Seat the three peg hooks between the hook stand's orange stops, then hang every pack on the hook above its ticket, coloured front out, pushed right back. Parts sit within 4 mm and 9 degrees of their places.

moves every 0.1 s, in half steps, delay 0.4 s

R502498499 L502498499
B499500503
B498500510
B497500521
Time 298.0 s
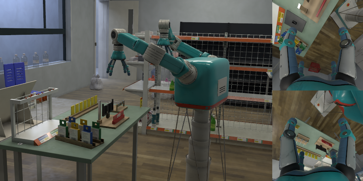C511 R548550789500600500448500414126t500427623i572500623m500572623r428500623e574529848 L477564699499600500553501585126t500573623i573500623m500427623r427500623e525533649

B495500532
R503496497 L503496497 B492501541
B491502549
L500498498 B490503559
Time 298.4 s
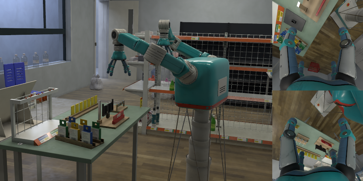C511 R548550788501600500450500414126t500427623i572500623m500572623r428500623e573529848 L478565697499600500552501586126t500573623i573500623m500427623r427500623e526533648

B488504569
R500498498 L502498499 B487506576
L504496499 B486508584
L500498498 B485509591
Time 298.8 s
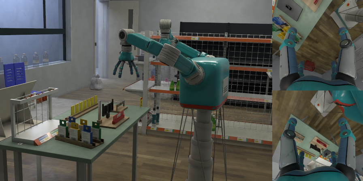C511 R550550779501600500460500408126t500427623i572500623m500572623r428500623e567529843 L491564680499600500541501591126t500573623i573500623m500427623r427500623e542533639

L500498498 B485510597
R502498499 B485512600
B485515599
L500498500 B486517602
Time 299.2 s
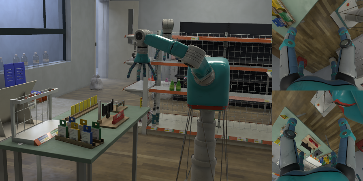C511 R553550766501600500477500403126t500427623i572500623m500572623r428500623e559529832 L513564658499600500524501597126t500573623i573500623m500427623r427500623e570534627

L502498499500498500500 B488518602
B489521596
B491522591
B493524585
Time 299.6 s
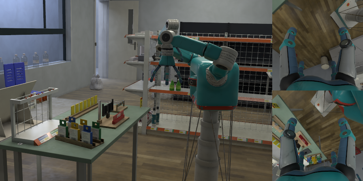C511 R559550751501600500499500400126t500427623i572500623m500572623r428500623e551529817 L544564637499600499502501600126t500573623i573500623m500427623r427500623e606534619

B495525576
B497527561
L498498501 B498529544
L496498501500502500500 B500530528
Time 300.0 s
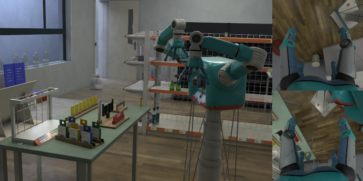C511 R567550739500600500519500402126t500427623i572500623m500572623r428500623e546529802 L576564625500600499481501598126t500573623i573500623m500427623r427500623e640534620

B501531517
L500498500 B506531504
R500496502 B514532498
L498498500 B525532485
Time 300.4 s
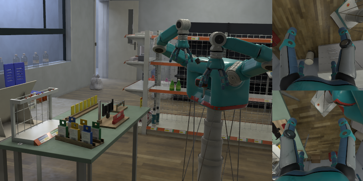C511 R572550732500600500533500406126t500427623i572500623m500572623r428500623e542529790 L596564619500600499468500595126t500573623i573500623m500427623r427500623e664534624

L490500500 B534531479
R492500500 B543530478
L498498500 B551529478
R502498500 B557528478
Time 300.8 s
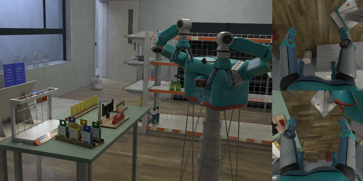C511 R571550727500600500538500408126t500427623i572500623m500572623r428500623e538528783 L602564616499600499463500593126t500573623i573500623m500427623r427500623e670534626

B563527478
B567526478
B569525478
B569524478
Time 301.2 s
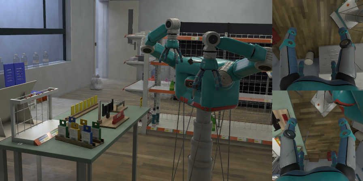C511 R553550720500600500538500408126t500427623i572500623m500572623r428500623e522529776 L583564609499600499463500593126t500573623i573500623m500427623r427500623e654533619

B568523478
B565522478
B559521478
B554520478
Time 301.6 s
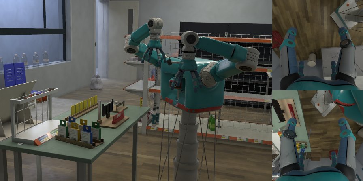C511 R526550709500600500539500408126t500427623i572500623m500572623r428500623e496529766 L556564598500600499463500593126t500573623i573500623m500427623r427500623e628533609

B545519477
B536519477
B526519477
B515519477
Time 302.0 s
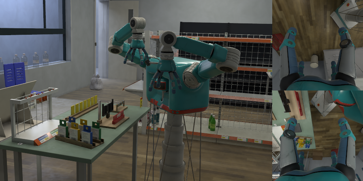C511 R502550699501600500539500408126t500427623i572500623m500572623r428500623e471529756 L532564588500600499462500593126t500573623i573500623m500427623r427500623e604533599

L505496503 B507519475
B503518474
B501517479
B501516475
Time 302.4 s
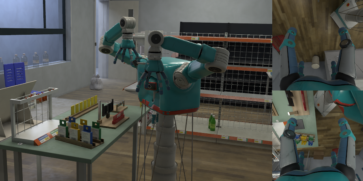C511 R490550694501600500539500408126t500427623i572500623m500572623r428500623e457528750 L520565583500600500462500593126t500573623i573500623m500427623r427500623e590533593

B501515471
R500498502 B501515464
B501514457
B501513451
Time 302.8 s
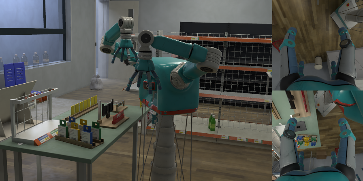C511 R487550698500600500532500405126t500427623i572500623m500572623r428500623e458529755 L510564585500600499469500595126t500573623i573500623m500427623r427500623e580533590

L500498502 B502511444
R501498502 B502510439
B502508433
B503507429
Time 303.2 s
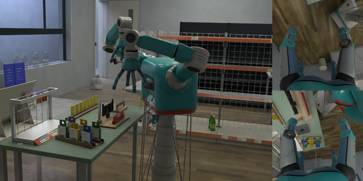C511 R485550705501600500521500402126t500427623i572500623m500572623r428500623e461529764 L494564590500600500481500598126t500573623i573500623m500427623r427500623e566533587

L500498500 B503505426
B503503421
B504501418
B504499417
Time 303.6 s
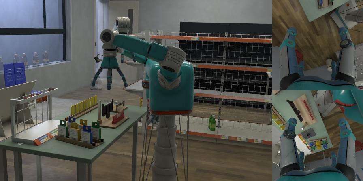C511 R482550717501600500502500400126t500427623i572500623m500572623r428500623e470529778 L469564602499600500499500600126t500573623i573500623m500427623r427500623e540533585

R500498502 B503497416
B503495415
B503492417
L500498502 B502490419
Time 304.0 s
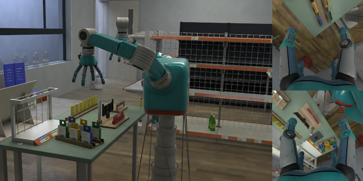C511 R481550731501600500479500402126t500427623i572500623m500572623r428500623e483529794 L443564623499600500522500598126t500573623i573500623m500427623r427500623e508533590

B502488423
B502485427
B502483434
B501480439
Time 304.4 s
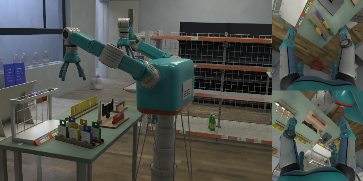C511 R483550747501600500456500410126t500427623i572500623m500572623r428500623e501529807 L419564651499600500546500589126t500573623i573500623m500427623r427500623e474533603

B502478442
B503476442
B504475449
L500498500 B504474458
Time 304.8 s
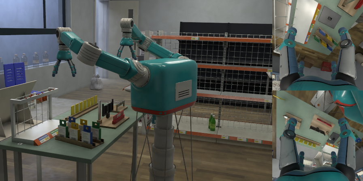C511 R487550760501600500437500422126t500427623i572500623m500572623r428500623e518529815 L404564680499600500564500577126t500573623i573500623m500427623r427500623e447533622

B504472470
B504471480
B503470486
L503496497 B502469491
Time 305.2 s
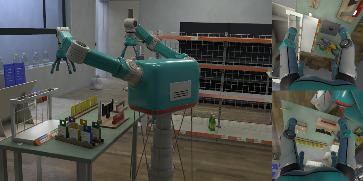C511 R493550769500600500425500434126t500427623i572500623m500572623r428500623e533529818 L398564705499600500576501565126t500573623i573500623m500427623r427500623e430533640

hold
hold
hold
R500498498
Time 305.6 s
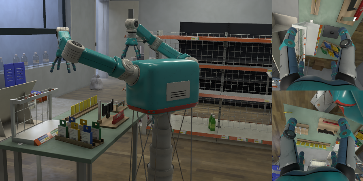C511 R494550772501600499422500438126t500427623i572500623m500572623r428500623e539529819 L396565713499600500579501561126t500573623i573500623m500427623r427500623e423533649

hold
hold
hold
L512504511500506500500t500494500i494500500m500506500r506500500 B500500500
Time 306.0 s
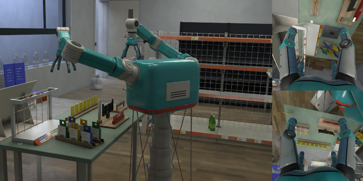C511 R495550772501600500421500439126t500427623i572500623m500572623r428500623e539529819 L396564714499600500580500560126t500573623i573500623m500427623r427500623e422533650

L525510525500514500500t500488500i488500500m500512500r512500500
L544518546500524500500t500488500i488500500m500512500r512500500
L557526561500532500500t500491500i489500500m500511500r511500500
R498498500 L566534574500540500500t500494500i489500500m500511500r511500500
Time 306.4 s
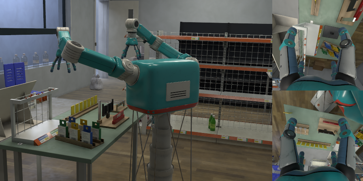C511 R495550772501600500421500439126t500427623i572500623m500572623r428500623e540529819 L396565714499600500580500560126t500573623i573500623m500427623r427500623e422533650

L573536582500544498500t500495500i489500500m500511500r511500500
L576536585500544498500t500495500i489500500m500511500r511500500e493456570
L576538585502544499500t500494500i489500500m500511500r511500500e497456580
L576538587502546500500t500493500i495500500m500505500r505500500
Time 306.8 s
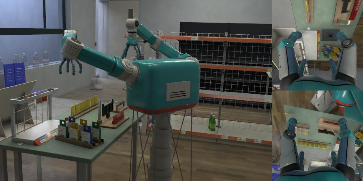C511 R495550772501600500421500439126t500427623i572500623m500572623r428500623e540529819 L406570726499600500591501542104t500559623i558500623m500442623r442500623e421530655

L576538587500546500500t500492500i495500500m500505500r505500500
L577538589502546499500t500491500i496500500m500504500r504500500
L573538588502544499500t500501499i496500499m500504499r504500499e510484610
R502498499 L574536586502544499500t500489498i479500495m500521495r521500495e517490613
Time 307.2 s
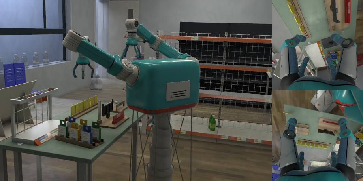C511 R495550772501600500421500439126t500427623i572500623m500572623r428500623e540528819 L422579745499600500600501510085t500552624i546500624m500454623r454500624e419521670

L575536588500546500500t500498499i496500499m500504499r504500499e521502616
L575538588500546500500t500484497i483500496m500517496r517500496e525512615
L575538588502546499500t500501501i509500502m500491502r490500502e530520612
L575538588502546499500i509500502m500491502r491500502e535528608
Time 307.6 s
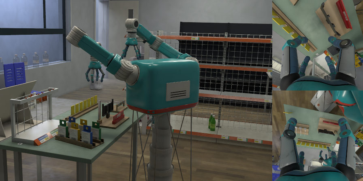C511 R494550772501600500421500439126t500427623i572500623m500572623r428500623e539529819 L438588764499600500597500475074t500546623i541500623m500459623r459500623e420516693

L574538586502544500500e543534603
L574542586502544500500e548542598
L570550583502544500500e549552592
L559570568502540500500e544562581
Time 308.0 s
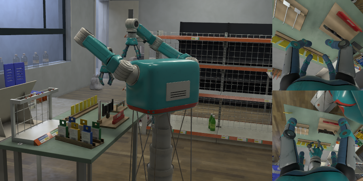C511 R495550772501600500421500439126t500427623i572500623m500572623r428500623e539529819 L455596784500600500583500444055t500537622i532500622m500468622r468500622e426518719

L545584550500534498500e534564562
L528580529500524498500
L513564514502514500500
L503542503
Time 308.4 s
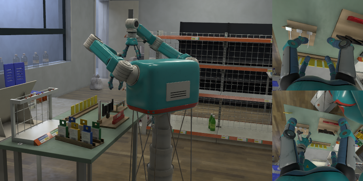C511 R495550772501600500421500439126t500427623i572500623m500572623r428500623e539529819 L470607802499600500560500420068t500541623i540500623m500460623r460500623e436527741

L500522498502502500500
L500508498
hold
L502500499
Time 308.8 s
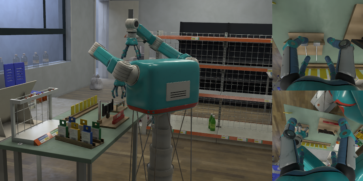C511 R495550772501600500421500439126t500427623i572500623m500572623r428500623e539529819 L475624808500600499546500411068t500541623i541500623m500459623r459500623e442540751

L500498498
hold
hold
hold
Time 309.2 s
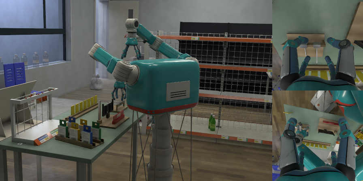C511 R495550772500600500421500439126t500427623i572500623m500572623r428500623e539529819 L475626808500600500546500411068t500541623i541500623m500459623r459500623e442542752

hold
L502496499
L502494499
hold
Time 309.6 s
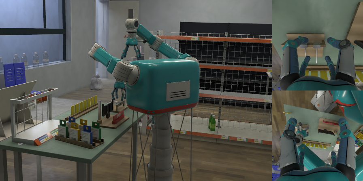C511 R495550772500600500421500439126t500427623i572500623m500572623r428500623e539529819 L475626808500600500546500411068t500541623i541500623m500459623r459500623e442542752

hold
hold
L496510501t500491500i491500500m500509500r509500500
L491526504500502500500t500488500i488500500m500512500r512500500
L491540504t500488500i488500500m500512500r512500500
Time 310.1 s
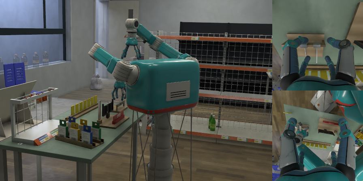C511 R495550772500600500421500439126t500427623i572500623m500572623r428500623e539529819 L475626808500600500546500411068t500541623i541500623m500459623r459500623e442541752

L491546504500502500500t500487500i487500500m500513500r513500500
L493540502t500487500i487500500m500513500r513500500
L498528500t500487500i487500500m500513500r513500500
L502514499t500487500i487500500m500513500r513500500
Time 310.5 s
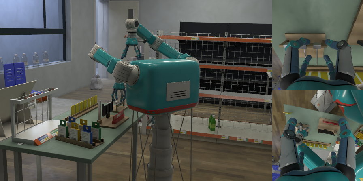C511 R495550772500600500421500439126t500427623i572500623m500572623r428500623e539529819 L474630809500600500545500411052t500532623i533500623m500467623r467500623e442544752

Lt500497499i495500498m500505498r505500498
L500500500t500494496i490500494m500510494r511500494
Lt500488491i482500488m500519488r520500487
L500498498t500484490i478500486m500522486r523500485
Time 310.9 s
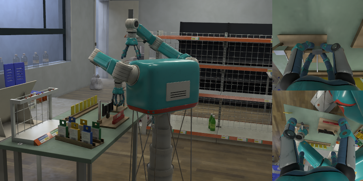C511 R495550772501600500421500439126t500427623i572500623m500572623r428500623e539529819 L473638809500600500545500411024t500518624i519500624m500481624r481500624e442550754

Lt500485491i480500488m500521488r521500487
hold
Lm500520488
L500494500
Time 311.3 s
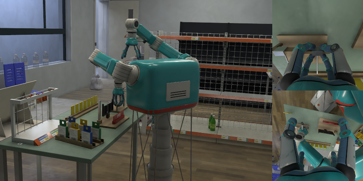C511 R495550772501600500421500439126t500427623i572500623m500572623r428500623e539529819 L473639810500600500545500411019t500516622i516500622m500484622r484500622e442550754

L500478500
L500458498500498500500
L500434498500484500500e502452490
L500414498500468500500e500442484
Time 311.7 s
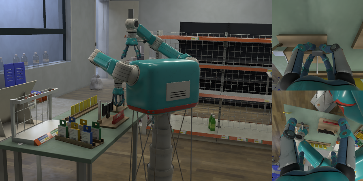C511 R495550772500600500421500439126t500427623i572500623m500572623r428500623e539529819 L473639810500600500545500411018t500515622i516500622m500484622r484500622e442550754

L493404494500452500500e497436477
L481406487500438500500
L457422473498432500500
L438442460498432500500
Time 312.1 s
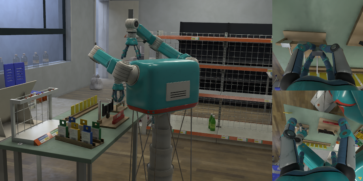C511 R495550772501600500421500439126t500427623i572500623m500572623r428500623e539529819 L472628810500600500552500415018t500515622i516500622m500484622r484500622e442545753

L423458452500434502500
L416466447500434502500
L414470446498436500500e463468433
L413470444498436500500
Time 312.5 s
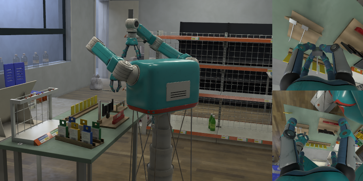C511 R495550772500600500421500439126t500427623i572500623m500572623r428500623e539529819 L466611805501600500585500447018t500515622i516500622m500484622r484500622e439531746

L417470443500436500500
L421472437500436502500
L426470432500434502500
L433470428498434500500e486476424
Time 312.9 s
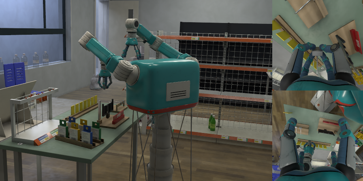C511 R495550772500600500421500439126t500427623i572500623m500572623r428500623e539529819 L447604794501600500600499493018t500515622i516500622m500484622r484500622e430524731

L439470423498434500500e487480421
L445470421500434502500e480496413
L451470414500434502500e474512403
L458470409498434500500e479516400
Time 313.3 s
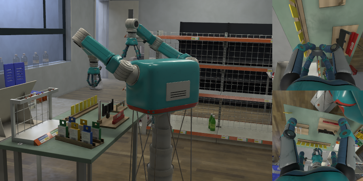C511 R495550772500600500421500439126t500427623i572500623m500572623r428500623e539529819 L430598781500600500591500542018t500515622i516500622m500484622r484500622e424519715

L467470407498436500500e487518400
L472470405498436500500e495524396
L477470402498436500500e501530395
L479470400498436500500e503540396
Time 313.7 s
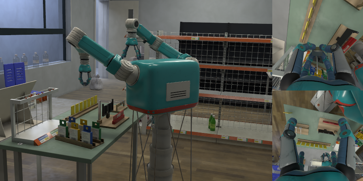C511 R495550772501600500421500439126t500427623i572500623m500572623r428500623e539529819 L418592763500600500560500580018t500515622i516500622m500484622r484500622e419518696

L479470400498438501500
L473474399498438501500
L455478405498442500500
L433484413498450500500
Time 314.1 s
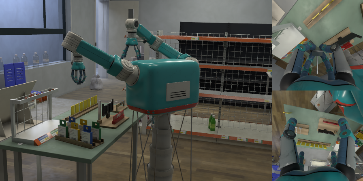C511 R495550772501600500421500439126t500427623i572500623m500572623r428500623e539529819 L412586741501600500515499599018t500515622i516500622m500484622r484500622e418523672

L409494434498466501500
L396502454500480502500
L406504473500490500500
L428504482
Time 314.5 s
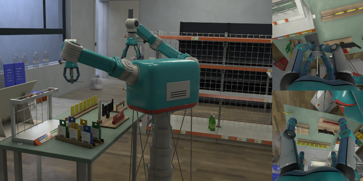C511 R495550772500600500421500439126t500427623i572500623m500572623r428500623e539529819 L403581720501600501470500595018t500515622i516500622m500484622r484500622e421533652

L455502491500498502500
L477500494i480501489r520501488
L488498497i480501489r520501488
L494498499i480501489r520501488
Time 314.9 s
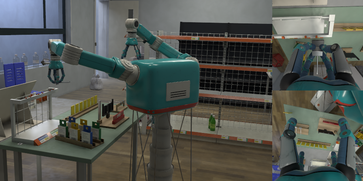C511 R495550772500600500421500439126t500427623i572500623m500572623r428500623e539529819 L383582711501600500457500590018t500515622i516500622m500484622r484500622e421536649

Li480501489r520501488
Li480501489r520501488
Li480501489r520501488
Li480501489r520501488
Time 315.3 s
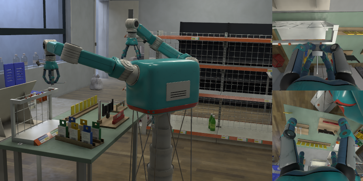C511 R495550772500600500421500439126t500427623i572500623m500572623r428500623e539529819 L378583710500600500456500590018t500515622i516500622m500484622r484500622e420536651

Li480501489r520501488
L503502497i480501489r520501488
L503506495500498500500i480502489r520501488
L503508495i480502489r520502488
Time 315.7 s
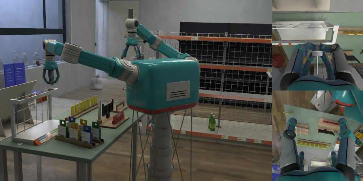C511 R495550772500600500421500439126t500427623i572500623m500572623r428500623e539529819 L378583710500600500456500590018t500515622i516500622m500484622r484500622e420535652

L505508495500498500500i480502489r520502488
L505506495500498500500i480502489r520502488
L503506495500498500500i480502489r520502488
L503508495i480502489m499520488r520502488
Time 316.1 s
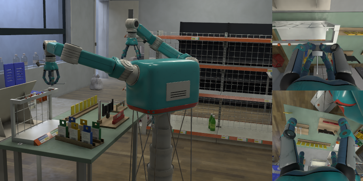C511 R495550772500600500421500439126t500427623i572500623m500572623r428500623e539529819 L378584710500600500455500590018t500515622i516500622m500484622r484500622e420536651

L503508495500498500500i480502489m499520488r520502488
L503508497i480502489m499520488r520502488
L502508499i480502489m499520488r520502488
L500508498i480502489m499520488r520502488
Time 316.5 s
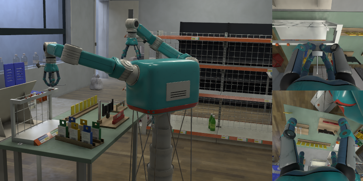C511 R495550772500600500421500439126t500427623i572500623m500572623r428500623e539529819 L379586709500600500454500589018t500515622i516500622m500484622r484500622e421537650

L500508498i480502489m499520488r520502488
L500508498i480502489m499520488r520502488
L502508499i480502489m499520488r520502488
L500508500i480502489m499520488r520502488
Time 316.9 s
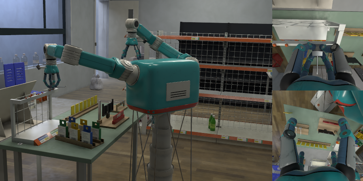C511 R495550772500600500421500439126t500427623i572500623m500572623r428500623e539529819 L379588709500600500454500589018t500515622i516500622m500484622r484500622e421537649

L496504501i480502489m499520488r520502488
L494500501i480502489m499520488r520502488
L496504501i480502489m499520488r520502488
L500508500i480502489m499520488r520502488
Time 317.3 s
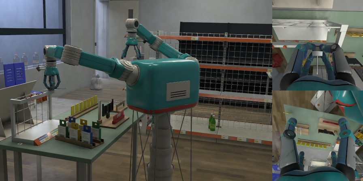C511 R495550772500600500421500439126t500427623i572500623m500572623r428500623e539529819 L379591708500600500454500589018t500515622i516500622m500484622r484500622e421538649

L500508498i480502489m499520488r520502488
L500508498i480502489m499520488r520502488
L502508499i480502489m499520488r520502488
L502508499i480502489m499520488r520502488
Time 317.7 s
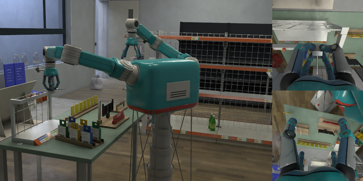C511 R495550772500600500421500439126t500427623i572500623m500572623r428500623e539529819 L378592709500600500454500589018t500515622i516500622m500484622r484500622e420537650

L502508499i480502489m499520488r520502488
L502508499i480502489m499520488r520502488
L502506499i480502489m499520488r520502488
L502502499i480502489m499520488r520502488
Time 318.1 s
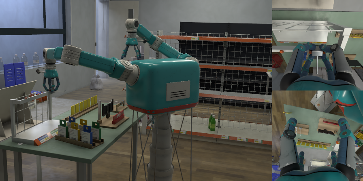C511 R495550772500600500421500439126t500427623i572500623m500572623r428500623e539529819 L378595709500600500454500589018t500515622i516500622m500484622r484500622e420538650

Li480502489m499520488r520502488
Li480502488m499520488r520502488
Li480502488m499520488r520502488
Lt500492496i489501494m499512494r512501494
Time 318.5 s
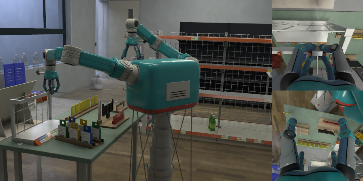C511 R495550772500600500421500439126t500427623i572500623m500572623r428500623e539529819 L378596709500600500454500589018t500515622i516500622m500484622r484500622e420538650

Lt500499500i499500500m500501500r501500500
L500500498t500501500i501500500m500499500r499500500
L500498498t500502500i502500500m500497500r498500500
L502490499t500503500i503500500m500497500r497500500
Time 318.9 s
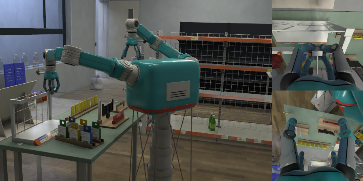C511 R495550772500600500421500439126t500427623i572500623m500572623r428500623e539529819 L378596709500600500454500589018t500515622i516500622m500484622r484500622e420538650

L502472499t500508500i507500500m500493500r493500500
L514452495500506500500t500518500i518500500m500483500r482500500
L540442487500520500500t500522500i522500500m500480500r479500500
L569448480500538500500t500516500i517500500r484500500
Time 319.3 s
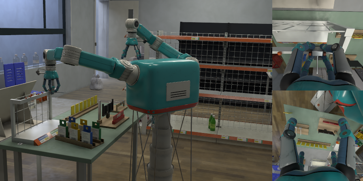C511 R495550772500600500421500439126t500427623i572500623m500572623r428500623e539529819 L378596709500600500454500589023t500518622i518500622m500481622r481500623e420538650

L594468476500552500500i509500500m500490500r491500500
L603486490500562498500
L591496522500568498500
L572504561500568498500
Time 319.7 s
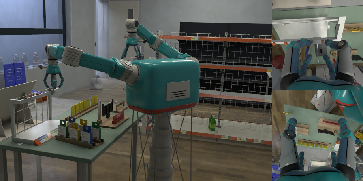C511 R495550772501600500421500439126t500427623i572500623m500572623r428500623e539529819 L384587707500600500463500593058t500537623i535500623m500466623r465500623e422539647

L547512592500564498500
L531516609500560498500
L525516615500560498500e464440604
L525516615502560500500e472444613
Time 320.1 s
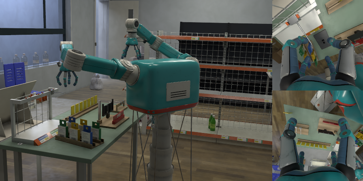C511 R495550772501600500421500439126t500427623i572500623m500572623r428500623e539529819 L404584708500600500509500600069t500541623i540500623m500459623r459500623e426543639

L525514615502558500500e480456615
L528516612502558499500e484472616
L535516609502560499500e491482613
L542516607502560500500e497488613
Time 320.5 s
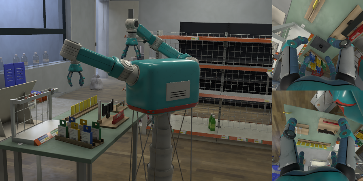C511 R495550772501600500421500439126t500427623i572500623m500572623r428500623e539529819 L411588732500600499553500585069t500541623i541500623m500459623r459500623e418532658

L549516603502560500500e504496610
L556516600502560500500e509504605
L561516595502560500500e516510603
L566516590502560499500e521512598
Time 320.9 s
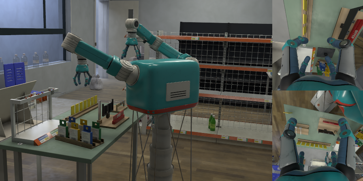C511 R495550772501600500421500439126t500427623i572500623m500572623r428500623e539529819 L418592757501600499585500552069t500541623i541500623m500459623r459500623e415524683

L573516588502562499500
L580516584502560500500
L585514581502560500500
L588514577502558500500e548522588
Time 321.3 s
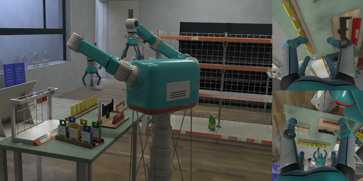C511 R495550772501600500421500439126t500427623i572500623m500572623r428500623e539529819 L431596779500600499600500509069t500541623i541500623m500459623r459500623e417525708

L591514576502560500500e557522586
L593518574502560500500e562530583
L591524574502558499500e565540580
L582542568502556499500e565548572
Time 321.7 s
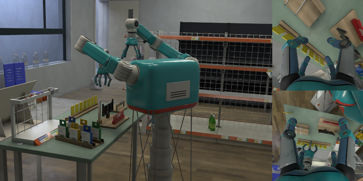C511 R495550772501600500421500439126t500427623i572500623m500572623r428500623e539529819 L448600798500600499593499464069t500541623i541500623m500459623r459500623e424529729

L567568554502552500500
L549584537500542500500
L526582519502526500500
L509564504502512500500
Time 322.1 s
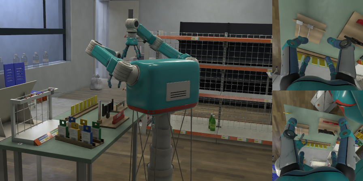C511 R495550772501600500421500439126t500427623i572500623m500572623r428500623e539529819 L468606814501600500569499428069t500541623i541500623m500459623r459500623e438536747

L502538499502506500500
L500518498
L500508498
L500502498500500500500
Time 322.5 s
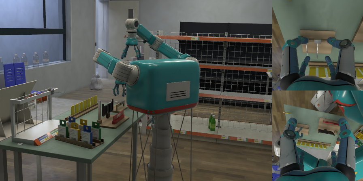C511 R495550772501600500421500439126t500427623i572500623m500572623r428500623e539529819 L477623821500600499547499412069t500541623i541500623m500459623r459500623e448549757

hold
hold
L500508498t500497500i497500500m500503500r503500500
L499522498t500489500i489500500m500511500r512500500
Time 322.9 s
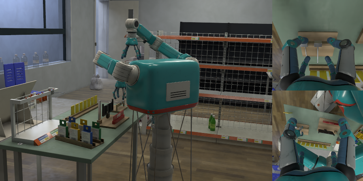C511 R495550772500600500421500439126t500427623i572500623m500572623r428500623e539529819 L477628821500600500546500411069t500541623i541500623m500459623r459500623e448553758

L499534498500502500500t500488500i488500500m500512500
L499538498t500489500i489500500m500512500r512500500
L501534496t500489500i489500500m500511500r512500500
L501524496t500489500i489500500m500511500r511500500
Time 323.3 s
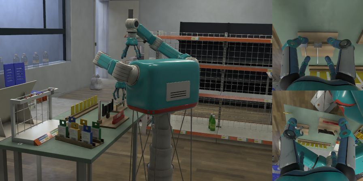C511 R495550772500600500421500439126t500427623i572500623m500572623r428500623e539529819 L477630821500600500546500411066t500540623i540500623m500460623r460500623e448553758

L500512498t500489500i489500500m500511500r512500500
Lt500489500i488500500m500511500r512500500
Lt500490500i489500500m500511500r511500500
Lt500498498i496500497m500504497r505500497
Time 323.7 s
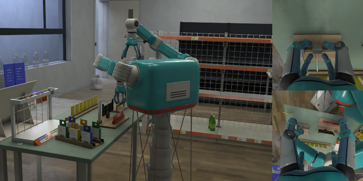C511 R495550772501600500421500439126t500427623i572500623m500572623r428500623e539529819 L476638821500600500545500411038t500525623i526500623m500474623r475500623e448558759

Lt500492494i487500492m500513492r514500491
L500500500t500486489i479500485m500521485r522500484
Lm500520488r521500486
Lt500486492i481500488m500518489r520500488
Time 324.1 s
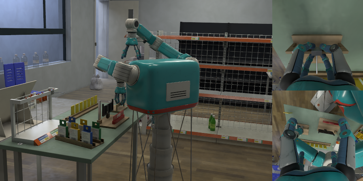C511 R495550772500600500421500439126t500427623i572500623m500572623r428500623e539529819 L476639821500600500545500411021t500516625i517500625m500482624r483500625e448560759

L502494499r519500489
L502478499t500487493
L500454498500498500500
L500426500500484500500
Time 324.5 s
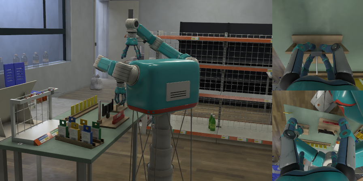C511 R495550772500600500421500439126t500427623i572500623m500572623r428500623e539529819 L476639821500600500545500411019t500516621i516500622m500484622r485500622e448560759

L499406498500468500500
L487400486500452500500e485428478
L470404470500442500500
L446426450498438500500
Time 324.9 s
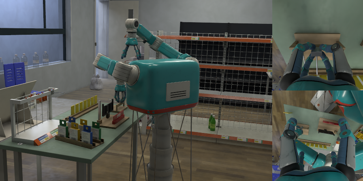C511 R495550772501600500421500439126t500427623i572500623m500572623r428500623e539529819 L476633821500600500547500412019t500516622i516500622m500484621r485500622e448557758

L428450433498436500500
L416468422500438500500
L415476419500440500500
L415476419498442500500e446464417
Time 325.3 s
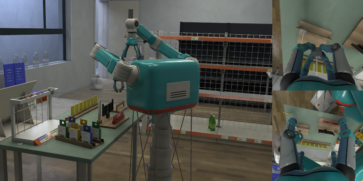C511 R495550772500600500421500439126t500427623i572500623m500572623r428500623e539529819 L471612817500600500576500435019t500516622i516500622m500484621r485500622e444542753

L413476419498442500500
L417476418498440501500
L418476416498440501500
L423476411500440500500
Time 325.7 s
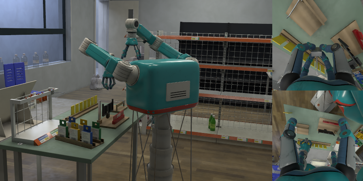C511 R495550772500600500421500439126t500427623i572500623m500572623r428500623e539529819 L453606800500600501597500476019t500516622i516500622m500484621r485500622e429533737

L430476409500442500500i481501489r519501489e477480400
L433476403498440501500i481501489r519501489
L439476403498440500500i481501489r519501489
L445476398498440500500i481501489r519501489
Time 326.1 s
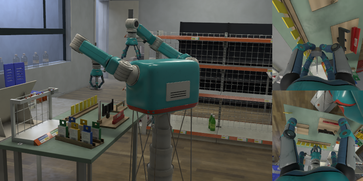C511 R495550772500600500421500439126t500427623i572500623m500572623r428500623e539529819 L434601782500600500598500521019t500516622i516500622m500484621r485500622e420527717

L449476397498440501500i481502489r519502489
L456476393498440501500i481502489m500518490r519502489
L461476392500440500500i481502489r519502489
L466476389500440500500i481502489r519502489
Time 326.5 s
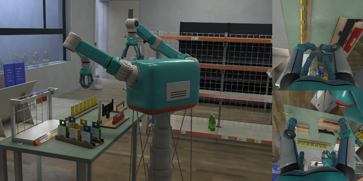C511 R495550772500600500421500439126t500427623i572500623m500572623r428500623e539529819 L420597761501600501579499562019t500516622i516500622m500484621r485500622e415524694

L470476386498442500500i481502489r519502489
L475476385498442500500i481502489r519502489
L476476387498442501500i481502489r519502489
L477476385498442501500i481502489r519502489
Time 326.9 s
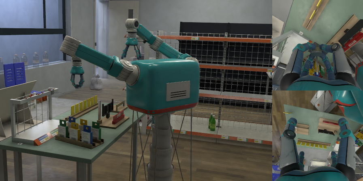C511 R495550772500600500421500439126t500427623i572500623m500572623r428500623e539529819 L410592738500600501543499590019t500516622i516500622m500484621r485500622e416528669

L472476386498444500500i481502489r519502489e543566424
L455480388498446500500i481502489r519502489e539560442
L436486400498452500500i481502489r519502489e529532464
L410494422498466501500i481502489r519502489
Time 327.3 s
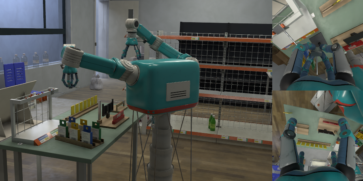C511 R495550772501600500421500439126t500427623i572500623m500572623r428500623e539529819 L404588713500600501500499600019t500516622i516500622m500484621r485500622e423539645

L392500447498480501500i481502489r519502489
L399504467498490501500i481502489r519502489
L418504480i481502489r519502489
L445502489500500502500i481503489r519503489
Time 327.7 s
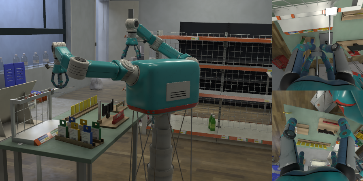C511 R495550772500600500421500439126t500427623i572500623m500572623r428500623e539529819 L393585689501600501462499592019t500516622i516500622m500484621r485500622e432551632

L470500495i481503489r519503489
L486498497i481503489r519503489
L494498499i481503489r519503489
Li481503489r519503489
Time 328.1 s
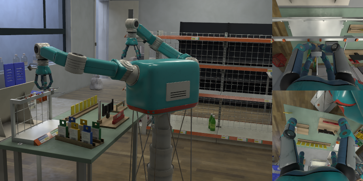C511 R495550772500600500421500439126t500427623i572500623m500572623r428500623e539529819 L373586683501600500455500589019t500516622i516500622m500484621r485500622e428546636

Li481503489r519503489
Li481503489r519503489
Li481503489r519503489
Li481503489r519503489
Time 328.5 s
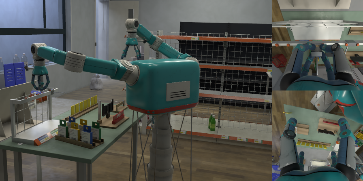C511 R495550772500600500421500439126t500427623i572500623m500572623r428500623e539529819 L371587682500600500455500589019t500516622i516500622m500484621r485500622e427545638

L502500500i481503489r519503489
L502506500i481503489r519503489
L504510501i481503489r519503489
L504508499i481503489r519503489
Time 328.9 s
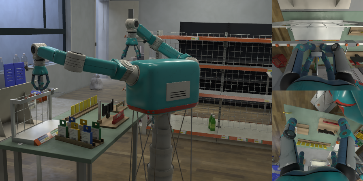C511 R495550772500600500421500439126t500427623i572500623m500572623r428500623e539529819 L371587682500600500455500589019t500516622i516500622m500484621r485500622e427545638

L502508499i481503489r519503489
L502508500i481503489r519503489
L502508500i481503489r519503489
L500508498i481504489r519504489
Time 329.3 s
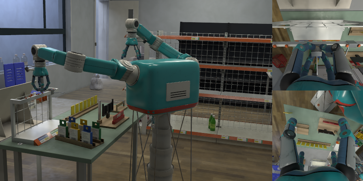C511 R495550772500600500421500439126t500427623i572500623m500572623r428500623e539529819 L371589683500600500455500590019t500516622i516500622m500484621r485500622e427545638

L498508500i481504489r519504489
L496504501i481504489r519504489
L493500502i481504489r519504489
L496502501i481504489r519504489
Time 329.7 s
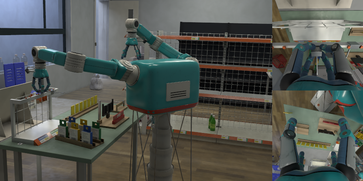C511 R495550772500600500421500439126t500427623i572500623m500572623r428500623e539529819 L371591683500600500455500590019t500516622i516500622m500484621r485500622e427545637

L500508498i481504489r519504489
L500510498i481504489r519504489
L500510498i481504489r519504489
L502508500i481504489r519504489
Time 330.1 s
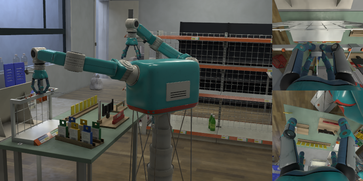C511 R495550772500600500421500439126t500427623i572500623m500572623r428500623e539529819 L370592683500600500455500590019t500516621i516500622m500484621r485500622e427544638

L502508500i481504489r519504489
L502508499i480504488r519504488
L502508499i480504488r519504488
L500506498i480504488r519504488
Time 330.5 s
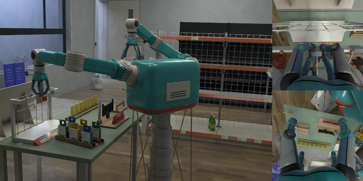C511 R495550772500600500421500439126t500427623i572500623m500572623r428500623e539529819 L370595683500600500455500590019t500516622i516500622m500484621r485500622e427545638

L500502498i480504488r519504488
Lt500486493i481504489r519504489
Li481504489r519504489
Lt500487493i482502489m500517491r518502490
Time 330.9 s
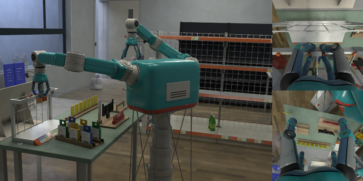C511 R495550772500600500421500439126t500427623i572500623m500572623r428500623e539529819 L370597683500600500455500590019t500516621i516500621m500484621r485500622e427545638

Lt500494497i491502496m500508496r509502496
L500498498t500501500i500500501m500500501r500500501
Lt500502500i502500500m500498500r499500500
L500498498t500503500i503500500m500498500r498500500
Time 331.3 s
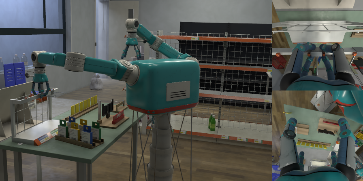C511 R495550772500600500421500439126t500427623i572500623m500572623r428500623e539529819 L370597683500600500455500590019t500516622i516500621m500484621r485500621e427545638

L500486498t500503500i503500499m500497499r497500499
L500466498t500509500i509500500m500490500r489500500
L520450495500508500500t500518501i519500501m500479501r481500501e507510489
L549442485500522500500t500519501i520500501m500480501r480500501e522526470
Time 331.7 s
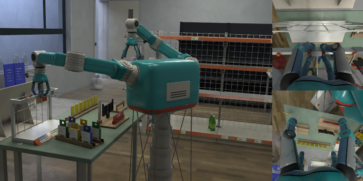C511 R495550772500600500421500439126t500427623i572500623m500572623r428500623e539529819 L370597683500600500455500590023t500518622i518500622m500482622r483500622e427545638

L579452478500536500500r485500501e536540455
L603472476500546500500e553538445
L604488503500556500500r496500500e547510458
L590498543500560498500t500501500e522484485
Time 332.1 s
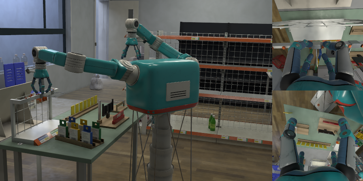C511 R495550772501600500421500439126t500427623i572500623m500572623r428500623e539529819 L373589682500600500460500591048t500531623i530500623m500470623r471500623e428545637

L568506585500560498500e488470514
L545512610500556498500e456464545
L533514619500554498500
L528514620500552498500
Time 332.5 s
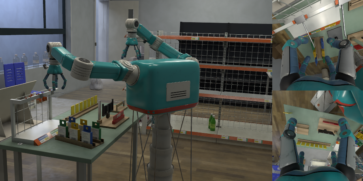C511 R495550772501600500421500439126t500427623i572500623m500572623r428500623e539529819 L394584681499600500495500600067t500540623i541500623m500460623r460500623e437552627

L529512618500550498500
L528512620502550499500
L531514619502550500500
L535512618502552500500e463460610
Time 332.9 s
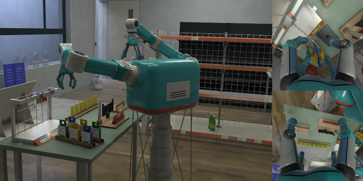C511 R495550772501600500421500439126t500427623i572500623m500572623r428500623e539529819 L403587705500600500537501593068t500541623i541500623m500459623r459500623e430544635

L539512617502552499500e470466614
L542510613502552500500
L547514610502552500500
L551514609502552500500
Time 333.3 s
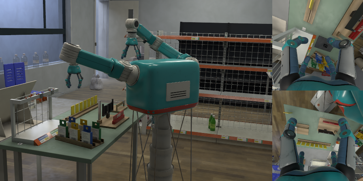C511 R495550772500600500421500439126t500427623i572500623m500572623r428500623e539529819 L409591731500600499569500572068t500541623i541500623m500459623r459500623e418535656

L558514609500552500500e503494620
L561512605500552500500e513498616
L565510603502552500500e518506611
L570512600502552499500e525512609
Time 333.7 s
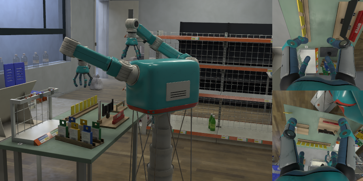C511 R495550772501600500421500439126t500427623i572500623m500572623r428500623e539529819 L419594756500600500592500539068t500541623i541500623m500459623r459500623e413530682

L575512597502552499500e533514607
L579512596502552500500e542518605
L582512594502552500500e551522603
L585512591502552500500e558526599
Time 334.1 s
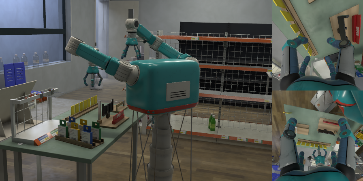C511 R495550772501600500421500439126t500427623i572500623m500572623r428500623e539529819 L433597780500600499600500501068t500541623i541500623m500459623r459500623e415530708

L587512589502552500500e567528595
L585512589502550500500e576530587
L585516589502552500500
L585520589502552500500
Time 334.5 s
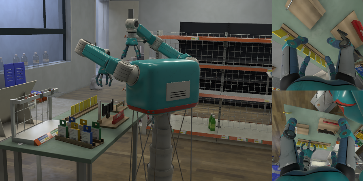C511 R495550772501600500421500439126t500427623i572500623m500572623r428500623e539529819 L450600801500600499593500462068t500541623i541500623m500459623r459500623e424534731

L577542579502548500500
L563572563502544500500
L539584541502532500500
L518580519502518500500
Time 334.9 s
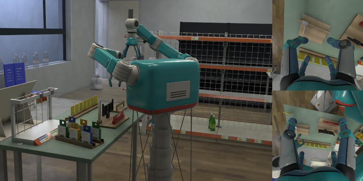C511 R495550772501600500421500439126t500427623i572500623m500572623r428500623e539529819 L469604820500600499571499430068t500541623i541500623m500459623r459500623e441541751

L505558503502510500500
L502534499
L500516498502502500500
L500506500
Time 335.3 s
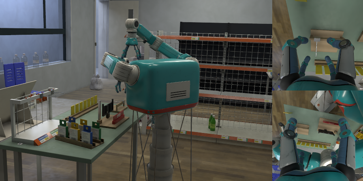C511 R495550772501600500421500439126t500427623i572500623m500572623r428500623e539529819 L480620832500600499549499413068t500541623i541500623m500459623r459500623e459555763

hold
hold
L500500498t500499500i499500500m500501500r501500500
L501510496t500491500i491500500m500509500r509500500
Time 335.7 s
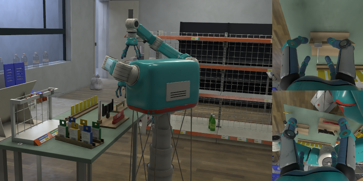C511 R495550772500600500421500439126t500427623i572500623m500572623r428500623e539529819 L481627832500600500546500411068t500541623i541500623m500459623r459500623e461561764

L499522496t500488500i488500500m500512500r512500500
L499532498500502498500t500488500i488500500m500511500r512500500
L499538498t500488500i489500500m500511500r512500500
L499534496t500488500i489500500m500511500r512500500
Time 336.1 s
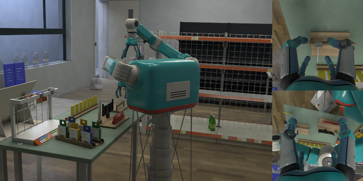C511 R495550772500600500421500439126t500427623i572500623m500572623r428500623e539529819 L480628832500600500546500411067t500540623i540500623m500460623r460500623e461561764

L500524498t500488500i489500500m500511500r512500500
L500512500t500488500i488500500m500511500r513500500
Lt500494500i488500500m500512500r511500500
L500498498t500499499i496500500m500504500r502500499
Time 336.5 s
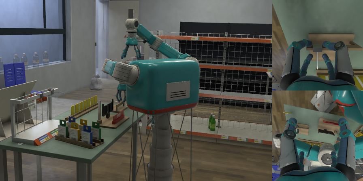C511 R495550772501600500421500439126t500427623i572500623m500572623r428500623e539529819 L480636832501600500545500411039t500525623i527500623m500473623r473500623e461565764

Lt500493495i492500495m500508495r511500493
Lt500486491i483500489m500517489r520500487
Lt500482489i478500485m500522485r525500484
Lt500484491i480500488m500520488r523500486
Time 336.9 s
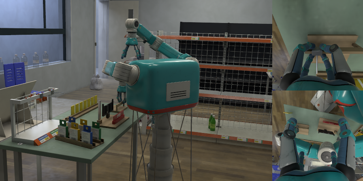C511 R495550772500600500421500439126t500427623i572500623m500572623r428500623e539529819 L480639832501600500545500411021t500517624i517500624m500482624r482500625e461568764

hold
L500494500
L502478500
L502456499500498500500
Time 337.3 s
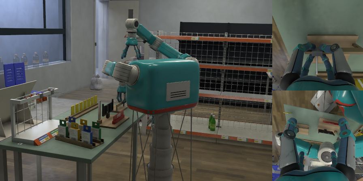C511 R495550772501600500421500439126t500427623i572500623m500572623r428500623e539529819 L480639832501600500545500411018t500515622i516500622m500484622r484500623e461568764

L500426498500486500500
L499404496500472502500
L491396479498458501500
L480404456498446500500e444420468
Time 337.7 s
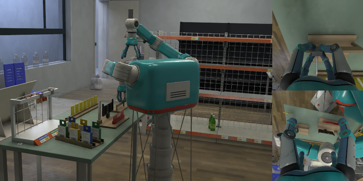C511 R495550772501600500421500439126t500427623i572500623m500572623r428500623e539529819 L480636832501600500545500411018t500515622i516500622m500484622r484500623e461567764

L462426427500442500500
L450454403500442500500
L444472392498444500500
L445476388498446500500
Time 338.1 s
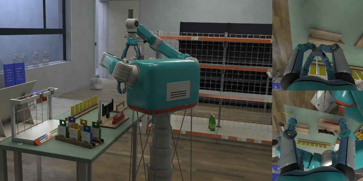C511 R495550772500600500421500439126t500427623i572500623m500572623r428500623e539529819 L478617829500600500566500424018t500515622i516500622m500484622r484500623e457555762

L445478388498446500500i481501488m499520488r523501486
L443480387498448500500i481501488m499520488r523501486e436458402
L443480389498448500500i481501488m499520488r523501486e445462398
L445478388498446500500i481502489m499520489r523502487e451468391
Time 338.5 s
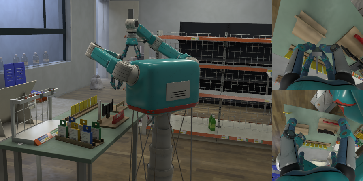C511 R495550772500600500421500439126t500427623i572500623m500572623r428500623e539529819 L468607809500600500591500458018t500515622i516500622m500484622r484500623e437540748

L445478388498446500500i481502489m499520489r523502487e458474387
L445478390498448500500i481502489m499520489r523502487e467480383
L444478392498448500500i481502488m499520488r523502486
L445478390498448501500i481502488m499520488r523502486
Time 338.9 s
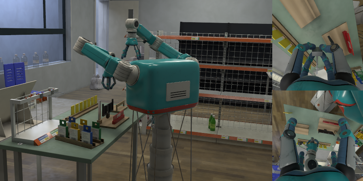C511 R495550772500600500421500439126t500427623i572500623m500572623r428500623e539529819 L455603785500600500600500497018t500515622i516500622m500484622r484500623e423531727

L445480390498448501500i481502488m499520488r523502486
L446478392498448500500i481502489m499520489r523502487
L446478392500448500500i481502489m499520488r523502486
L444480392500450502500i481502489m499520488r523502486
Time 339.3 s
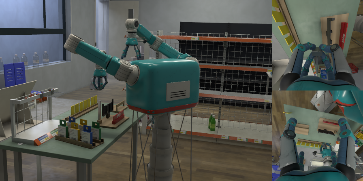C511 R495550772500600500421500439126t500427623i572500623m500572623r428500623e539529819 L443599761500600500593500536018t500515622i516500622m500484622r484500623e415526700

L442478391498450501500i481502489m499520488r523502486
L444478392498448500500i481502489m499520488r523502486
L444478392498448500500i481502489m498520488r523502486
L442478391498448501500i481502489m498520488r523502486e555552402
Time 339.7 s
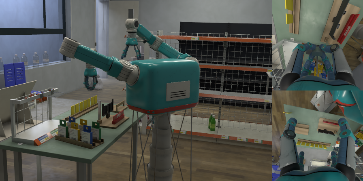C511 R495550772500600500421500439126t500427623i572500623m500572623r428500623e539529819 L430595737500600501572499569018t500515622i516500622m500484622r484500623e415530670

L442478391498448501500i481503489m498520488r523503486e555554419
L442478391500448502500i481503489m498520488r523503486e556550431
L442478393500448502500i481503489m498520488r523503486e552538447
L442480393498448501500i481503489m498520488r523503486e552516457
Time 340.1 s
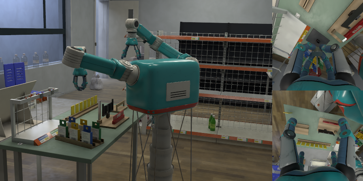C511 R495550772500600500421500439126t500427623i572500623m500572623r428500623e539529819 L418591713500600500540500592018t500515622i516500622m500484622r484500623e424540644

L440480391498448500500i481503489m498520488r523503486e554488464
L437478394498450501500i481503489m498520488r523503486e545474476
L426482399498454501500i481503489m498520488r523503486e527468490
L411488410500462502500i481503489m498520488r523503486e501472506
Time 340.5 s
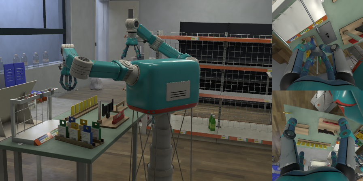C511 R495550772500600500421500439126t500427623i572500623m500572623r428500623e539529819 L405587689500600501501499600018t500515622i516500622m500484622r484500623e436550628

L393496431500472502500i481503489m498520488r523503486
L386504452498484501500i481503489m498520488r523503486
L398506469498492501500i481503489m498520488r523503486
L420504480i481503489m498520488r523503486
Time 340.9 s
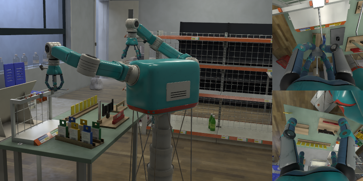C511 R495550772500600500421500439126t500427623i572500623m500572623r428500623e539529819 L391584667500600500466500594018t500515622i516500622m500484622r484500623e446546622

L449502490i481503489m498520488r523503486
L472500495i481503489m498520488r523503486
L486500499500500502500i481503489m498519488r523503486
L494498501i481504489m498519488r523503486
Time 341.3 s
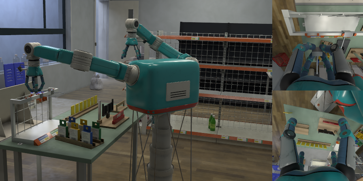C511 R495550772500600500421500439126t500427623i572500623m500572623r428500623e539529819 L369585657501600500455500589018t500515622i516500622m500484622r484500623e437542630

Li481504490m498519489r523503486
Li481504490m498519489r523504486
Li481504490m498519489r523504486
Li481504489m498519489r523504486
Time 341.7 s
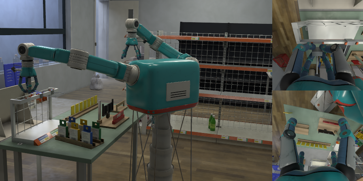C511 R495550772500600500421500439126t500427623i572500623m500572623r428500623e539529819 L363585656500600500455500589018t500515622i516500622m500484622r484500623e432541634

L500498500i481504489m498519489r523504486
L500502500i481504489m498519489r523504486
L502508500i481504490m498519489r523504486
L502510500i482504490m498519489r523504486
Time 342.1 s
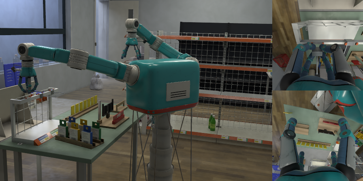C511 R495550772500600500421500439126t500427623i572500623m500572623r428500623e539529819 L363585656500600500455500589018t500515622i516500622m500484622r484500623e431541635

L500508500500498500500i482504489m498519489r523504486
L500508500i482504489m498519489r523504486
L502508500i482504490m498519489r523504486
L502508499i482504490m498519489r523504486
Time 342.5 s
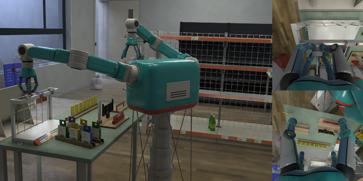C511 R495550772500600500421500439126t500427623i572500623m500572623r428500623e539529819 L363587656500600500455500589018t500515622i516500622m500484622r484500623e431541635

L500510498i482504490m498519489r523504486
L500510498i482504490m498519489r523504486
L500508500i482504490m498519490r523504486
L498506500i482504490m498519490r523504486
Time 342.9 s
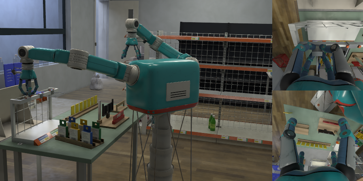C511 R495550772500600500421500439126t500427623i572500623m500572623r428500623e539529819 L363589656500600500454500589018t500515622i516500622m500484622r484500623e431541634

L496502501i482504490m498519490r523504486
L494500501i482504490m498519489r523504486
L498504501i482504490m497519489r523504486
L500508500i482504490m497519489r523504486
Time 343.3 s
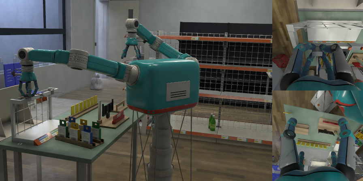C511 R495550772500600500421500439126t500427623i572500623m500572623r428500623e539529819 L362592656500600500454500589018t500515622i516500622m500484622r484500623e432541634

L500510500i482504490m497519489r523504486
L500510500i482504490m497519489r523504486
L502508500i482504490m497519489r523504486
L502508499i482505490m497518489r523504485
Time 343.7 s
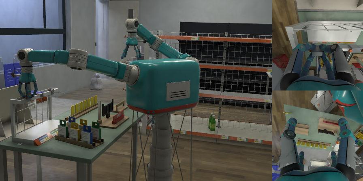C511 R495550772500600500421500439126t500427623i572500623m500572623r428500623e539529819 L362593657500600500454500589018t500515622i516500622m500484622r484500623e431541635

L500510498i482505490m497518489r523504485
L502510499i482505490m497518489r523504485
Li482505490m497518490r523504486
L502502499i482505490m497518490r523504486
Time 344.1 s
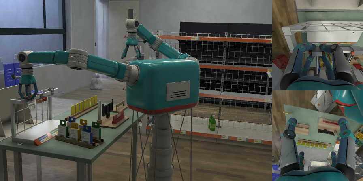C511 R495550772500600500421500439126t500427623i572500623m500572623r428500623e539529819 L362595657500600500454500589018t500515622i516500622m500484622r484500623e431541635

Li482505490m497518490r523505486
Li482505490m497518490r523505486
Lt499486492i484502491m498516491r521502488
Lt500494497i492502497m499508497r510502496
L500500498t500501500i501500500m500499500r499500500
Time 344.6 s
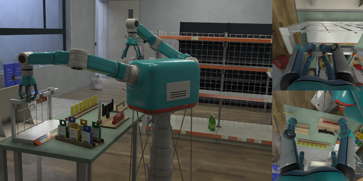C511 R495550772500600500421500439126t500427623i572500623m500572623r428500623e539529819 L362597657499600500454500589018t500515622i516500622m500484622r484500622e431541635

Lt500502500i502500500m500498500r498500500
L500498498t500503500i503500500m500497500r498500500
L502488499t500503500i504500500m500497500r497500500
L502470500t500511500i510500500m500490500r490500500
L511448497t500519500i519500500m500481500r482500500e506506491
L527432490t500518500i518500501m500483501r482500500
L554432482t500511500m500488501
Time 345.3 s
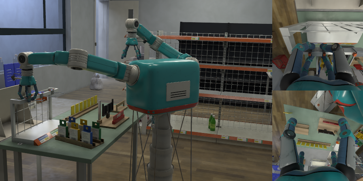C511 R495550772500600500421500439126t500427623i572500623m500572623r428500623e539529819 L362597657500600500454500589023t500518623i518500622m500481622r481500623e431541635

L583440473
L592450471i502500500
L583458473e567490461
L562468480m500499500e555478476
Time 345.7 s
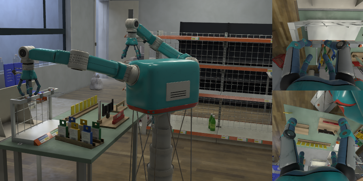C511 R495550772501600500421500439126t500427623i572500623m500572623r428500623e539529819 L364587656500600500454500589054t500534623i533500623m500467622r467500623e433542633

L540478487e536486486
L522488493e520494493
hold
hold
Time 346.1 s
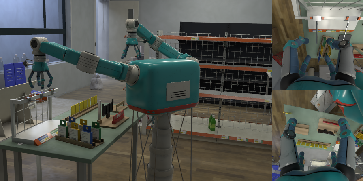C511 R495550772501600500421500439126t500427623i572500623m500572623r428500623e539529819 L382576650499600500454500589063t500538623i539500623m500462623r461500623e447542623

hold
hold
hold
L500498498
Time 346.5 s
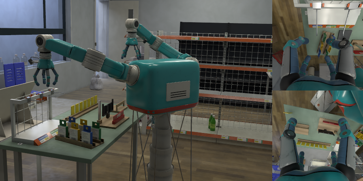C511 R495550772501600500421500439126t500427623i572500623m500572623r428500623e539529819 L388574648499600500454500589064t500538623i539500623m500461623r461500623e452540621

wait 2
B498500501
B491500507
B479500517
B466499528
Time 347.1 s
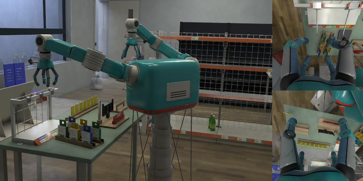C511 R495550772500600500421500439126t500427623i572500623m500572623r428500623e539529819 L388574648500600500454500589064t500538623i539500623m500461623r461500623e452540621

L507496489 B455499537
B447500544
R500498500 L500498498 B441500551
B438500557
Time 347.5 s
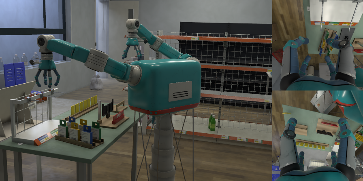C511 R497550767501600499423500436126t500427623i572500623m500572623r428500623e541529815 L394574640500600499452501588064t500538623i539500623m500461623r461500623e457540616

B439500559
B445501558
B453501557
L497500503 B462500550
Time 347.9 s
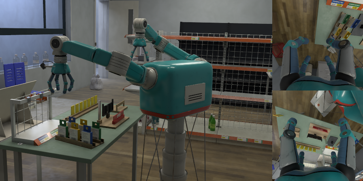C511 R509550743501600500430500429126t500427623i572500623m500572623r428500623e547529798 L420574606500600499443500582064t500538623i539500623m500461623r461500623e483540591

B474500540
B488501528
L493500504
R495500505 L492498508
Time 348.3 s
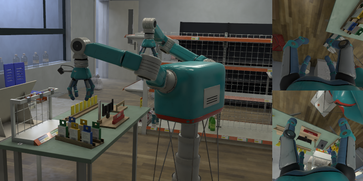C511 R522550721501600500438500422126t500427623i572500623m500572623r428500623e553529779 L447574575500600500434500575064t500538623i539500623m500461623r461500623e513540567

hold
hold
hold
hold
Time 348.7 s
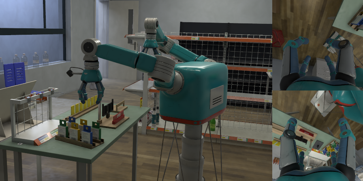C511 R522550715501600500443500418126t500427623i572500623m500572623r428500623e552529773 L457574565500600500430500571064t500538623i539500623m500461623r461500623e527540558

hold
hold
hold
Lt500501500
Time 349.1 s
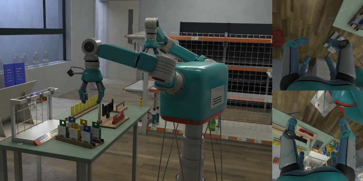C511 R523550715501600500443500418126t500427623i572500623m500572623r428500623e552529773 L457574565500600500430500571064t500538623i539500623m500461623r461500623e527540558

Lt500505502i507500501m500496501r493500501
Lt500515504i520500501m500485503r478500502
Lt500523503i540500496m500474502r458500495
Lt500526499i543500490m500471499r453500487
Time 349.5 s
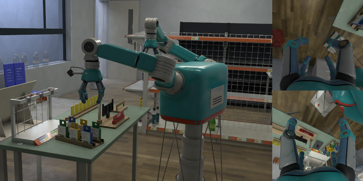C511 R523550715501600500443500418126t500427623i572500623m500572623r428500623e552529773 L458574565500600500430500571064t500538623i539500623m500461623r461500623e527540558

Li534500488m500479497r469500489
Lt500513497i519500490r483500491
Lt500506498i510500493r491500493
Li507500495r493500494
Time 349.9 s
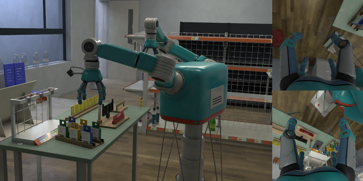C511 R523550715501600500443500418126t500427623i572500623m500572623r428500623e552529773 L457574565500600500430500571100t500557627i565500624m500443626r433500624e527540558

L500498502t500496500i506500495m500503500
L491500512505500503500t500488500i504500497m500512500
L479500526511502507500t500488500
L461502548518502511500t500490499m500511499
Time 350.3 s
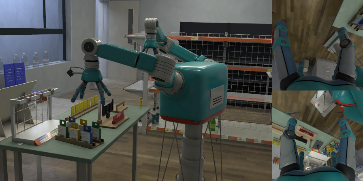C511 R523550715501600500443500418126t500427623i572500623m500572623r428500623e552529773 L457574565500600500430500571126t500573623i591500612m500428623r407500612e527540558

L446502569527500515500t500493500m500510500r498500498
L438498586535500517500t500494500m500511500
L435492597539498518500t500495500m500512500e462514505
L437484604541496516500t500494500m500511500e459514506
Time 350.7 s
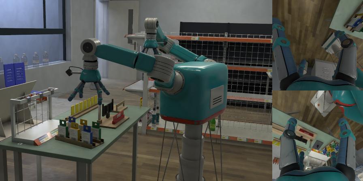C511 R523550715501600500443500418126t500427623i572500623m500572623r428500623e552529773 L454574569496600505431494572109t500561623i597500608m500439624r406500610e526540558

L441478607544494515500t500493500m500511500e465508508
L444472604546492513500t500492500m500505500e465504510
L446466604547490511500t500492500m500505500
L448460605550488508500t500492500
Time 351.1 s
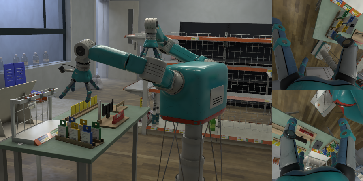C511 R523550715501600500443500418126t500427623i572500623m500572623r428500623e552529773 L440573589484594531432467566089t500554623i597500608m500451623r406500611e518542559

L450454603550486504500t500496500m500501500
L451446599553482501500t500497500i499500501m500509499r498500498
L452442595554480497500t500498500i499500500m500501500r497500498
L450440593557478493500t500494499m500508499r498500498
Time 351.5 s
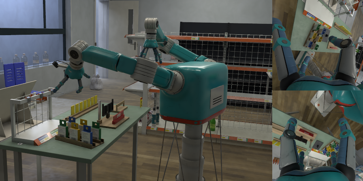C511 R523550715501600500443500418126t500427623i572500623m500572623r428500623e552529773 L427567613474577559433442546073t500545623i597500608m500459623r406500611e510543561

L449436590560476490500t500498500i501500499m500497500r497500497
L444434585562472482500i503500497
L440436576563468476500i503500497r499500499
L439444565563464470500i503500497
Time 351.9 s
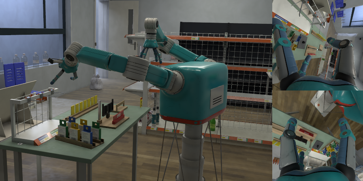C511 R523550715501600500443500418126t500427623i572500623m500572623r428500623e552529773 L416555636465549580429431511064t500541623i595500610m500463623r406500610e502542565

L441454557560464465500
L443470548555462462500
L443486540551460459500
L449502531548460456500
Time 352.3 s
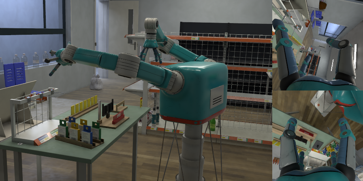C511 R523550715501600500443500418126t500427623i572500623m500572623r428500623e552529773 L403540654452515586422448465064t500539623i594500611m500462623r404500608e493540572

L452516527543458451500
L461532523538456447500e471484544
L472546522534454446500e471490544
L486568517526454445500
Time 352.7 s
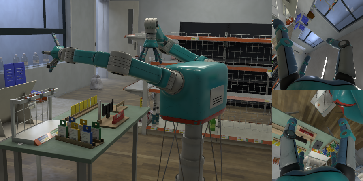C511 R523550715501600500443500418126t500427623i572500623m500572623r428500623e552529773 L390535664431500573428494431065t500539623i594500611m500461623r404500608e484538579

L498574516520452443500
L517584516514450442500
L532588514508448442500
L549590510497448444500
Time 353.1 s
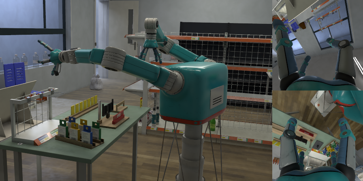C511 R523550715501600500443500418126t500427623i572500623m500572623r428500623e552529773 L381544669414514549460539417065t500539623i594500611m500461623r404500608e478535589

L564590507489448444500e478482573
L577588506482446446500
L582582508477446451500
L584586508472446456500
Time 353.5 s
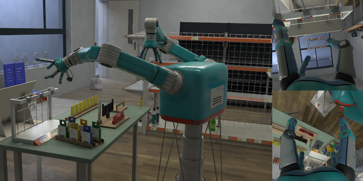C511 R523550715501600500443500418126t500427623i572500623m500572623r428500623e552529773 L385564672415549519512553416065t500539623i594500611m500461623r404500608e472533600

L580588509470446464500
L568596508474454473500e481536594
L551602509480464481500
L532590504486478488500
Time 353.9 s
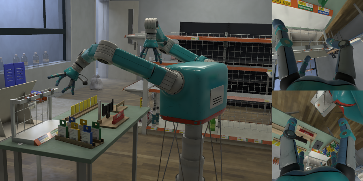C511 R523550715501600500443500418126t500427623i572500623m500572623r428500623e552529773 L402585673441578480561528426065t500539623i594500611m500461623r404500608e467530617

L518570500493490494500
L511544498499496498500
L506522499
L502508500
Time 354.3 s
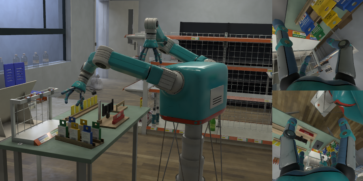C511 R523550715501600500443500418126t500427623i572500623m500572623r428500623e552529773 L416608675467581451585502447065t500539623i594500611m500461623r404500608e463538637

L500504498
hold
L502498499
hold
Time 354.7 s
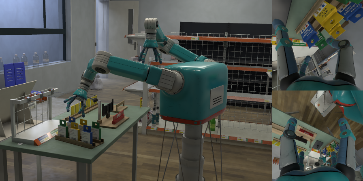C511 R523550715501600500443500418126t500427623i572500623m500572623r428500623e552529773 L418617675470581449586500449065t500539623i594500611m500461623r404500608e461545641

hold
hold
hold
hold
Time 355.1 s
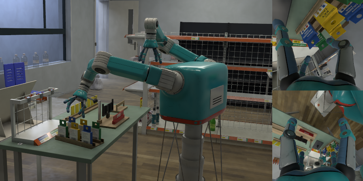C511 R523550715501600500443500418126t500427623i572500623m500572623r428500623e552529773 L418617675470581449586500449065t500539623i594500611m500461623r404500608e461545641

L502494499
hold
hold
hold
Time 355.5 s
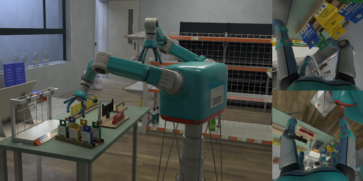C511 R523550715501600500443500418126t500427623i572500623m500572623r428500623e552529773 L418617675470581449586500449065t500539623i594500611m500461623r404500608e461545641

L500510500
L498522501
L496536501500502500500
L494544499502502500500
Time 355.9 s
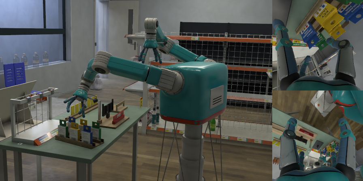C511 R523550715501600500443500418126t500427623i572500623m500572623r428500623e552529773 L418617675470581449586500449065t500539623i594500611m500461623r404500608e461545641

L495548495e498522508
L496544493
L496534493
L497524495
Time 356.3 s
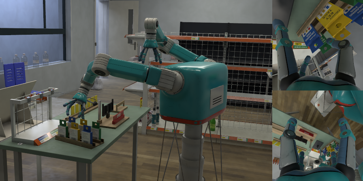C511 R523550715501600500443500418126t500427623i572500623m500572623r428500623e552529773 L417623675470581449586500448065t500539623i594500611m500461623r404500608e461548642

L501510496
L502500499
hold
hold
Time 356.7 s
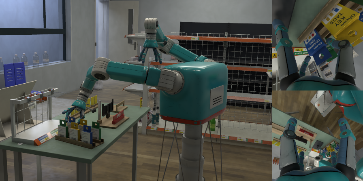C511 R523550715501600500443500418126t500427623i572500623m500572623r428500623e552529773 L416632674470581450586500448065t500539623i594500611m500461623r404500608e460553644

Lt500496500i502500498m500504500
L500498498t500495500m500505500
L500500498t500495500
L502498499t500495500m500505500
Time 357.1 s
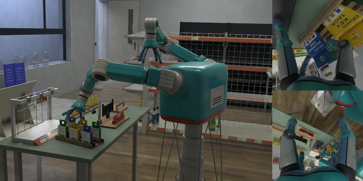C511 R523550715501600500443500418126t500427623i572500623m500572623r428500623e552529773 L416633674470581450586500448065t500539623i594500611m500461623r404500608e460554644

L502482500t500496500m500505500
L500460500500502500500t500496499m500506499r501500501
L502432500500508498500t500492498i500500499m500511497r504500504
L502410499503516495500t500489496i497500502m500516495r505500504
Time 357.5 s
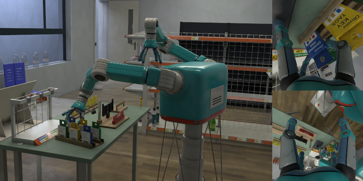C511 R523550715501600500443500418126t500427623i572500623m500572623r428500623e552529773 L415634674470581450586500448056t500534623i593500611m500465623r404500608e460554644

L501390496504526491500i495500504r505500504e511432455
L500384492505534487500t500489496i496500503m500516495r505500504e516432444
L495394478508548485500t500489497i497500502r505500504e519440422
L491414461508558483500r506500504
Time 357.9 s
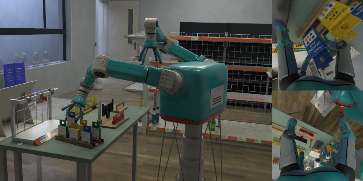C511 R523550715501600500443500418126t500427623i572500623m500572623r428500623e552529773 L416624674468582452583500445052t500532623i592500612m500467623r405500610e460550642

L486436447508566485500r506500504
L484454440507570489500i501500499r506500504
L483466436506570493500r506500503
L480476431505572497500
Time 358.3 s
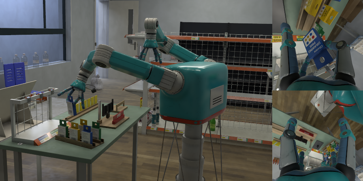C511 R523550715501600500443500418126t500427623i572500623m500572623r428500623e552529773 L415601671463587466562496422051t500531623i585500618m500467623r411500615e463536628

L475486432506570501500
L470494437505564503500r504500502
L465504450503550505500
L463510466501532504500
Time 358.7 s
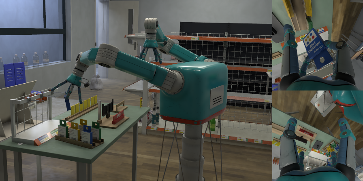C511 R523550715501600500443500418126t500427623i572500623m500572623r428500623e552529773 L410592658457590491515497401051t500531623i581500620m500467623r419500619e470533605

L474512481499516504500
L485508492500506502500
L493502496
L498500500
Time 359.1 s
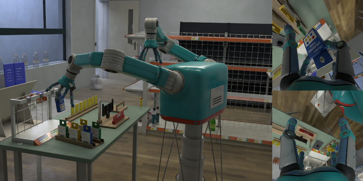C511 R523550715501600500443500418126t500427623i572500623m500572623r428500623e552529773 L403592646455588512473499404051t500531623i581500620m500467623r423500621e477537589

L500500500
hold
hold
hold
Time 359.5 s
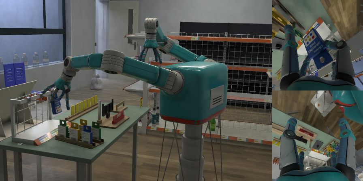C511 R523550715501600500443500418126t500427623i572500623m500572623r428500623e552529773 L400594645454588514468498405051t500531623i581500620m500467623r424500622e477538588

L494498501
L481502503502502500500
L465508508
L452514511
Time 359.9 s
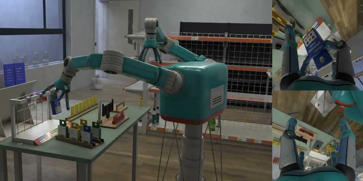C511 R523550715501600500443500418126t500427623i572500623m500572623r428500623e552529773 L400594645454588513469498405051t500531623i581500620m500467623r424500622e477538589

L452516513502500500500
L460516511503500505500
L471516507505500512500
L476514506507500520500
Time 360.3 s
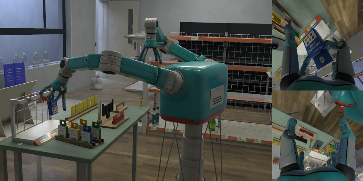C511 R523550715501600500443500418126t500427623i572500623m500572623r428500623e552529773 L394596646455588515468499405051t500531623i581500620m500467623r424500622e474539592

L473512508507500522500
L473508510507500520500
L470504511506500518500
L471500509
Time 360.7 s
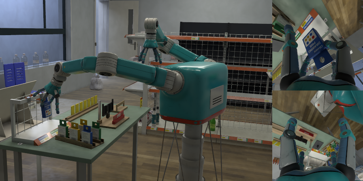C511 R523550715501600500443500418126t500427623i572500623m500572623r428500623e552529773 L385600649450585517468500405051t500531623i581500620m500467623r424500622e470542597

L469498509
L466498512499500498500
L471502509499500496500
L480506507
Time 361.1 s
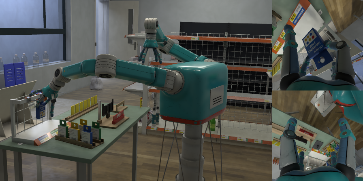C511 R523550715501600500443500418126t500427623i572500623m500572623r428500623e552529773 L379602651439576521468500405051t500531623i581500620m500467623r424500622e469544598

L489504502
L498500501500500500500
hold
hold
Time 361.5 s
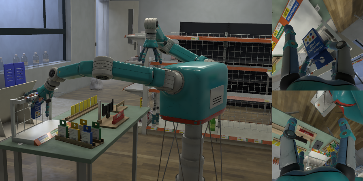C511 R523550715501600500443500418126t500427623i572500623m500572623r428500623e552529773 L372603653440578520468500405051t500531623i581500620m500467623r424500622e465547605

hold
L502498499t500495498i502500499m500508498
Lt500499500i501500500m500501500
Lt500502500m500499500
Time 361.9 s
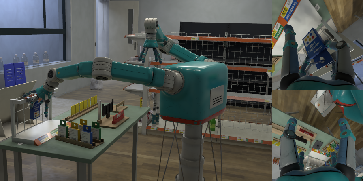C511 R523550715501600500443500418126t500427623i572500623m500572623r428500623e552529773 L371604654440578520468500405051t500531623i581500620m500467623r424500622e464548607

L503492497t500502500m500497500
L512480495t500504500m500496500
L525466492t500506500i504500497m500495500r494500497
L543446486t500505500i509500494m500497500r488500493
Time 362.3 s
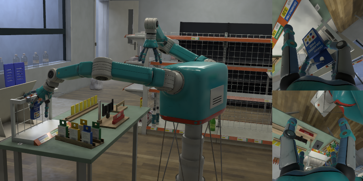C511 R523550715501600500443500418126t500427623i572500623m500572623r428500623e552529773 L371604654440578520468500405053t500532623i581500620m500466623r424500622e464548607

L558432483499496498500t500503500r485500490
L578438492500480492500i509500493r489500493
L595456507501462488500r491500493
L598482520499448485500r494500495
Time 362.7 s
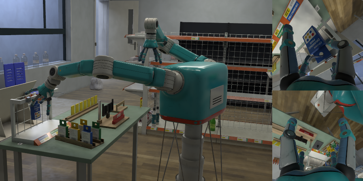C511 R523550715501600500443500418126t500427623i572500623m500572623r428500623e552529773 L374599653440578520468500405062t500537623i583500619m500462623r421500621e466546604

L596504530499440485500i504500497
L593514533498436489500i504500497r497500498e487482538
L593516533498434493500i503500497e484480550
L593516533495432495500i503500497
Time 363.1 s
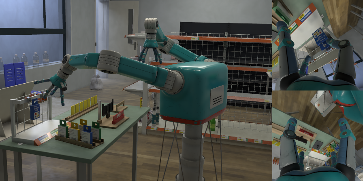C511 R523550715501600500443500418126t500427623i572500623m500572623r428500623e552529773 L392588652442581509487502401064t500539623i590500614m500461623r407500612e472539595

L593520533494432499500i504500497
L587532532493436502500
L580548528493438504500
L563572520492444506500
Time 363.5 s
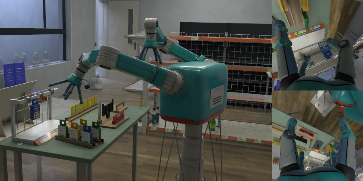C511 R523550715501600500443500418126t500427623i572500623m500572623r428500623e552529773 L413592659451585483534501406064t500539623i592500612m500461623r403500608e471535601

L542588514494456509500e477534567
L521582505496472507500
L510564502497484503500
L504540499500492502500
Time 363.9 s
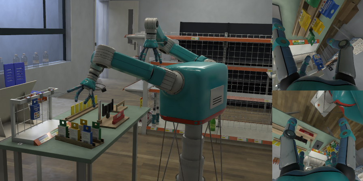C511 R523550715501600500443500418126t500427623i572500623m500572623r428500623e552529773 L431601665463583459573499432064t500539623i596500609m500461623r404500609e465535616

L502520499500496500500
L502508499
L500502500
L500498500
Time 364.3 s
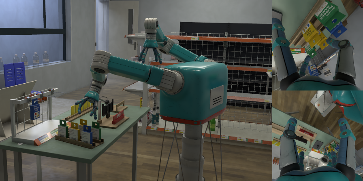C511 R523550715501600500443500418126t500427623i572500623m500572623r428500623e552529773 L435618666469581449585499447064t500539623i596500609m500461623r404500609e461543628

hold
hold
L499512496
L496528493501500502500
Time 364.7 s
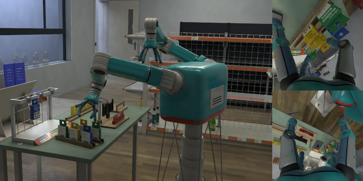C511 R523550715501600500443500418126t500427623i572500623m500572623r428500623e552529773 L435620666470581449586499448064t500539623i596500609m500461623r404500609e461545629

L494542490
L494550490
L496544491
L498530491
L499516496
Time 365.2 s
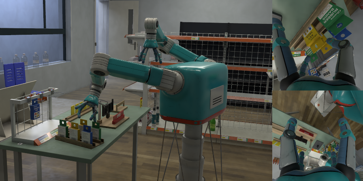C511 R523550715501600500443500418126t500427623i572500623m500572623r428500623e552529773 L434623665470581449586500448064t500539623i596500609m500461623r404500609e460547629

hold
hold
hold
L502498499t500495500m500505500
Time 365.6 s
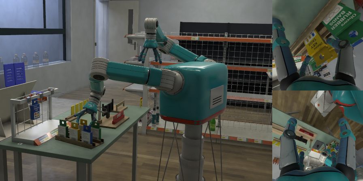C511 R523550715501600500443500418126t500427623i572500623m500572623r428500623e552529773 L433633663469581449586500448064t500539623i596500609m500461623r404500609e459552629

hold
L502500499t500495500m500505500
L500498498t500495500m500505500
L500482500t500497499m500504499
L500458500t500494498i497500502m500510497r502500501e504474491
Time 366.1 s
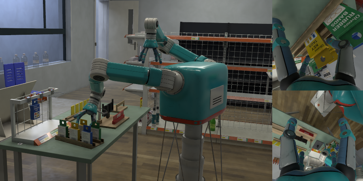C511 R523550715501600500443500418126t500427623i572500623m500572623r428500623e552529773 L433634663469581450586500448063t500538623i596500609m500462623r404500609e459552629

L502428500503506497500t500490497i495500504m500515495r505500504e510454478
L502404499504516493500i495500504m500515495r505500504e514444466
L500388502504526491500t500489497i495500504m500515496r505500504
L496380507505534489500i495500504r505500504
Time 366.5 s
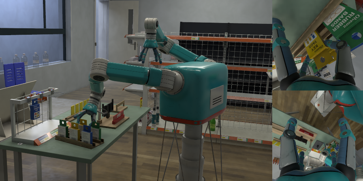C511 R523550715501600500443500418126t500427623i572500623m500572623r428500623e552529773 L433633663469581450586500448054t500533623i596500609m500466623r404500609e459552629

L486396523508546485500i495500504r505500504
L473418541508558483500i494500504r506500504
L462444553507568487500
L459464560507570489500i494500504r506500504e503490503
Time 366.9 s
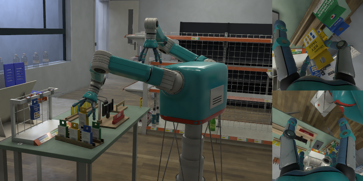C511 R523550715501600500443500418126t500427623i572500623m500572623r428500623e552529773 L433614664467583455579498439051t500532623i591500613m500468622r409500613e462541622

L457476566506572493500i494500503r506500503
L457482568507572498500
L454488569505570503500
L452496569505566505500i496500502r504500502
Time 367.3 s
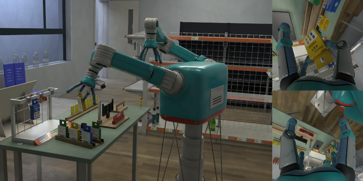C511 R523550715501600500443500418126t500427623i572500623m500572623r428500623e552529773 L427596672461589475547496412051t500532623i585500617m500468623r415500617e465534616

L457506559503550505500
L464514547503534505500
L476514529501518504500e494510523
L486508513
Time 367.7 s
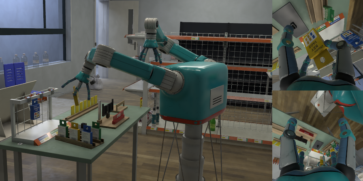C511 R523550715501600500443500418126t500427623i572500623m500572623r428500623e552529773 L417592688456590501495499400051t500532623i579500620m500468623r421500620e465535619

L494502507
L500500502
hold
hold
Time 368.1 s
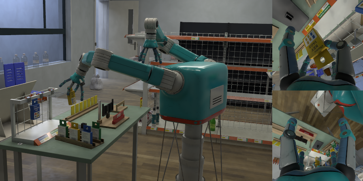C511 R523550715501600500443500418126t500427623i572500623m500572623r428500623e552529773 L409595698455588514468499405051t500532623i576500622m500468623r424500622e463539625

L500498500
L491506502501500502500
L482514506
L478518507502500507500
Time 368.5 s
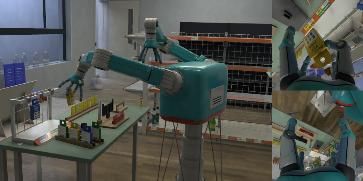C511 R523550715501600500443500418126t500427623i572500623m500572623r428500623e552529773 L408596699455588514468499405051t500532623i576500622m500468623r424500622e462539626

L477516509505500512500
L476514506508500518500
L476514506507500522500
L474510506507500522500
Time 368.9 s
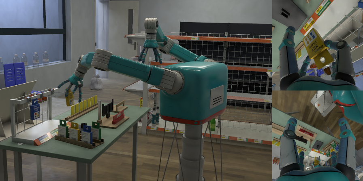C511 R523550715501600500443500418126t500427623i572500623m500572623r428500623e552529773 L406597700454588515468499405051t500532623i576500622m500468623r424500622e462541628

L473504510508500518500
L470500511505500512500
L469500511501500506500
L469498511500500500500
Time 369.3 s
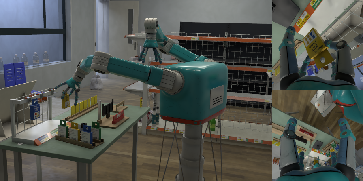C511 R523550715501600500443500418126t500427623i572500623m500572623r428500623e552529773 L400601702444581518468499405051t500532623i576500622m500468623r424500622e461544628

L471500509499500496500
L478502507
L486506505499500498500
hold
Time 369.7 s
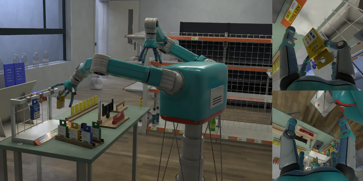C511 R523550715501600500443500418126t500427623i572500623m500572623r428500623e552529773 L393602705436574521468499405051t500532623i576500622m500468623r424500622e460547631

L500498500
hold
L500496498
Lt500492498m500511497
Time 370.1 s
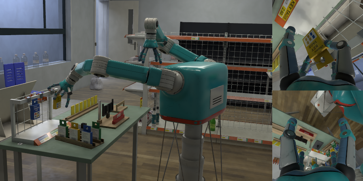C511 R523550715501600500443500418126t500427623i572500623m500572623r428500623e552529773 L388604706438576520468500405051t500532623i576500622m500468623r424500622e460549636

Lt500497499m500504499
L502498499t500501500m500499500
L502496499t500502500m500498500
L504492499t500503500m500497500
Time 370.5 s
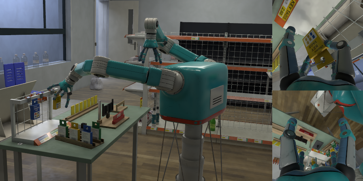C511 R523550715501600500443500418126t500427623i572500623m500572623r428500623e552529773 L387604706439576520468499405051t500532623i576500622m500468623r424500622e460550636

L514478495t500504500m500496500
L527464490t500504500i510500495m500496500r490500495
L548442481i512500493r486500492
L566428473500496498500t500502500i511500493r486500491
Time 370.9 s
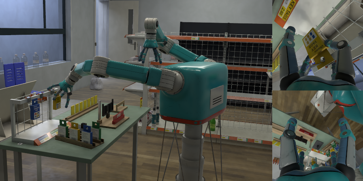C511 R523550715501600500443500418126t500427623i572500623m500572623r428500623e552529773 L387604706439576520468499405054t500534623i576500622m500466623r424500622e460550636

L583440456502478492500i510500493r489500492
L593464438501462486500i510500493e518458451
L594488426500448484500i508500494r494500495e516468459
L589506421499442485500e512482468
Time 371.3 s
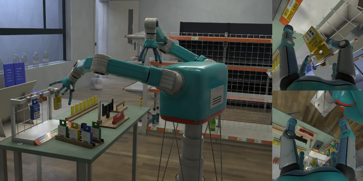C511 R523550715501600500443500418126t500427623i572500623m500572623r428500623e552529773 L393597704438576520468499405062t500538623i583500619m500462623r417500618e461545631

L587514421499438487500e511486472
L587514421498436489500i501500499e510488476
L587514421498436493500
L587514422497436497500
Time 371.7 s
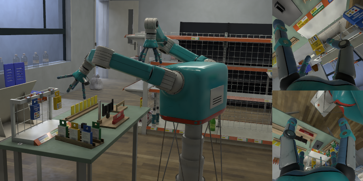C511 R523550715501600500443500418126t500427623i572500623m500572623r428500623e552529773 L412589692442581506493503400064t500539623i594500610m500462623r406500611e464536620

L587522422494436501500
L582534425493438502500i502500498
L569562439493444504500e492516506
L553586453490452506500
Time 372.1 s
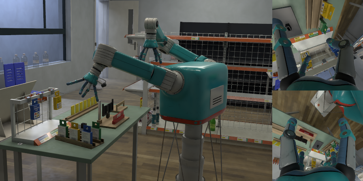C511 R523550715501600500443500418126t500427623i572500623m500572623r428500623e552529773 L431592675451585482538502407064t500539623i595500609m500462623r405500610e467534614

L531590473493468504500
L511578488497482503500
L503550497500490502500
L502526499
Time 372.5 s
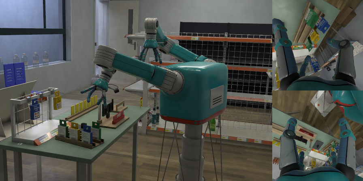C511 R523550715501600500443500418126t500427623i572500623m500572623r428500623e552529773 L448601659463583459574501433064t500539623i595500610m500462623r405500610e466535611

L502510500500498500500
L502504499
hold
hold
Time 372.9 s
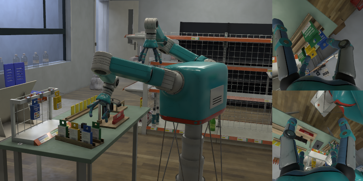C511 R523550715501600500443500418126t500427623i572500623m500572623r428500623e552529773 L452618655469581450585500447064t500539623i595500610m500462623r405500610e463543616

L500498500
hold
L500500500
L500512498
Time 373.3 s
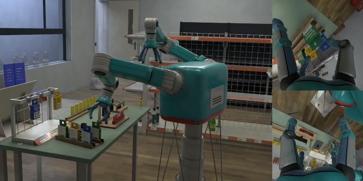C511 R523550715501600500443500418126t500427623i572500623m500572623r428500623e552529773 L452620655469581450586500448064t500539623i595500610m500462623r405500610e462544617

L499528494500502500500
L498542491
L496550491
L496544491
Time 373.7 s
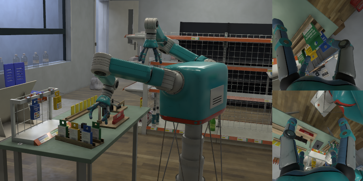C511 R523550715501600500443500418126t500427623i572500623m500572623r428500623e552529773 L452620655469581450585500448064t500539623i595500610m500462623r405500610e462544617

L498530491
L501516496500500500500
Le499498504
hold
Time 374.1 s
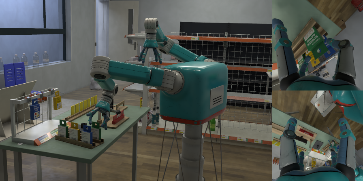C511 R523550715501600500443500418126t500427623i572500623m500572623r428500623e552529773 L451629654469581450585500448064t500539623i595500610m500462623r405500610e461549618

hold
Lt500496500i501500499m500504500
L500498500
L500500500t500495500m500504500
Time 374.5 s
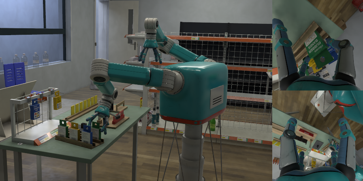C511 R523550715501600500443500418126t500427623i572500623m500572623r428500623e552529773 L451634653469581450585500447064t500539623i595500610m500462623r405500610e460552619

L500498498t500495500m500504500
L502480499i502500498m500504500
L502456499500502498500t500498500
L500424500501506496500t500495499i500500499m500509498r501500501
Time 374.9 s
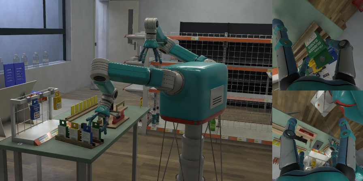C511 R523550715501600500443500418126t500427623i572500623m500572623r428500623e552529773 L451634653469581450585500447059t500536623i595500610m500464623r405500610e460551619

L500396500501512494500t500491497i497500502m500515496r504500503
L494380501504522493500t500490497i495500504r506500505e530436454
L484378504505532489500t500488497i495500504m500516496r506500505
L459396515508546485500i497500502r505500504
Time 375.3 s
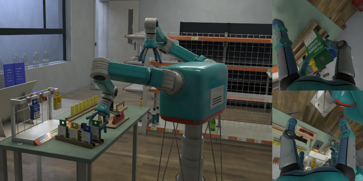C511 R523550715501600500443500418126t500427623i572500623m500572623r428500623e552529773 L451630653469581450585500447054t500533623i594500610m500466623r405500610e461549618

L432424525508558483500i498500501r505500504
L414452530508566485500i498500501m500516495
L407472535507570489500i497500502r503500502
L403482536508572494500i495500503
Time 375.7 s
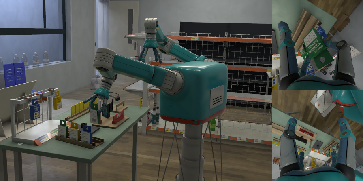C511 R523550715501600500443500418126t500427623i572500623m500572623r428500623e552529773 L449606653466584458575497434051t500532623i588500616m500468623r409500613e467537608

L403486536507570498500
L403488536505570503500e494506509
L404494538505568505500r501500501
L415504535504552507500
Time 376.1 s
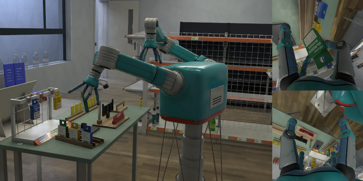C511 R523550715501600500443500418126t500427623i572500623m500572623r428500623e552529773 L431594660460590480536495407050t500532623i585500617m500468623r414500617e470535601

L432516526503534505500
L456518518501520504500i498500501r500500499
L479512509
L493506502
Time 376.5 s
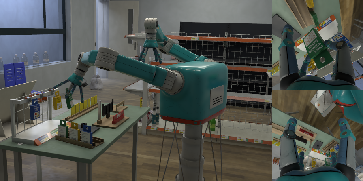C511 R523550715501600500443500418126t500427623i572500623m500572623r428500623e552529773 L410592669456589506485499401050t500532623i581500620m500468623r415500618e469537603

L498502501
hold
hold
hold
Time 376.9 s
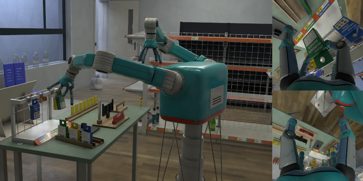C511 R523550715501600500443500418126t500427623i572500623m500572623r428500623e552529773 L399595673455588514469499405050t500532623i579500620m500468623r418500619e466541608

L500498498500502500500
L494508501502504500500
L487520503503504503500
L480522507504502509500
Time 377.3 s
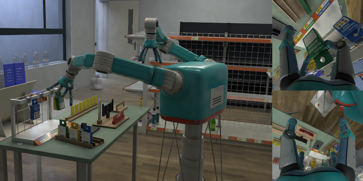C511 R523550715501600500443500418126t500427623i572500623m500572623r428500623e552529773 L398596674454588514469499405050t500532623i579500621m500468623r419500620e466541608

L475518508505500514500
L473512510506500516500
L471508509506500516500
L467504510503500511500
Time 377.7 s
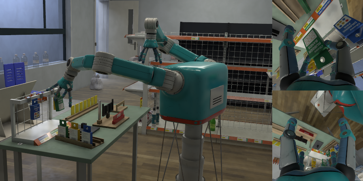C511 R523550715501600500443500418126t500427623i572500623m500572623r428500623e552529773 L397598674454587516467500406050t500532623i579500621m500468623r419500620e465542609

L467500510502500507500
L466498512
L469500511
L475504508
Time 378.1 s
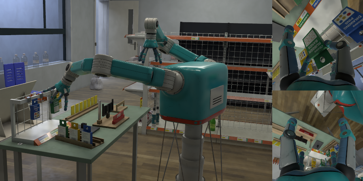C511 R523550715501600500443500418126t500427623i572500623m500572623r428500623e552529773 L390602676445581519467500406050t500532623i579500621m500468623r419500620e464545610

L484506506
L493502502
L500498500
hold
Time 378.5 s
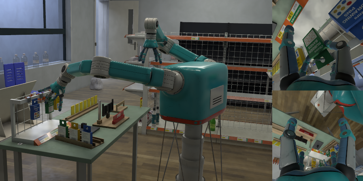C511 R523550715501600500443500418126t500427623i572500623m500572623r428500623e552529773 L382602679443580520467500406050t500532623i579500621m500468623r419500620e462548616

hold
L500498498t500495499m500508498r498500499
Lt500499500m500501500r499500500
L502496499t500501500m500498500
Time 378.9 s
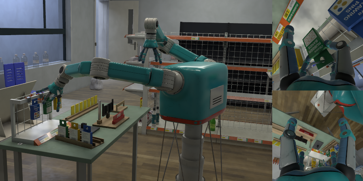C511 R523550715501600500443500418126t500427623i572500623m500572623r428500623e552529773 L380604680443579520467500406050t500532623i579500621m500468623r419500620e461550618

L504492499t500503500m500497500
L514480495t500504500m500497500
L523466491t500506500i505500497m500495500r496500497
L539446485t500504500i510500494m500496500r491500494
L552434480500494498500i513500491r489500492
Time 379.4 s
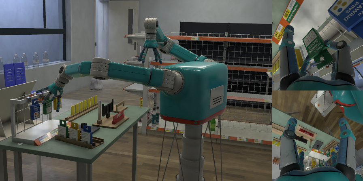C511 R523550715501600500443500418126t500427623i572500623m500572623r428500623e552529773 L380604680443579520467500406054t500533624i579500621m500466623r419500620e461550618

L561442472500472492500i512500491
L562462466502450484500r495500496
L554488466502436482500i506500495e505478505
L544508465500430484500e500484518
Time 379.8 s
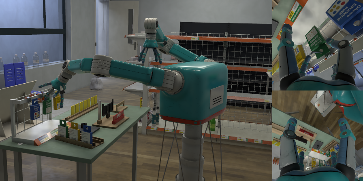C511 R523550715501600500443500418126t500427623i572500623m500572623r428500623e552529773 L386595677443579520467500406064t500539624i585500617m500462623r414500617e463546613

L536522470498428489500r497500497
L534528471498426493500r497500497
L529542472495426497500r497500497
L527556476494430501500r495500495
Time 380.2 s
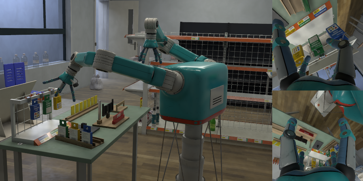C511 R523550715501600500443500418126t500427623i572500623m500572623r428500623e552529773 L398590670448585500505503400065t500539623i595500610m500461623r408500612e466539609

L521572482493436504500r494500495
L513582489492444506500
L508576494494460507500r497500497e485536544
L503560497495474505500
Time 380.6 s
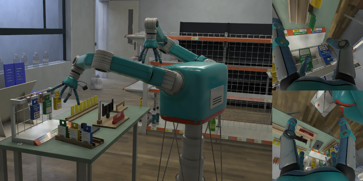C511 R523550715501600500443500418126t500427623i572500623m500572623r428500623e552529773 L405599663460587473557500418065t500539623i596500609m500461623r408500612e464540615

L502536499497486503500r499500499
L502520499500494502500r498500498
L502506500r498500498
L502502500500498500500r497500497
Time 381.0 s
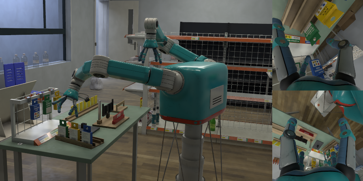C511 R523550715501600500443500418126t500427623i572500623m500572623r428500623e552529773 L408615661470585456582500443065t500539623i596500609m500461623r405500609e460548624

hold
Lr498500498
hold
hold
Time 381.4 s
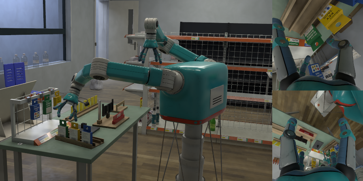C511 R523550715501600500443500418126t500427623i572500623m500572623r428500623e552529773 L408620661471584454585500448065t500539623i596500609m500461623r406500611e460551627

L499510496
L496528491r498500498
L495542488500502500500
L495548488
L496542491r498500498
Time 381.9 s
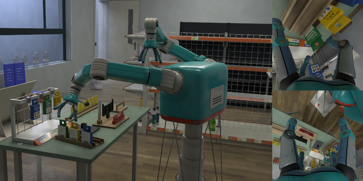C511 R523550715501600500443500418126t500427623i572500623m500572623r428500623e552529773 L408620661472584453585500448065t500539623i596500609m500461623r407500611e459551628

L498530491
L499514496r498500498
Lr498500498
hold
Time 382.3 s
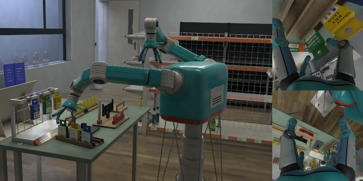C511 R523550715501600500443500418126t500427623i572500623m500572623r428500623e552529773 L406630659472584453585500447065t500539623i596500609m500461623r408500612e459556628

hold
Lt500494500m500505500r494500495
L500498498
L502500499t500494500m500505500r494500495
L502498499t500496500m500506500
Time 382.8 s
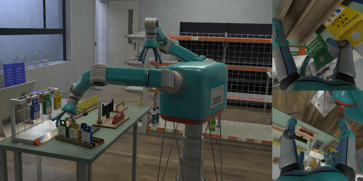C511 R523550715501600500443500418126t500427623i572500623m500572623r428500623e552529773 L406634658471584454585500447065t500539623i596500609m500461623r410500614e459559628

L502480500t500496499m500505499r499500499
L500458500500502500500t500492498i497500503m500511497r502500501
L500430498503514497500t500488496i495500504m500516495r505500504e505456479
L502410499504528491500r505500504e511444462
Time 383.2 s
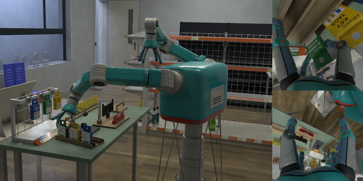C511 R523550715501600500443500418126t500427623i572500623m500572623r428500623e552529773 L406634658471584454585500447055t500533624i596500609m500465623r405500609e459559628

L502392499508542485500t500488496i495500504m500516495r505500504e517440449
L502388500508552483500i495500504r505500504
L501398506508562485500i494500504m500517495r506500504
L501416513508570485500
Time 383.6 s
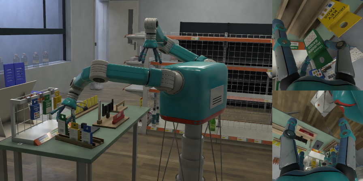C511 R523550715501600500443500418126t500427623i572500623m500572623r428500623e552529773 L406623658470585457581499441051t500531623i593500611m500467623r407500611e459554626

L499434522507574489500i494500504r506500504
L497452530506576493500i494500503r506500503
L494472533504576499500e510494478
L489486536506572501500i495500503r505500503e506498485
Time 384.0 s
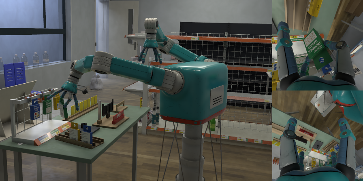C511 R523550715501600500443500418126t500427623i572500623m500572623r428500623e552529773 L406601659464590475550496413050t500531623i587500616m500467623r413500616e464542614

L483498535505558503500i495500503r505500503
L476510529503542505500
L481514520501524504500
L487510511501510502500i499500500r501500500
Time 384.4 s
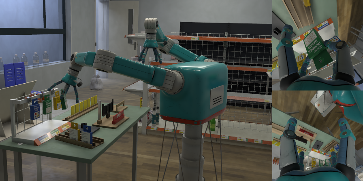C511 R523550715501600500443500418126t500427623i572500623m500572623r428500623e552529773 L405593667460592500496498400050t500531623i580500619m500467623r420500619e466539607

L493504504
L498500501500502500500
L500498500
hold
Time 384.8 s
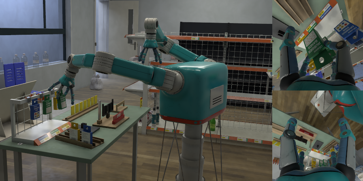C511 R523550715501600500443500418126t500427623i572500623m500572623r428500623e552529773 L400595673459590512469499405050t500531623i576500622m500467623r424500622e466541608

hold
L496502499
L487510501
L483516504501500502500
L480516505504500509500
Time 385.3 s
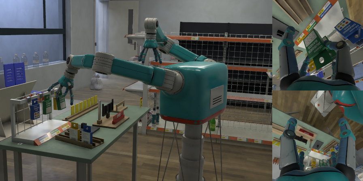C511 R523550715501600500443500418126t500427623i572500623m500572623r428500623e552529773 L399596673459590513468499405050t500531623i576500622m500467623r424500621e465542609

L478514507506500518500
L478512507508500527500
L478510507509500529500
L478508507510500525500
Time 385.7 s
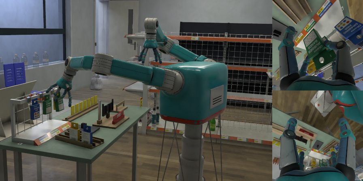C511 R523550715501600500443500418126t500427623i572500623m500572623r428500623e552529773 L396599674458590514468499405050t500531623i576500622m500467623r424500621e464544610

L475504508508500518500
L471500509503500513500
L471498509
L471498507500500498500
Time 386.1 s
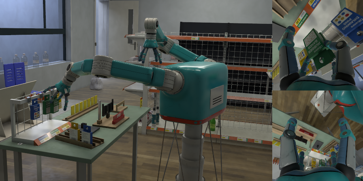C511 R523550715501600500443500418126t500427623i572500623m500572623r428500623e552529773 L390601676442579519468499405050t500531623i576500622m500467623r424500621e464546609

L477496509498500491500
L482496506495500486500
L486498505495500486500
L489498503497500489500
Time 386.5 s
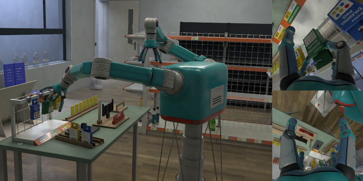C511 R523550715501600500443500418126t500427623i572500623m500572623r428500623e552529773 L384602678437575520468499405050t500531623i576500622m500467623r424500621e463548611

L491500504498500491500
L493502502498500493500
L496502501
L498500500
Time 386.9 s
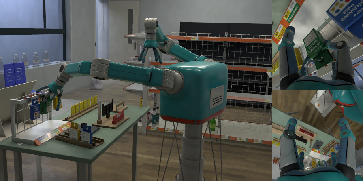C511 R523550715501600500443500418126t500427623i572500623m500572623r428500623e552529773 L380603679444581518468499405050t500531623i576500622m500467623r424500621e461550618

hold
hold
hold
Lt500494498m500508498
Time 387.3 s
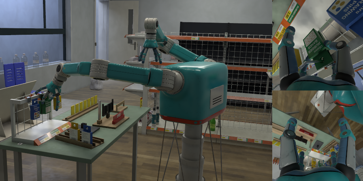C511 R523550715501600500443500418126t500427623i572500623m500572623r428500623e552529773 L378604680447583517468499405050t500531623i576500622m500467623r424500621e460551622

Lt500501500m500501500
Lt500502500m500499500
L504492499t500503500m500497500
L512478495t500503500m500496500
L523462491t500505500i506500497m500495500r494500497
L541438485i512500493m500497500r487500493
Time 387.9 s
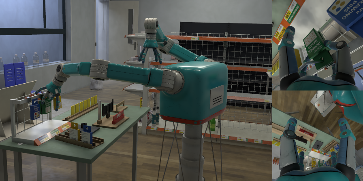C511 R523550715501600500443500418126t500427623i572500623m500572623r428500623e552529773 L378604680447583517468499405052t500532623i576500622m500466623r424500621e460551622

L557424479500494498500r486500492
L574436467500472492500i511500493r489500493
L586462453501450488500t500501500i509500494r493500494
L583492448501436488500i508500494r495500496
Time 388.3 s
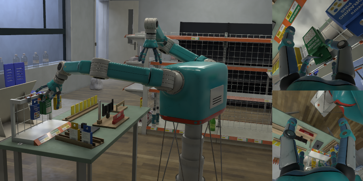C511 R523550715501600500443500418126t500427623i572500623m500572623r428500623e552529773 L381600679447583517468499405060t500536623i577500621m500463623r423500621e461549620

L577512447499428487500e513482482
L574522448498426491500
L574524448497426497500i502500498r497500497
L573534448494426501500i503500497
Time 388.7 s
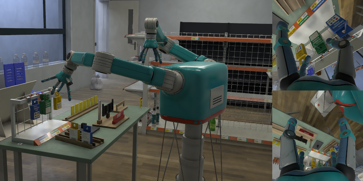C511 R523550715501600500443500418126t500427623i572500623m500572623r428500623e552529773 L396588672449586508487501401064t500538623i591500613m500461623r408500613e465541609

L565546452493428504500r498500498
L555570462492436506500r497500497
L542588471492444508500i502500498e484526523
L525586483494460507500
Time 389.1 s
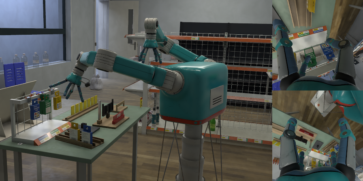C511 R523550715501600500443500418126t500427623i572500623m500572623r428500623e552529773 L412592660457588482540501408064t500539623i594500611m500461623r406500610e467539605

L512570495497476505500
L505548497498488501500
L502526499500494502500i502500498
L500510500
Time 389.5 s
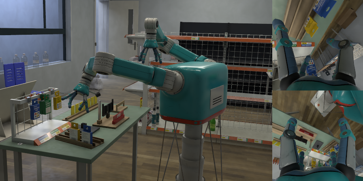C511 R523550715501600500443500418126t500427623i572500623m500572623r428500623e552529773 L424607651468585459578499438064t500539623i594500611m500461623r407500611e465543607

L502504500
Li502500498
L500498498
hold
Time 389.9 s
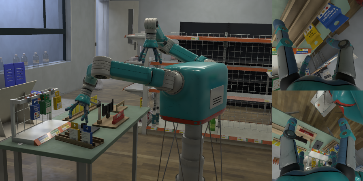C511 R523550715501600500443500418126t500427623i572500623m500572623r428500623e552529773 L425619650471584454585500448064t500539623i593500611m500461623r407500611e463548611

Li502500498
L502500499
L499512496i502500498
L498526493
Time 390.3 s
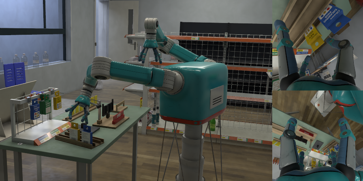C511 R523550715501600500443500418126t500427623i572500623m500572623r428500623e552529773 L425620650471584454585500448064t500539623i592500612m500461623r407500611e463548611

L494540490498498500500
L495550486
L497544489i504500497
L498530491
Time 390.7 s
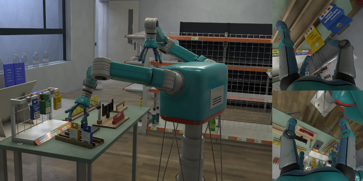C511 R523550715501600500443500418126t500427623i572500623m500572623r428500623e552529773 L425622650471584454585500448064t500539623i590500613m500461623r407500611e463549611

L501516496
Li503500497
Li503500497
Li503500497
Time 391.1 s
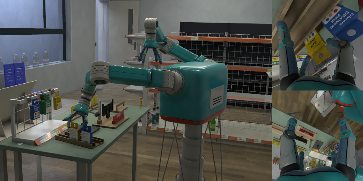C511 R523550715501600500443500418126t500427623i572500623m500572623r428500623e552529773 L424632648472584453586500449064t500539623i591500613m500461623r407500611e462554612

Lt500496500m500504500r497500497
L500498500t500495500m500505500
L500500500t500495500m500505500
Lt500495500i503500497m500505500
L502496499t500498499m500503499
L502480499t500495499i502500498m500508498r498500498
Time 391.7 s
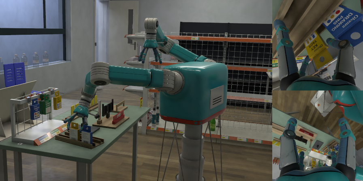C511 R523550715501600500443500418126t500427623i572500623m500572623r428500623e552529773 L424634647472584453586500449063t500538623i593500611m500462623r407500611e461555613

L500456498500502500500t500491498i499500501m500514496r501500501
L500424500503508497500t500489497i497500503m500516495r504500503e513456479
L502398500503514495500t500489497i495500504r505500504
L501380504504524493500t500489497i495500504m500516496r505500504
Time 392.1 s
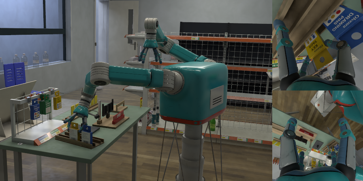C511 R523550715501600500443500418126t500427623i572500623m500572623r428500623e552529773 L424634647472584453586500449054t500533623i593500611m500466623r407500611e461555613

L497378514505534489500i496500503r505500504
L490396539508548485500i497500502
L484422564508560485500
L478450583507568487500
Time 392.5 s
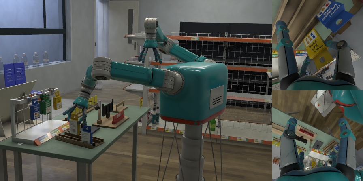C511 R523550715501600500443500418126t500427623i572500623m500572623r428500623e552529773 L424619648471585456583499444051t500532623i590500614m500468623r410500614e464547608

L478470591507572489500i498500501e489490534
L477480593506572493500e489494536
L477482595507572498500i497500502e489500538
L474490597506570501500i497500502e488506542
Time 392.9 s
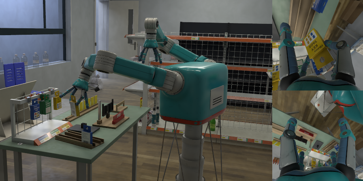C511 R523550715501600500443500418126t500427623i572500623m500572623r428500623e552529773 L421597656466589471558496419050t500532623i585500617m500468623r415500617e467540605

L472494598505566505500
L471504584504550507500
L474514566503532505500i500500499
L481516543501516502500
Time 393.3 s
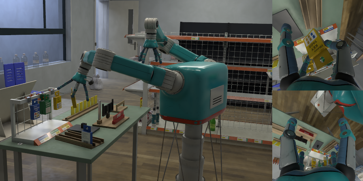C511 R523550715501600500443500418126t500427623i572500623m500572623r428500623e552529773 L416592677461592495508497400050t500532623i583500618m500468623r415500618e465539613

L490510522501506502500i499500500
L496502509i496500502
L500500502i495500503
hold
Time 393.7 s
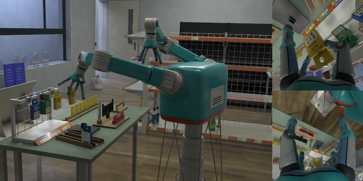C511 R523550715501600500443500418126t500427623i572500623m500572623r428500623e552529773 L410593696459590512470499405050t500532623i581500620m500468623r415500618e462542624

hold
hold
L500498498
L491506502
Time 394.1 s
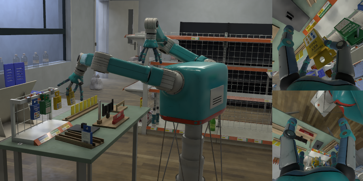C511 R523550715501600500443500418126t500427623i572500623m500572623r428500623e552529773 L408595699459590514468499405050t500532623i578500621m500468623r415500618e461543626

L482516506500500502500
L477520509501500506500
L475518508504500509500
L473516508505500514500
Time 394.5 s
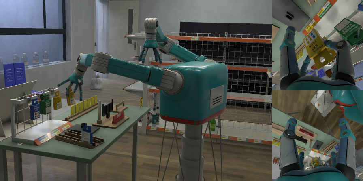C511 R523550715501600500443500418126t500427623i572500623m500572623r428500623e552529773 L408596699459590514468499405050t500532623i576500622m500468623r415500618e461543626

L471512507504500516500
L471506509505500514500
L469500511503500511500
L469498511
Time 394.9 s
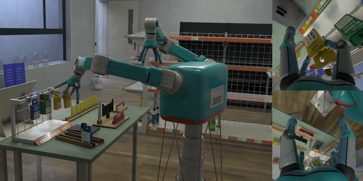C511 R523550715501600500443500418126t500427623i572500623m500572623r428500623e552529773 L402600701454588515468499405050t500532623i576500622m500468623r415500618e460546629

L469498511
L475500510
L480498505
L487498503
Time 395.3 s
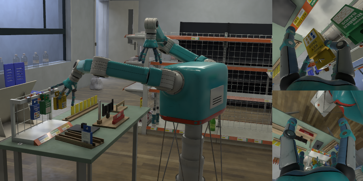C511 R523550715501600500443500418126t500427623i572500623m500572623r428500623e552529773 L395602704447583517468499405050t500532623i576500622m500468623r415500618e460549632

L489500503
L491502504
L493504502
hold
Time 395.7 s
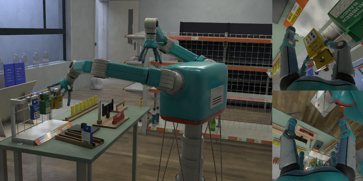C511 R523550715501600500443500418126t500427623i572500623m500572623r428500623e552529773 L389602705447583517468499405050t500532623i576500622m500468623r415500618e460552637

L500498498
L500496498
hold
hold
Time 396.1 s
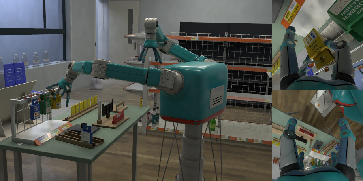C511 R523550715501600500443500418126t500427623i572500623m500572623r428500623e552529773 L387604706447583517468499405050t500532623i576500622m500468623r415500618e459553639

L502498500t500492498m500511497
Lt500498499m500503499
L502496499t500501500m500499500
L505492497t500502500m500498500
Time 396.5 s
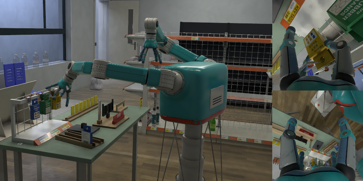C511 R523550715501600500443500418126t500427623i572500623m500572623r428500623e552529773 L387604706446583517468499405050t500532623i576500622m500468623r415500618e459553639

L512480495t500503500m500497500
L523464491t500504500i501500499m500495500r499500500
L538440487t500505500i511500494m500495500r494500496
L550426479500496498500t500503500i514500491r495500496
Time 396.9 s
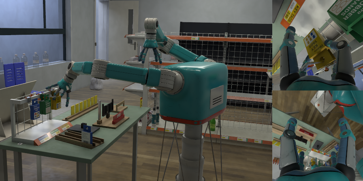C511 R523550715501600500443500418126t500427623i572500623m500572623r428500623e552529773 L387604706446583517468499405054t500534623i576500622m500467623r415500618e459553640

L566434457501482494500i515500490
L576454434502468492500i511500492r492500493e514458435
L574480417500456490500i508500494r491500493e516466434
L570504408501448488500i505500496e515480440
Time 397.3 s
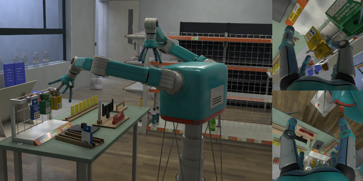C511 R523550715501600500443500418126t500427623i572500623m500572623r428500623e552529773 L393595704446583517468499405063t500538623i581500620m500462623r413500616e460549635

L566516407500446490500r495500496
L567516405498444491500r497500497
L568514406498444493500r498500498
L568516406497442497500r498500498
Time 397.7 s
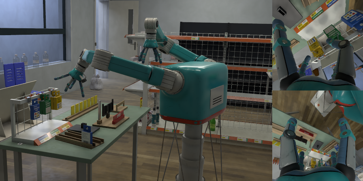C511 R523550715501600500443500418126t500427623i572500623m500572623r428500623e552529773 L409587689449586505493502400064t500539623i594500610m500461623r409500613e463540621

L567516405496442499500r497500497
L566520407496444501500
L565530411495444503500e521500458
L559544418493446504500r498500498
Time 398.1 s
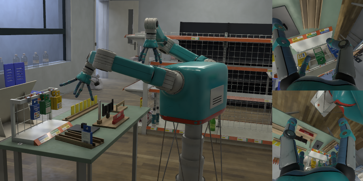C511 R523550715501600500443500418126t500427623i572500623m500572623r428500623e552529773 L423592669456588485534501406065t500539623i596500609m500461623r406500611e466539609

L547566435492454506500
L534588453494464507500
L518586476497476505500r498500498
L508566492498488501500
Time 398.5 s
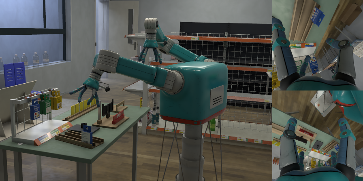C511 R523550715501600500443500418126t500427623i572500623m500572623r428500623e552529773 L437598649465587466570500428065t500539623i596500609m500461623r406500611e471539598

L502542499498494500500
L500522500r498500498
L500508500
L502502500r498500498
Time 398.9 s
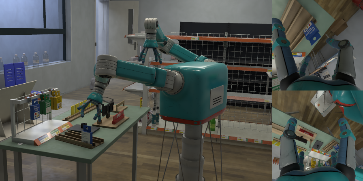C511 R523550715501600500443500418126t500427623i572500623m500572623r428500623e552529773 L443616640471584455585501447065t500539623i596500609m500461623r407500611e470544597

Lr498500498
L502498500500500502500r498500498
hold
hold
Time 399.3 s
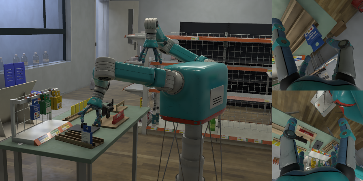C511 R523550715501600500443500418126t500427623i572500623m500572623r428500623e552529773 L443621640472584454585500448065t500539623i596500609m500461623r408500612e468547599

L498512493
L495526488
L495540486500500498500
L495548488e494512509
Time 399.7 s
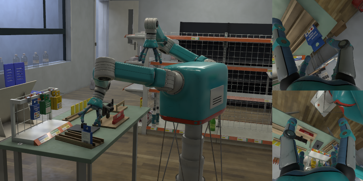C511 R523550715501600500443500418126t500427623i572500623m500572623r428500623e552529773 L443621640471584454585500448065t500539623i596500609m500461623r410500614e468547599

L496542491e494510509
L496528493e495514503
L499514494
hold
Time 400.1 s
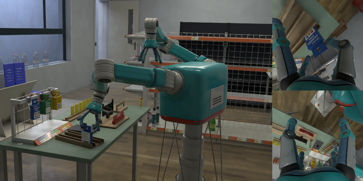C511 R523550715501600500443500418126t500427623i572500623m500572623r428500623e552529773 L442628638472584454586500448065t500539623i596500609m500461623r410500614e467550599

L502498500
hold
Lt500496500m500504500r494500495
L500498498t500495500m500505500
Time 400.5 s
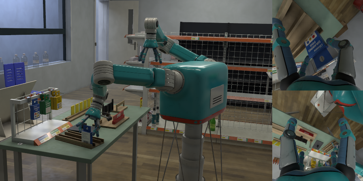C511 R523550715501600500443500418126t500427623i572500623m500572623r428500623e552528773 L441634637472584454586500448065t500539623i596500609m500461623r410500614e466552600

Lt500495500m500505500
L500500500t500495500m500505500
L502498500t500498499m500503499
L502480500t500494499i498500501m500509498r501500500
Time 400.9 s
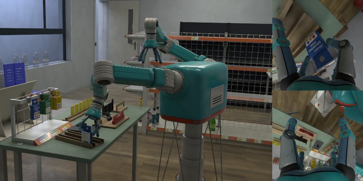C511 R523550715501600500443500418126t500427623i572500623m500572623r428500623e552528773 L441634637472584454585500448062t500537623i596500609m500462623r408500613e466552600

L500456498500502500500t500491498i495500504m500514496r503500503
L500426498500508498500t500489497i495500504m500516495r506500505
L502400500503514495500t500489497i495500504m500516495r506500505
L496382501504522491500i495500504r506500504
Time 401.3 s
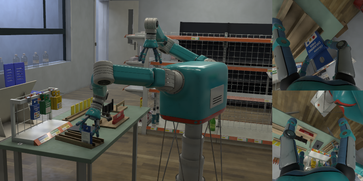C511 R523550715501600500443500418126t500427623i572500623m500572623r428500623e552528773 L441634637472584454585500448054t500533623i596500609m500466623r404500609e466552600

L485378501505532489500t500489497i495500504r505500504
L464396505505548487500i494500504
L437422511508560485500i494500504r505500503
L418450515508568485500i494500504r503500502
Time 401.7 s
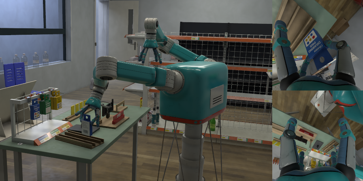C511 R523550715501600500443500418126t500427623i572500623m500572623r428500623e552528773 L441616637471586457581499441051t500532623i590500613m500468623r410500614e470546595

L407470516507570489500i494500503
L405480516506572493500r502500501
L405484518507572498500
L403488517506572501500i497500502r501500500e487502519
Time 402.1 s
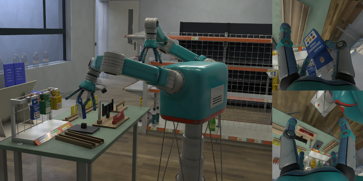C511 R523550715501600500443500418126t500427623i572500623m500572623r428500623e552528773 L431596639466590474553496415051t500532623i584500618m500468623r416500618e477539587

L405494518503566505500i496500502r501500501
L416504516502552507500r502500501
L433516512503536505500i499500500
L459516508501520504500i499500500r499500500
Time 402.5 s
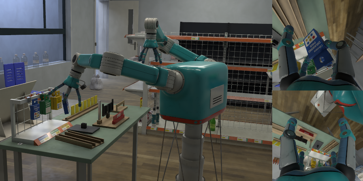C511 R523550715501600500443500418126t500427623i572500623m500572623r428500623e552528773 L410592643462592497503498400051t500532623i579500620m500468623r419500619e476540588

L480510505r501500500
L491506502
L496502499r501500500
Lr502500501
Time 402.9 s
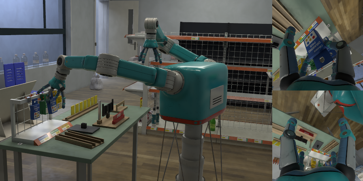C511 R523550715501600500443500418126t500427623i572500623m500572623r428500623e552529773 L393594647460591512469499405051t500532623i576500622m500468623r421500621e471542595

hold
hold
L496502501
L487512503500498498500
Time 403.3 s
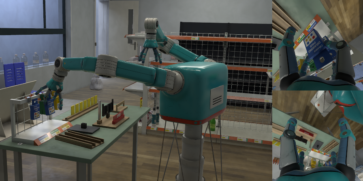C511 R523550715501600500443500418126t500427623i572500623m500572623r428500623e552529773 L390596647459590512468498405051t500532623i575500622m500468623r421500620e470544597

L478518505501498502500
L476518506503498511500
L476516504505498520500
L476514506508500525500
L473510508509500523500
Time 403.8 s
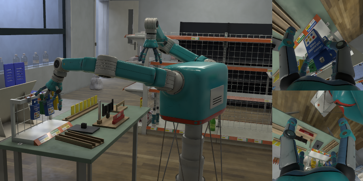C511 R523550715501600500443500418126t500427623i572500623m500572623r428500623e552529773 L389597648460591512468498405051t500532623i575500622m500468623r423500621e469545598

L470502511506500518500
L467498510503500511500
L466498512
L471498509499500498500
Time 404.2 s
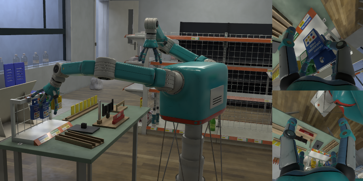C511 R523550715501600500443500418126t500427623i572500623m500572623r428500623e552529773 L383601649448584515469498405051t500532623i575500622m500468623r423500621e468547598

L477498509498500493500
L482498506498500491500
L487500503498500493500
L491502504497500495500
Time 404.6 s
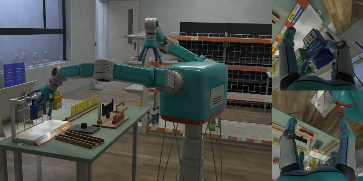C511 R523550715501600500443500418126t500427623i572500623m500572623r428500623e552529773 L375602652441579518470499405051t500532623i575500622m500468623r423500621e466550602

L491502502
L494502501500500498500
hold
hold
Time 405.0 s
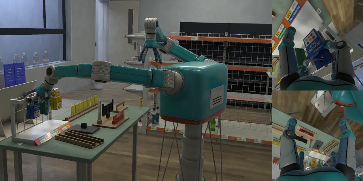C511 R523550715501600500443500418126t500427623i572500623m500572623r428500623e552529773 L371603653446583516469499405051t500532623i575500622m500468623r423500621e463552609

hold
Lt500494498m500508498
L500498500t500501500m500501500
L502496500t500502500m500499500
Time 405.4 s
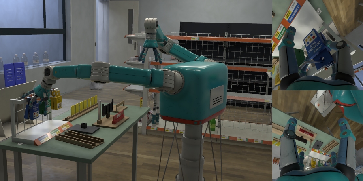C511 R523550715501600500443500418126t500427623i572500623m500572623r428500623e552529773 L370604654448584516469499405051t500532623i575500622m500468623r423500621e462553612

L504492499t500503500m500497500
L512480495t500503500m500496500
L520466493t500505500i506500497m500495500r495500497
L533446490t500504500i513500493r489500493
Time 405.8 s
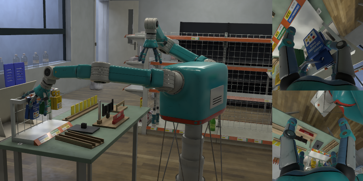C511 R523550715501600500443500418126t500427623i572500623m500572623r428500623e552529773 L369604654448584516469499405052t500532623i575500622m500467623r423500621e462553612

L547428487499500498500i514500492r489500493
L565418479498500493500i513500491r489500493
L578420476497500489500i510500493r491500494
L580434474494500482500i507500495r492500494
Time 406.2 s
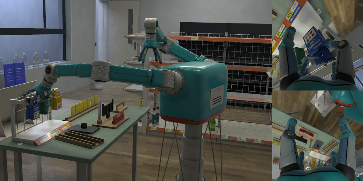C511 R523550715501600500443500418126t500427623i572500623m500572623r428500623e552529773 L372600653447584516469499405060t500537623i576500622m500464623r422500621e463551609

L576452475493500480500i505500496
L556470481494500482500
L536480488497500489500
L520490495i502500498
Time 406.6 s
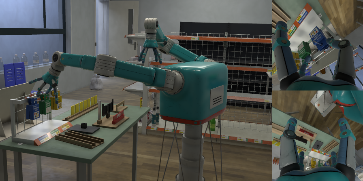C511 R523550715501600500443500418126t500427623i572500623m500572623r428500623e552529773 L385585649451586514469498405064t500539623i591500612m500461623r409500613e469543598

Li503500497
L500498498500500498500
L500498500
Li502500498
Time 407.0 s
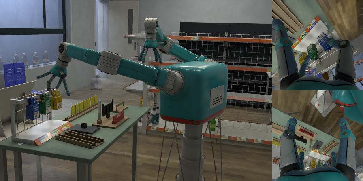C511 R523550715501600500443500418126t500427623i572500623m500572623r428500623e552529773 L397578645461592511469498405065t500539623i594500610m500461623r404500609e473539593

hold
hold
hold
Li502500498
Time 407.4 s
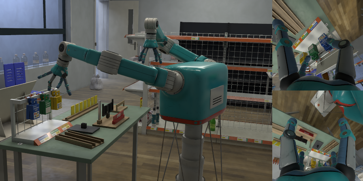C511 R523550715501600500443500418126t500427623i572500623m500572623r428500623e552529773 L398578645462592511469498405065t500539623i594500610m500461623r404500609e473539593

hold
hold
Li502500498
hold
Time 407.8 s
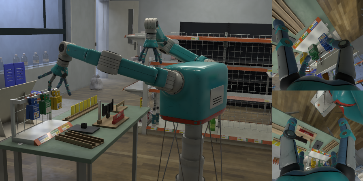C511 R523550715501600500443500418126t500427623i572500623m500572623r428500623e552529773 L398577645462592511469498405065t500539623i593500611m500461623r404500609e473539593

hold
Li504500496
hold
hold
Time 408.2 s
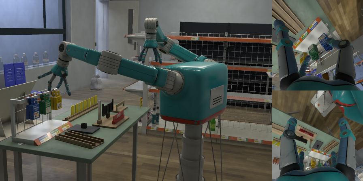C511 R523550715501600500443500418126t500427623i572500623m500572623r428500623e552529773 L398577645462592511469498405065t500539623i593500612m500461623r404500609e473539593

done
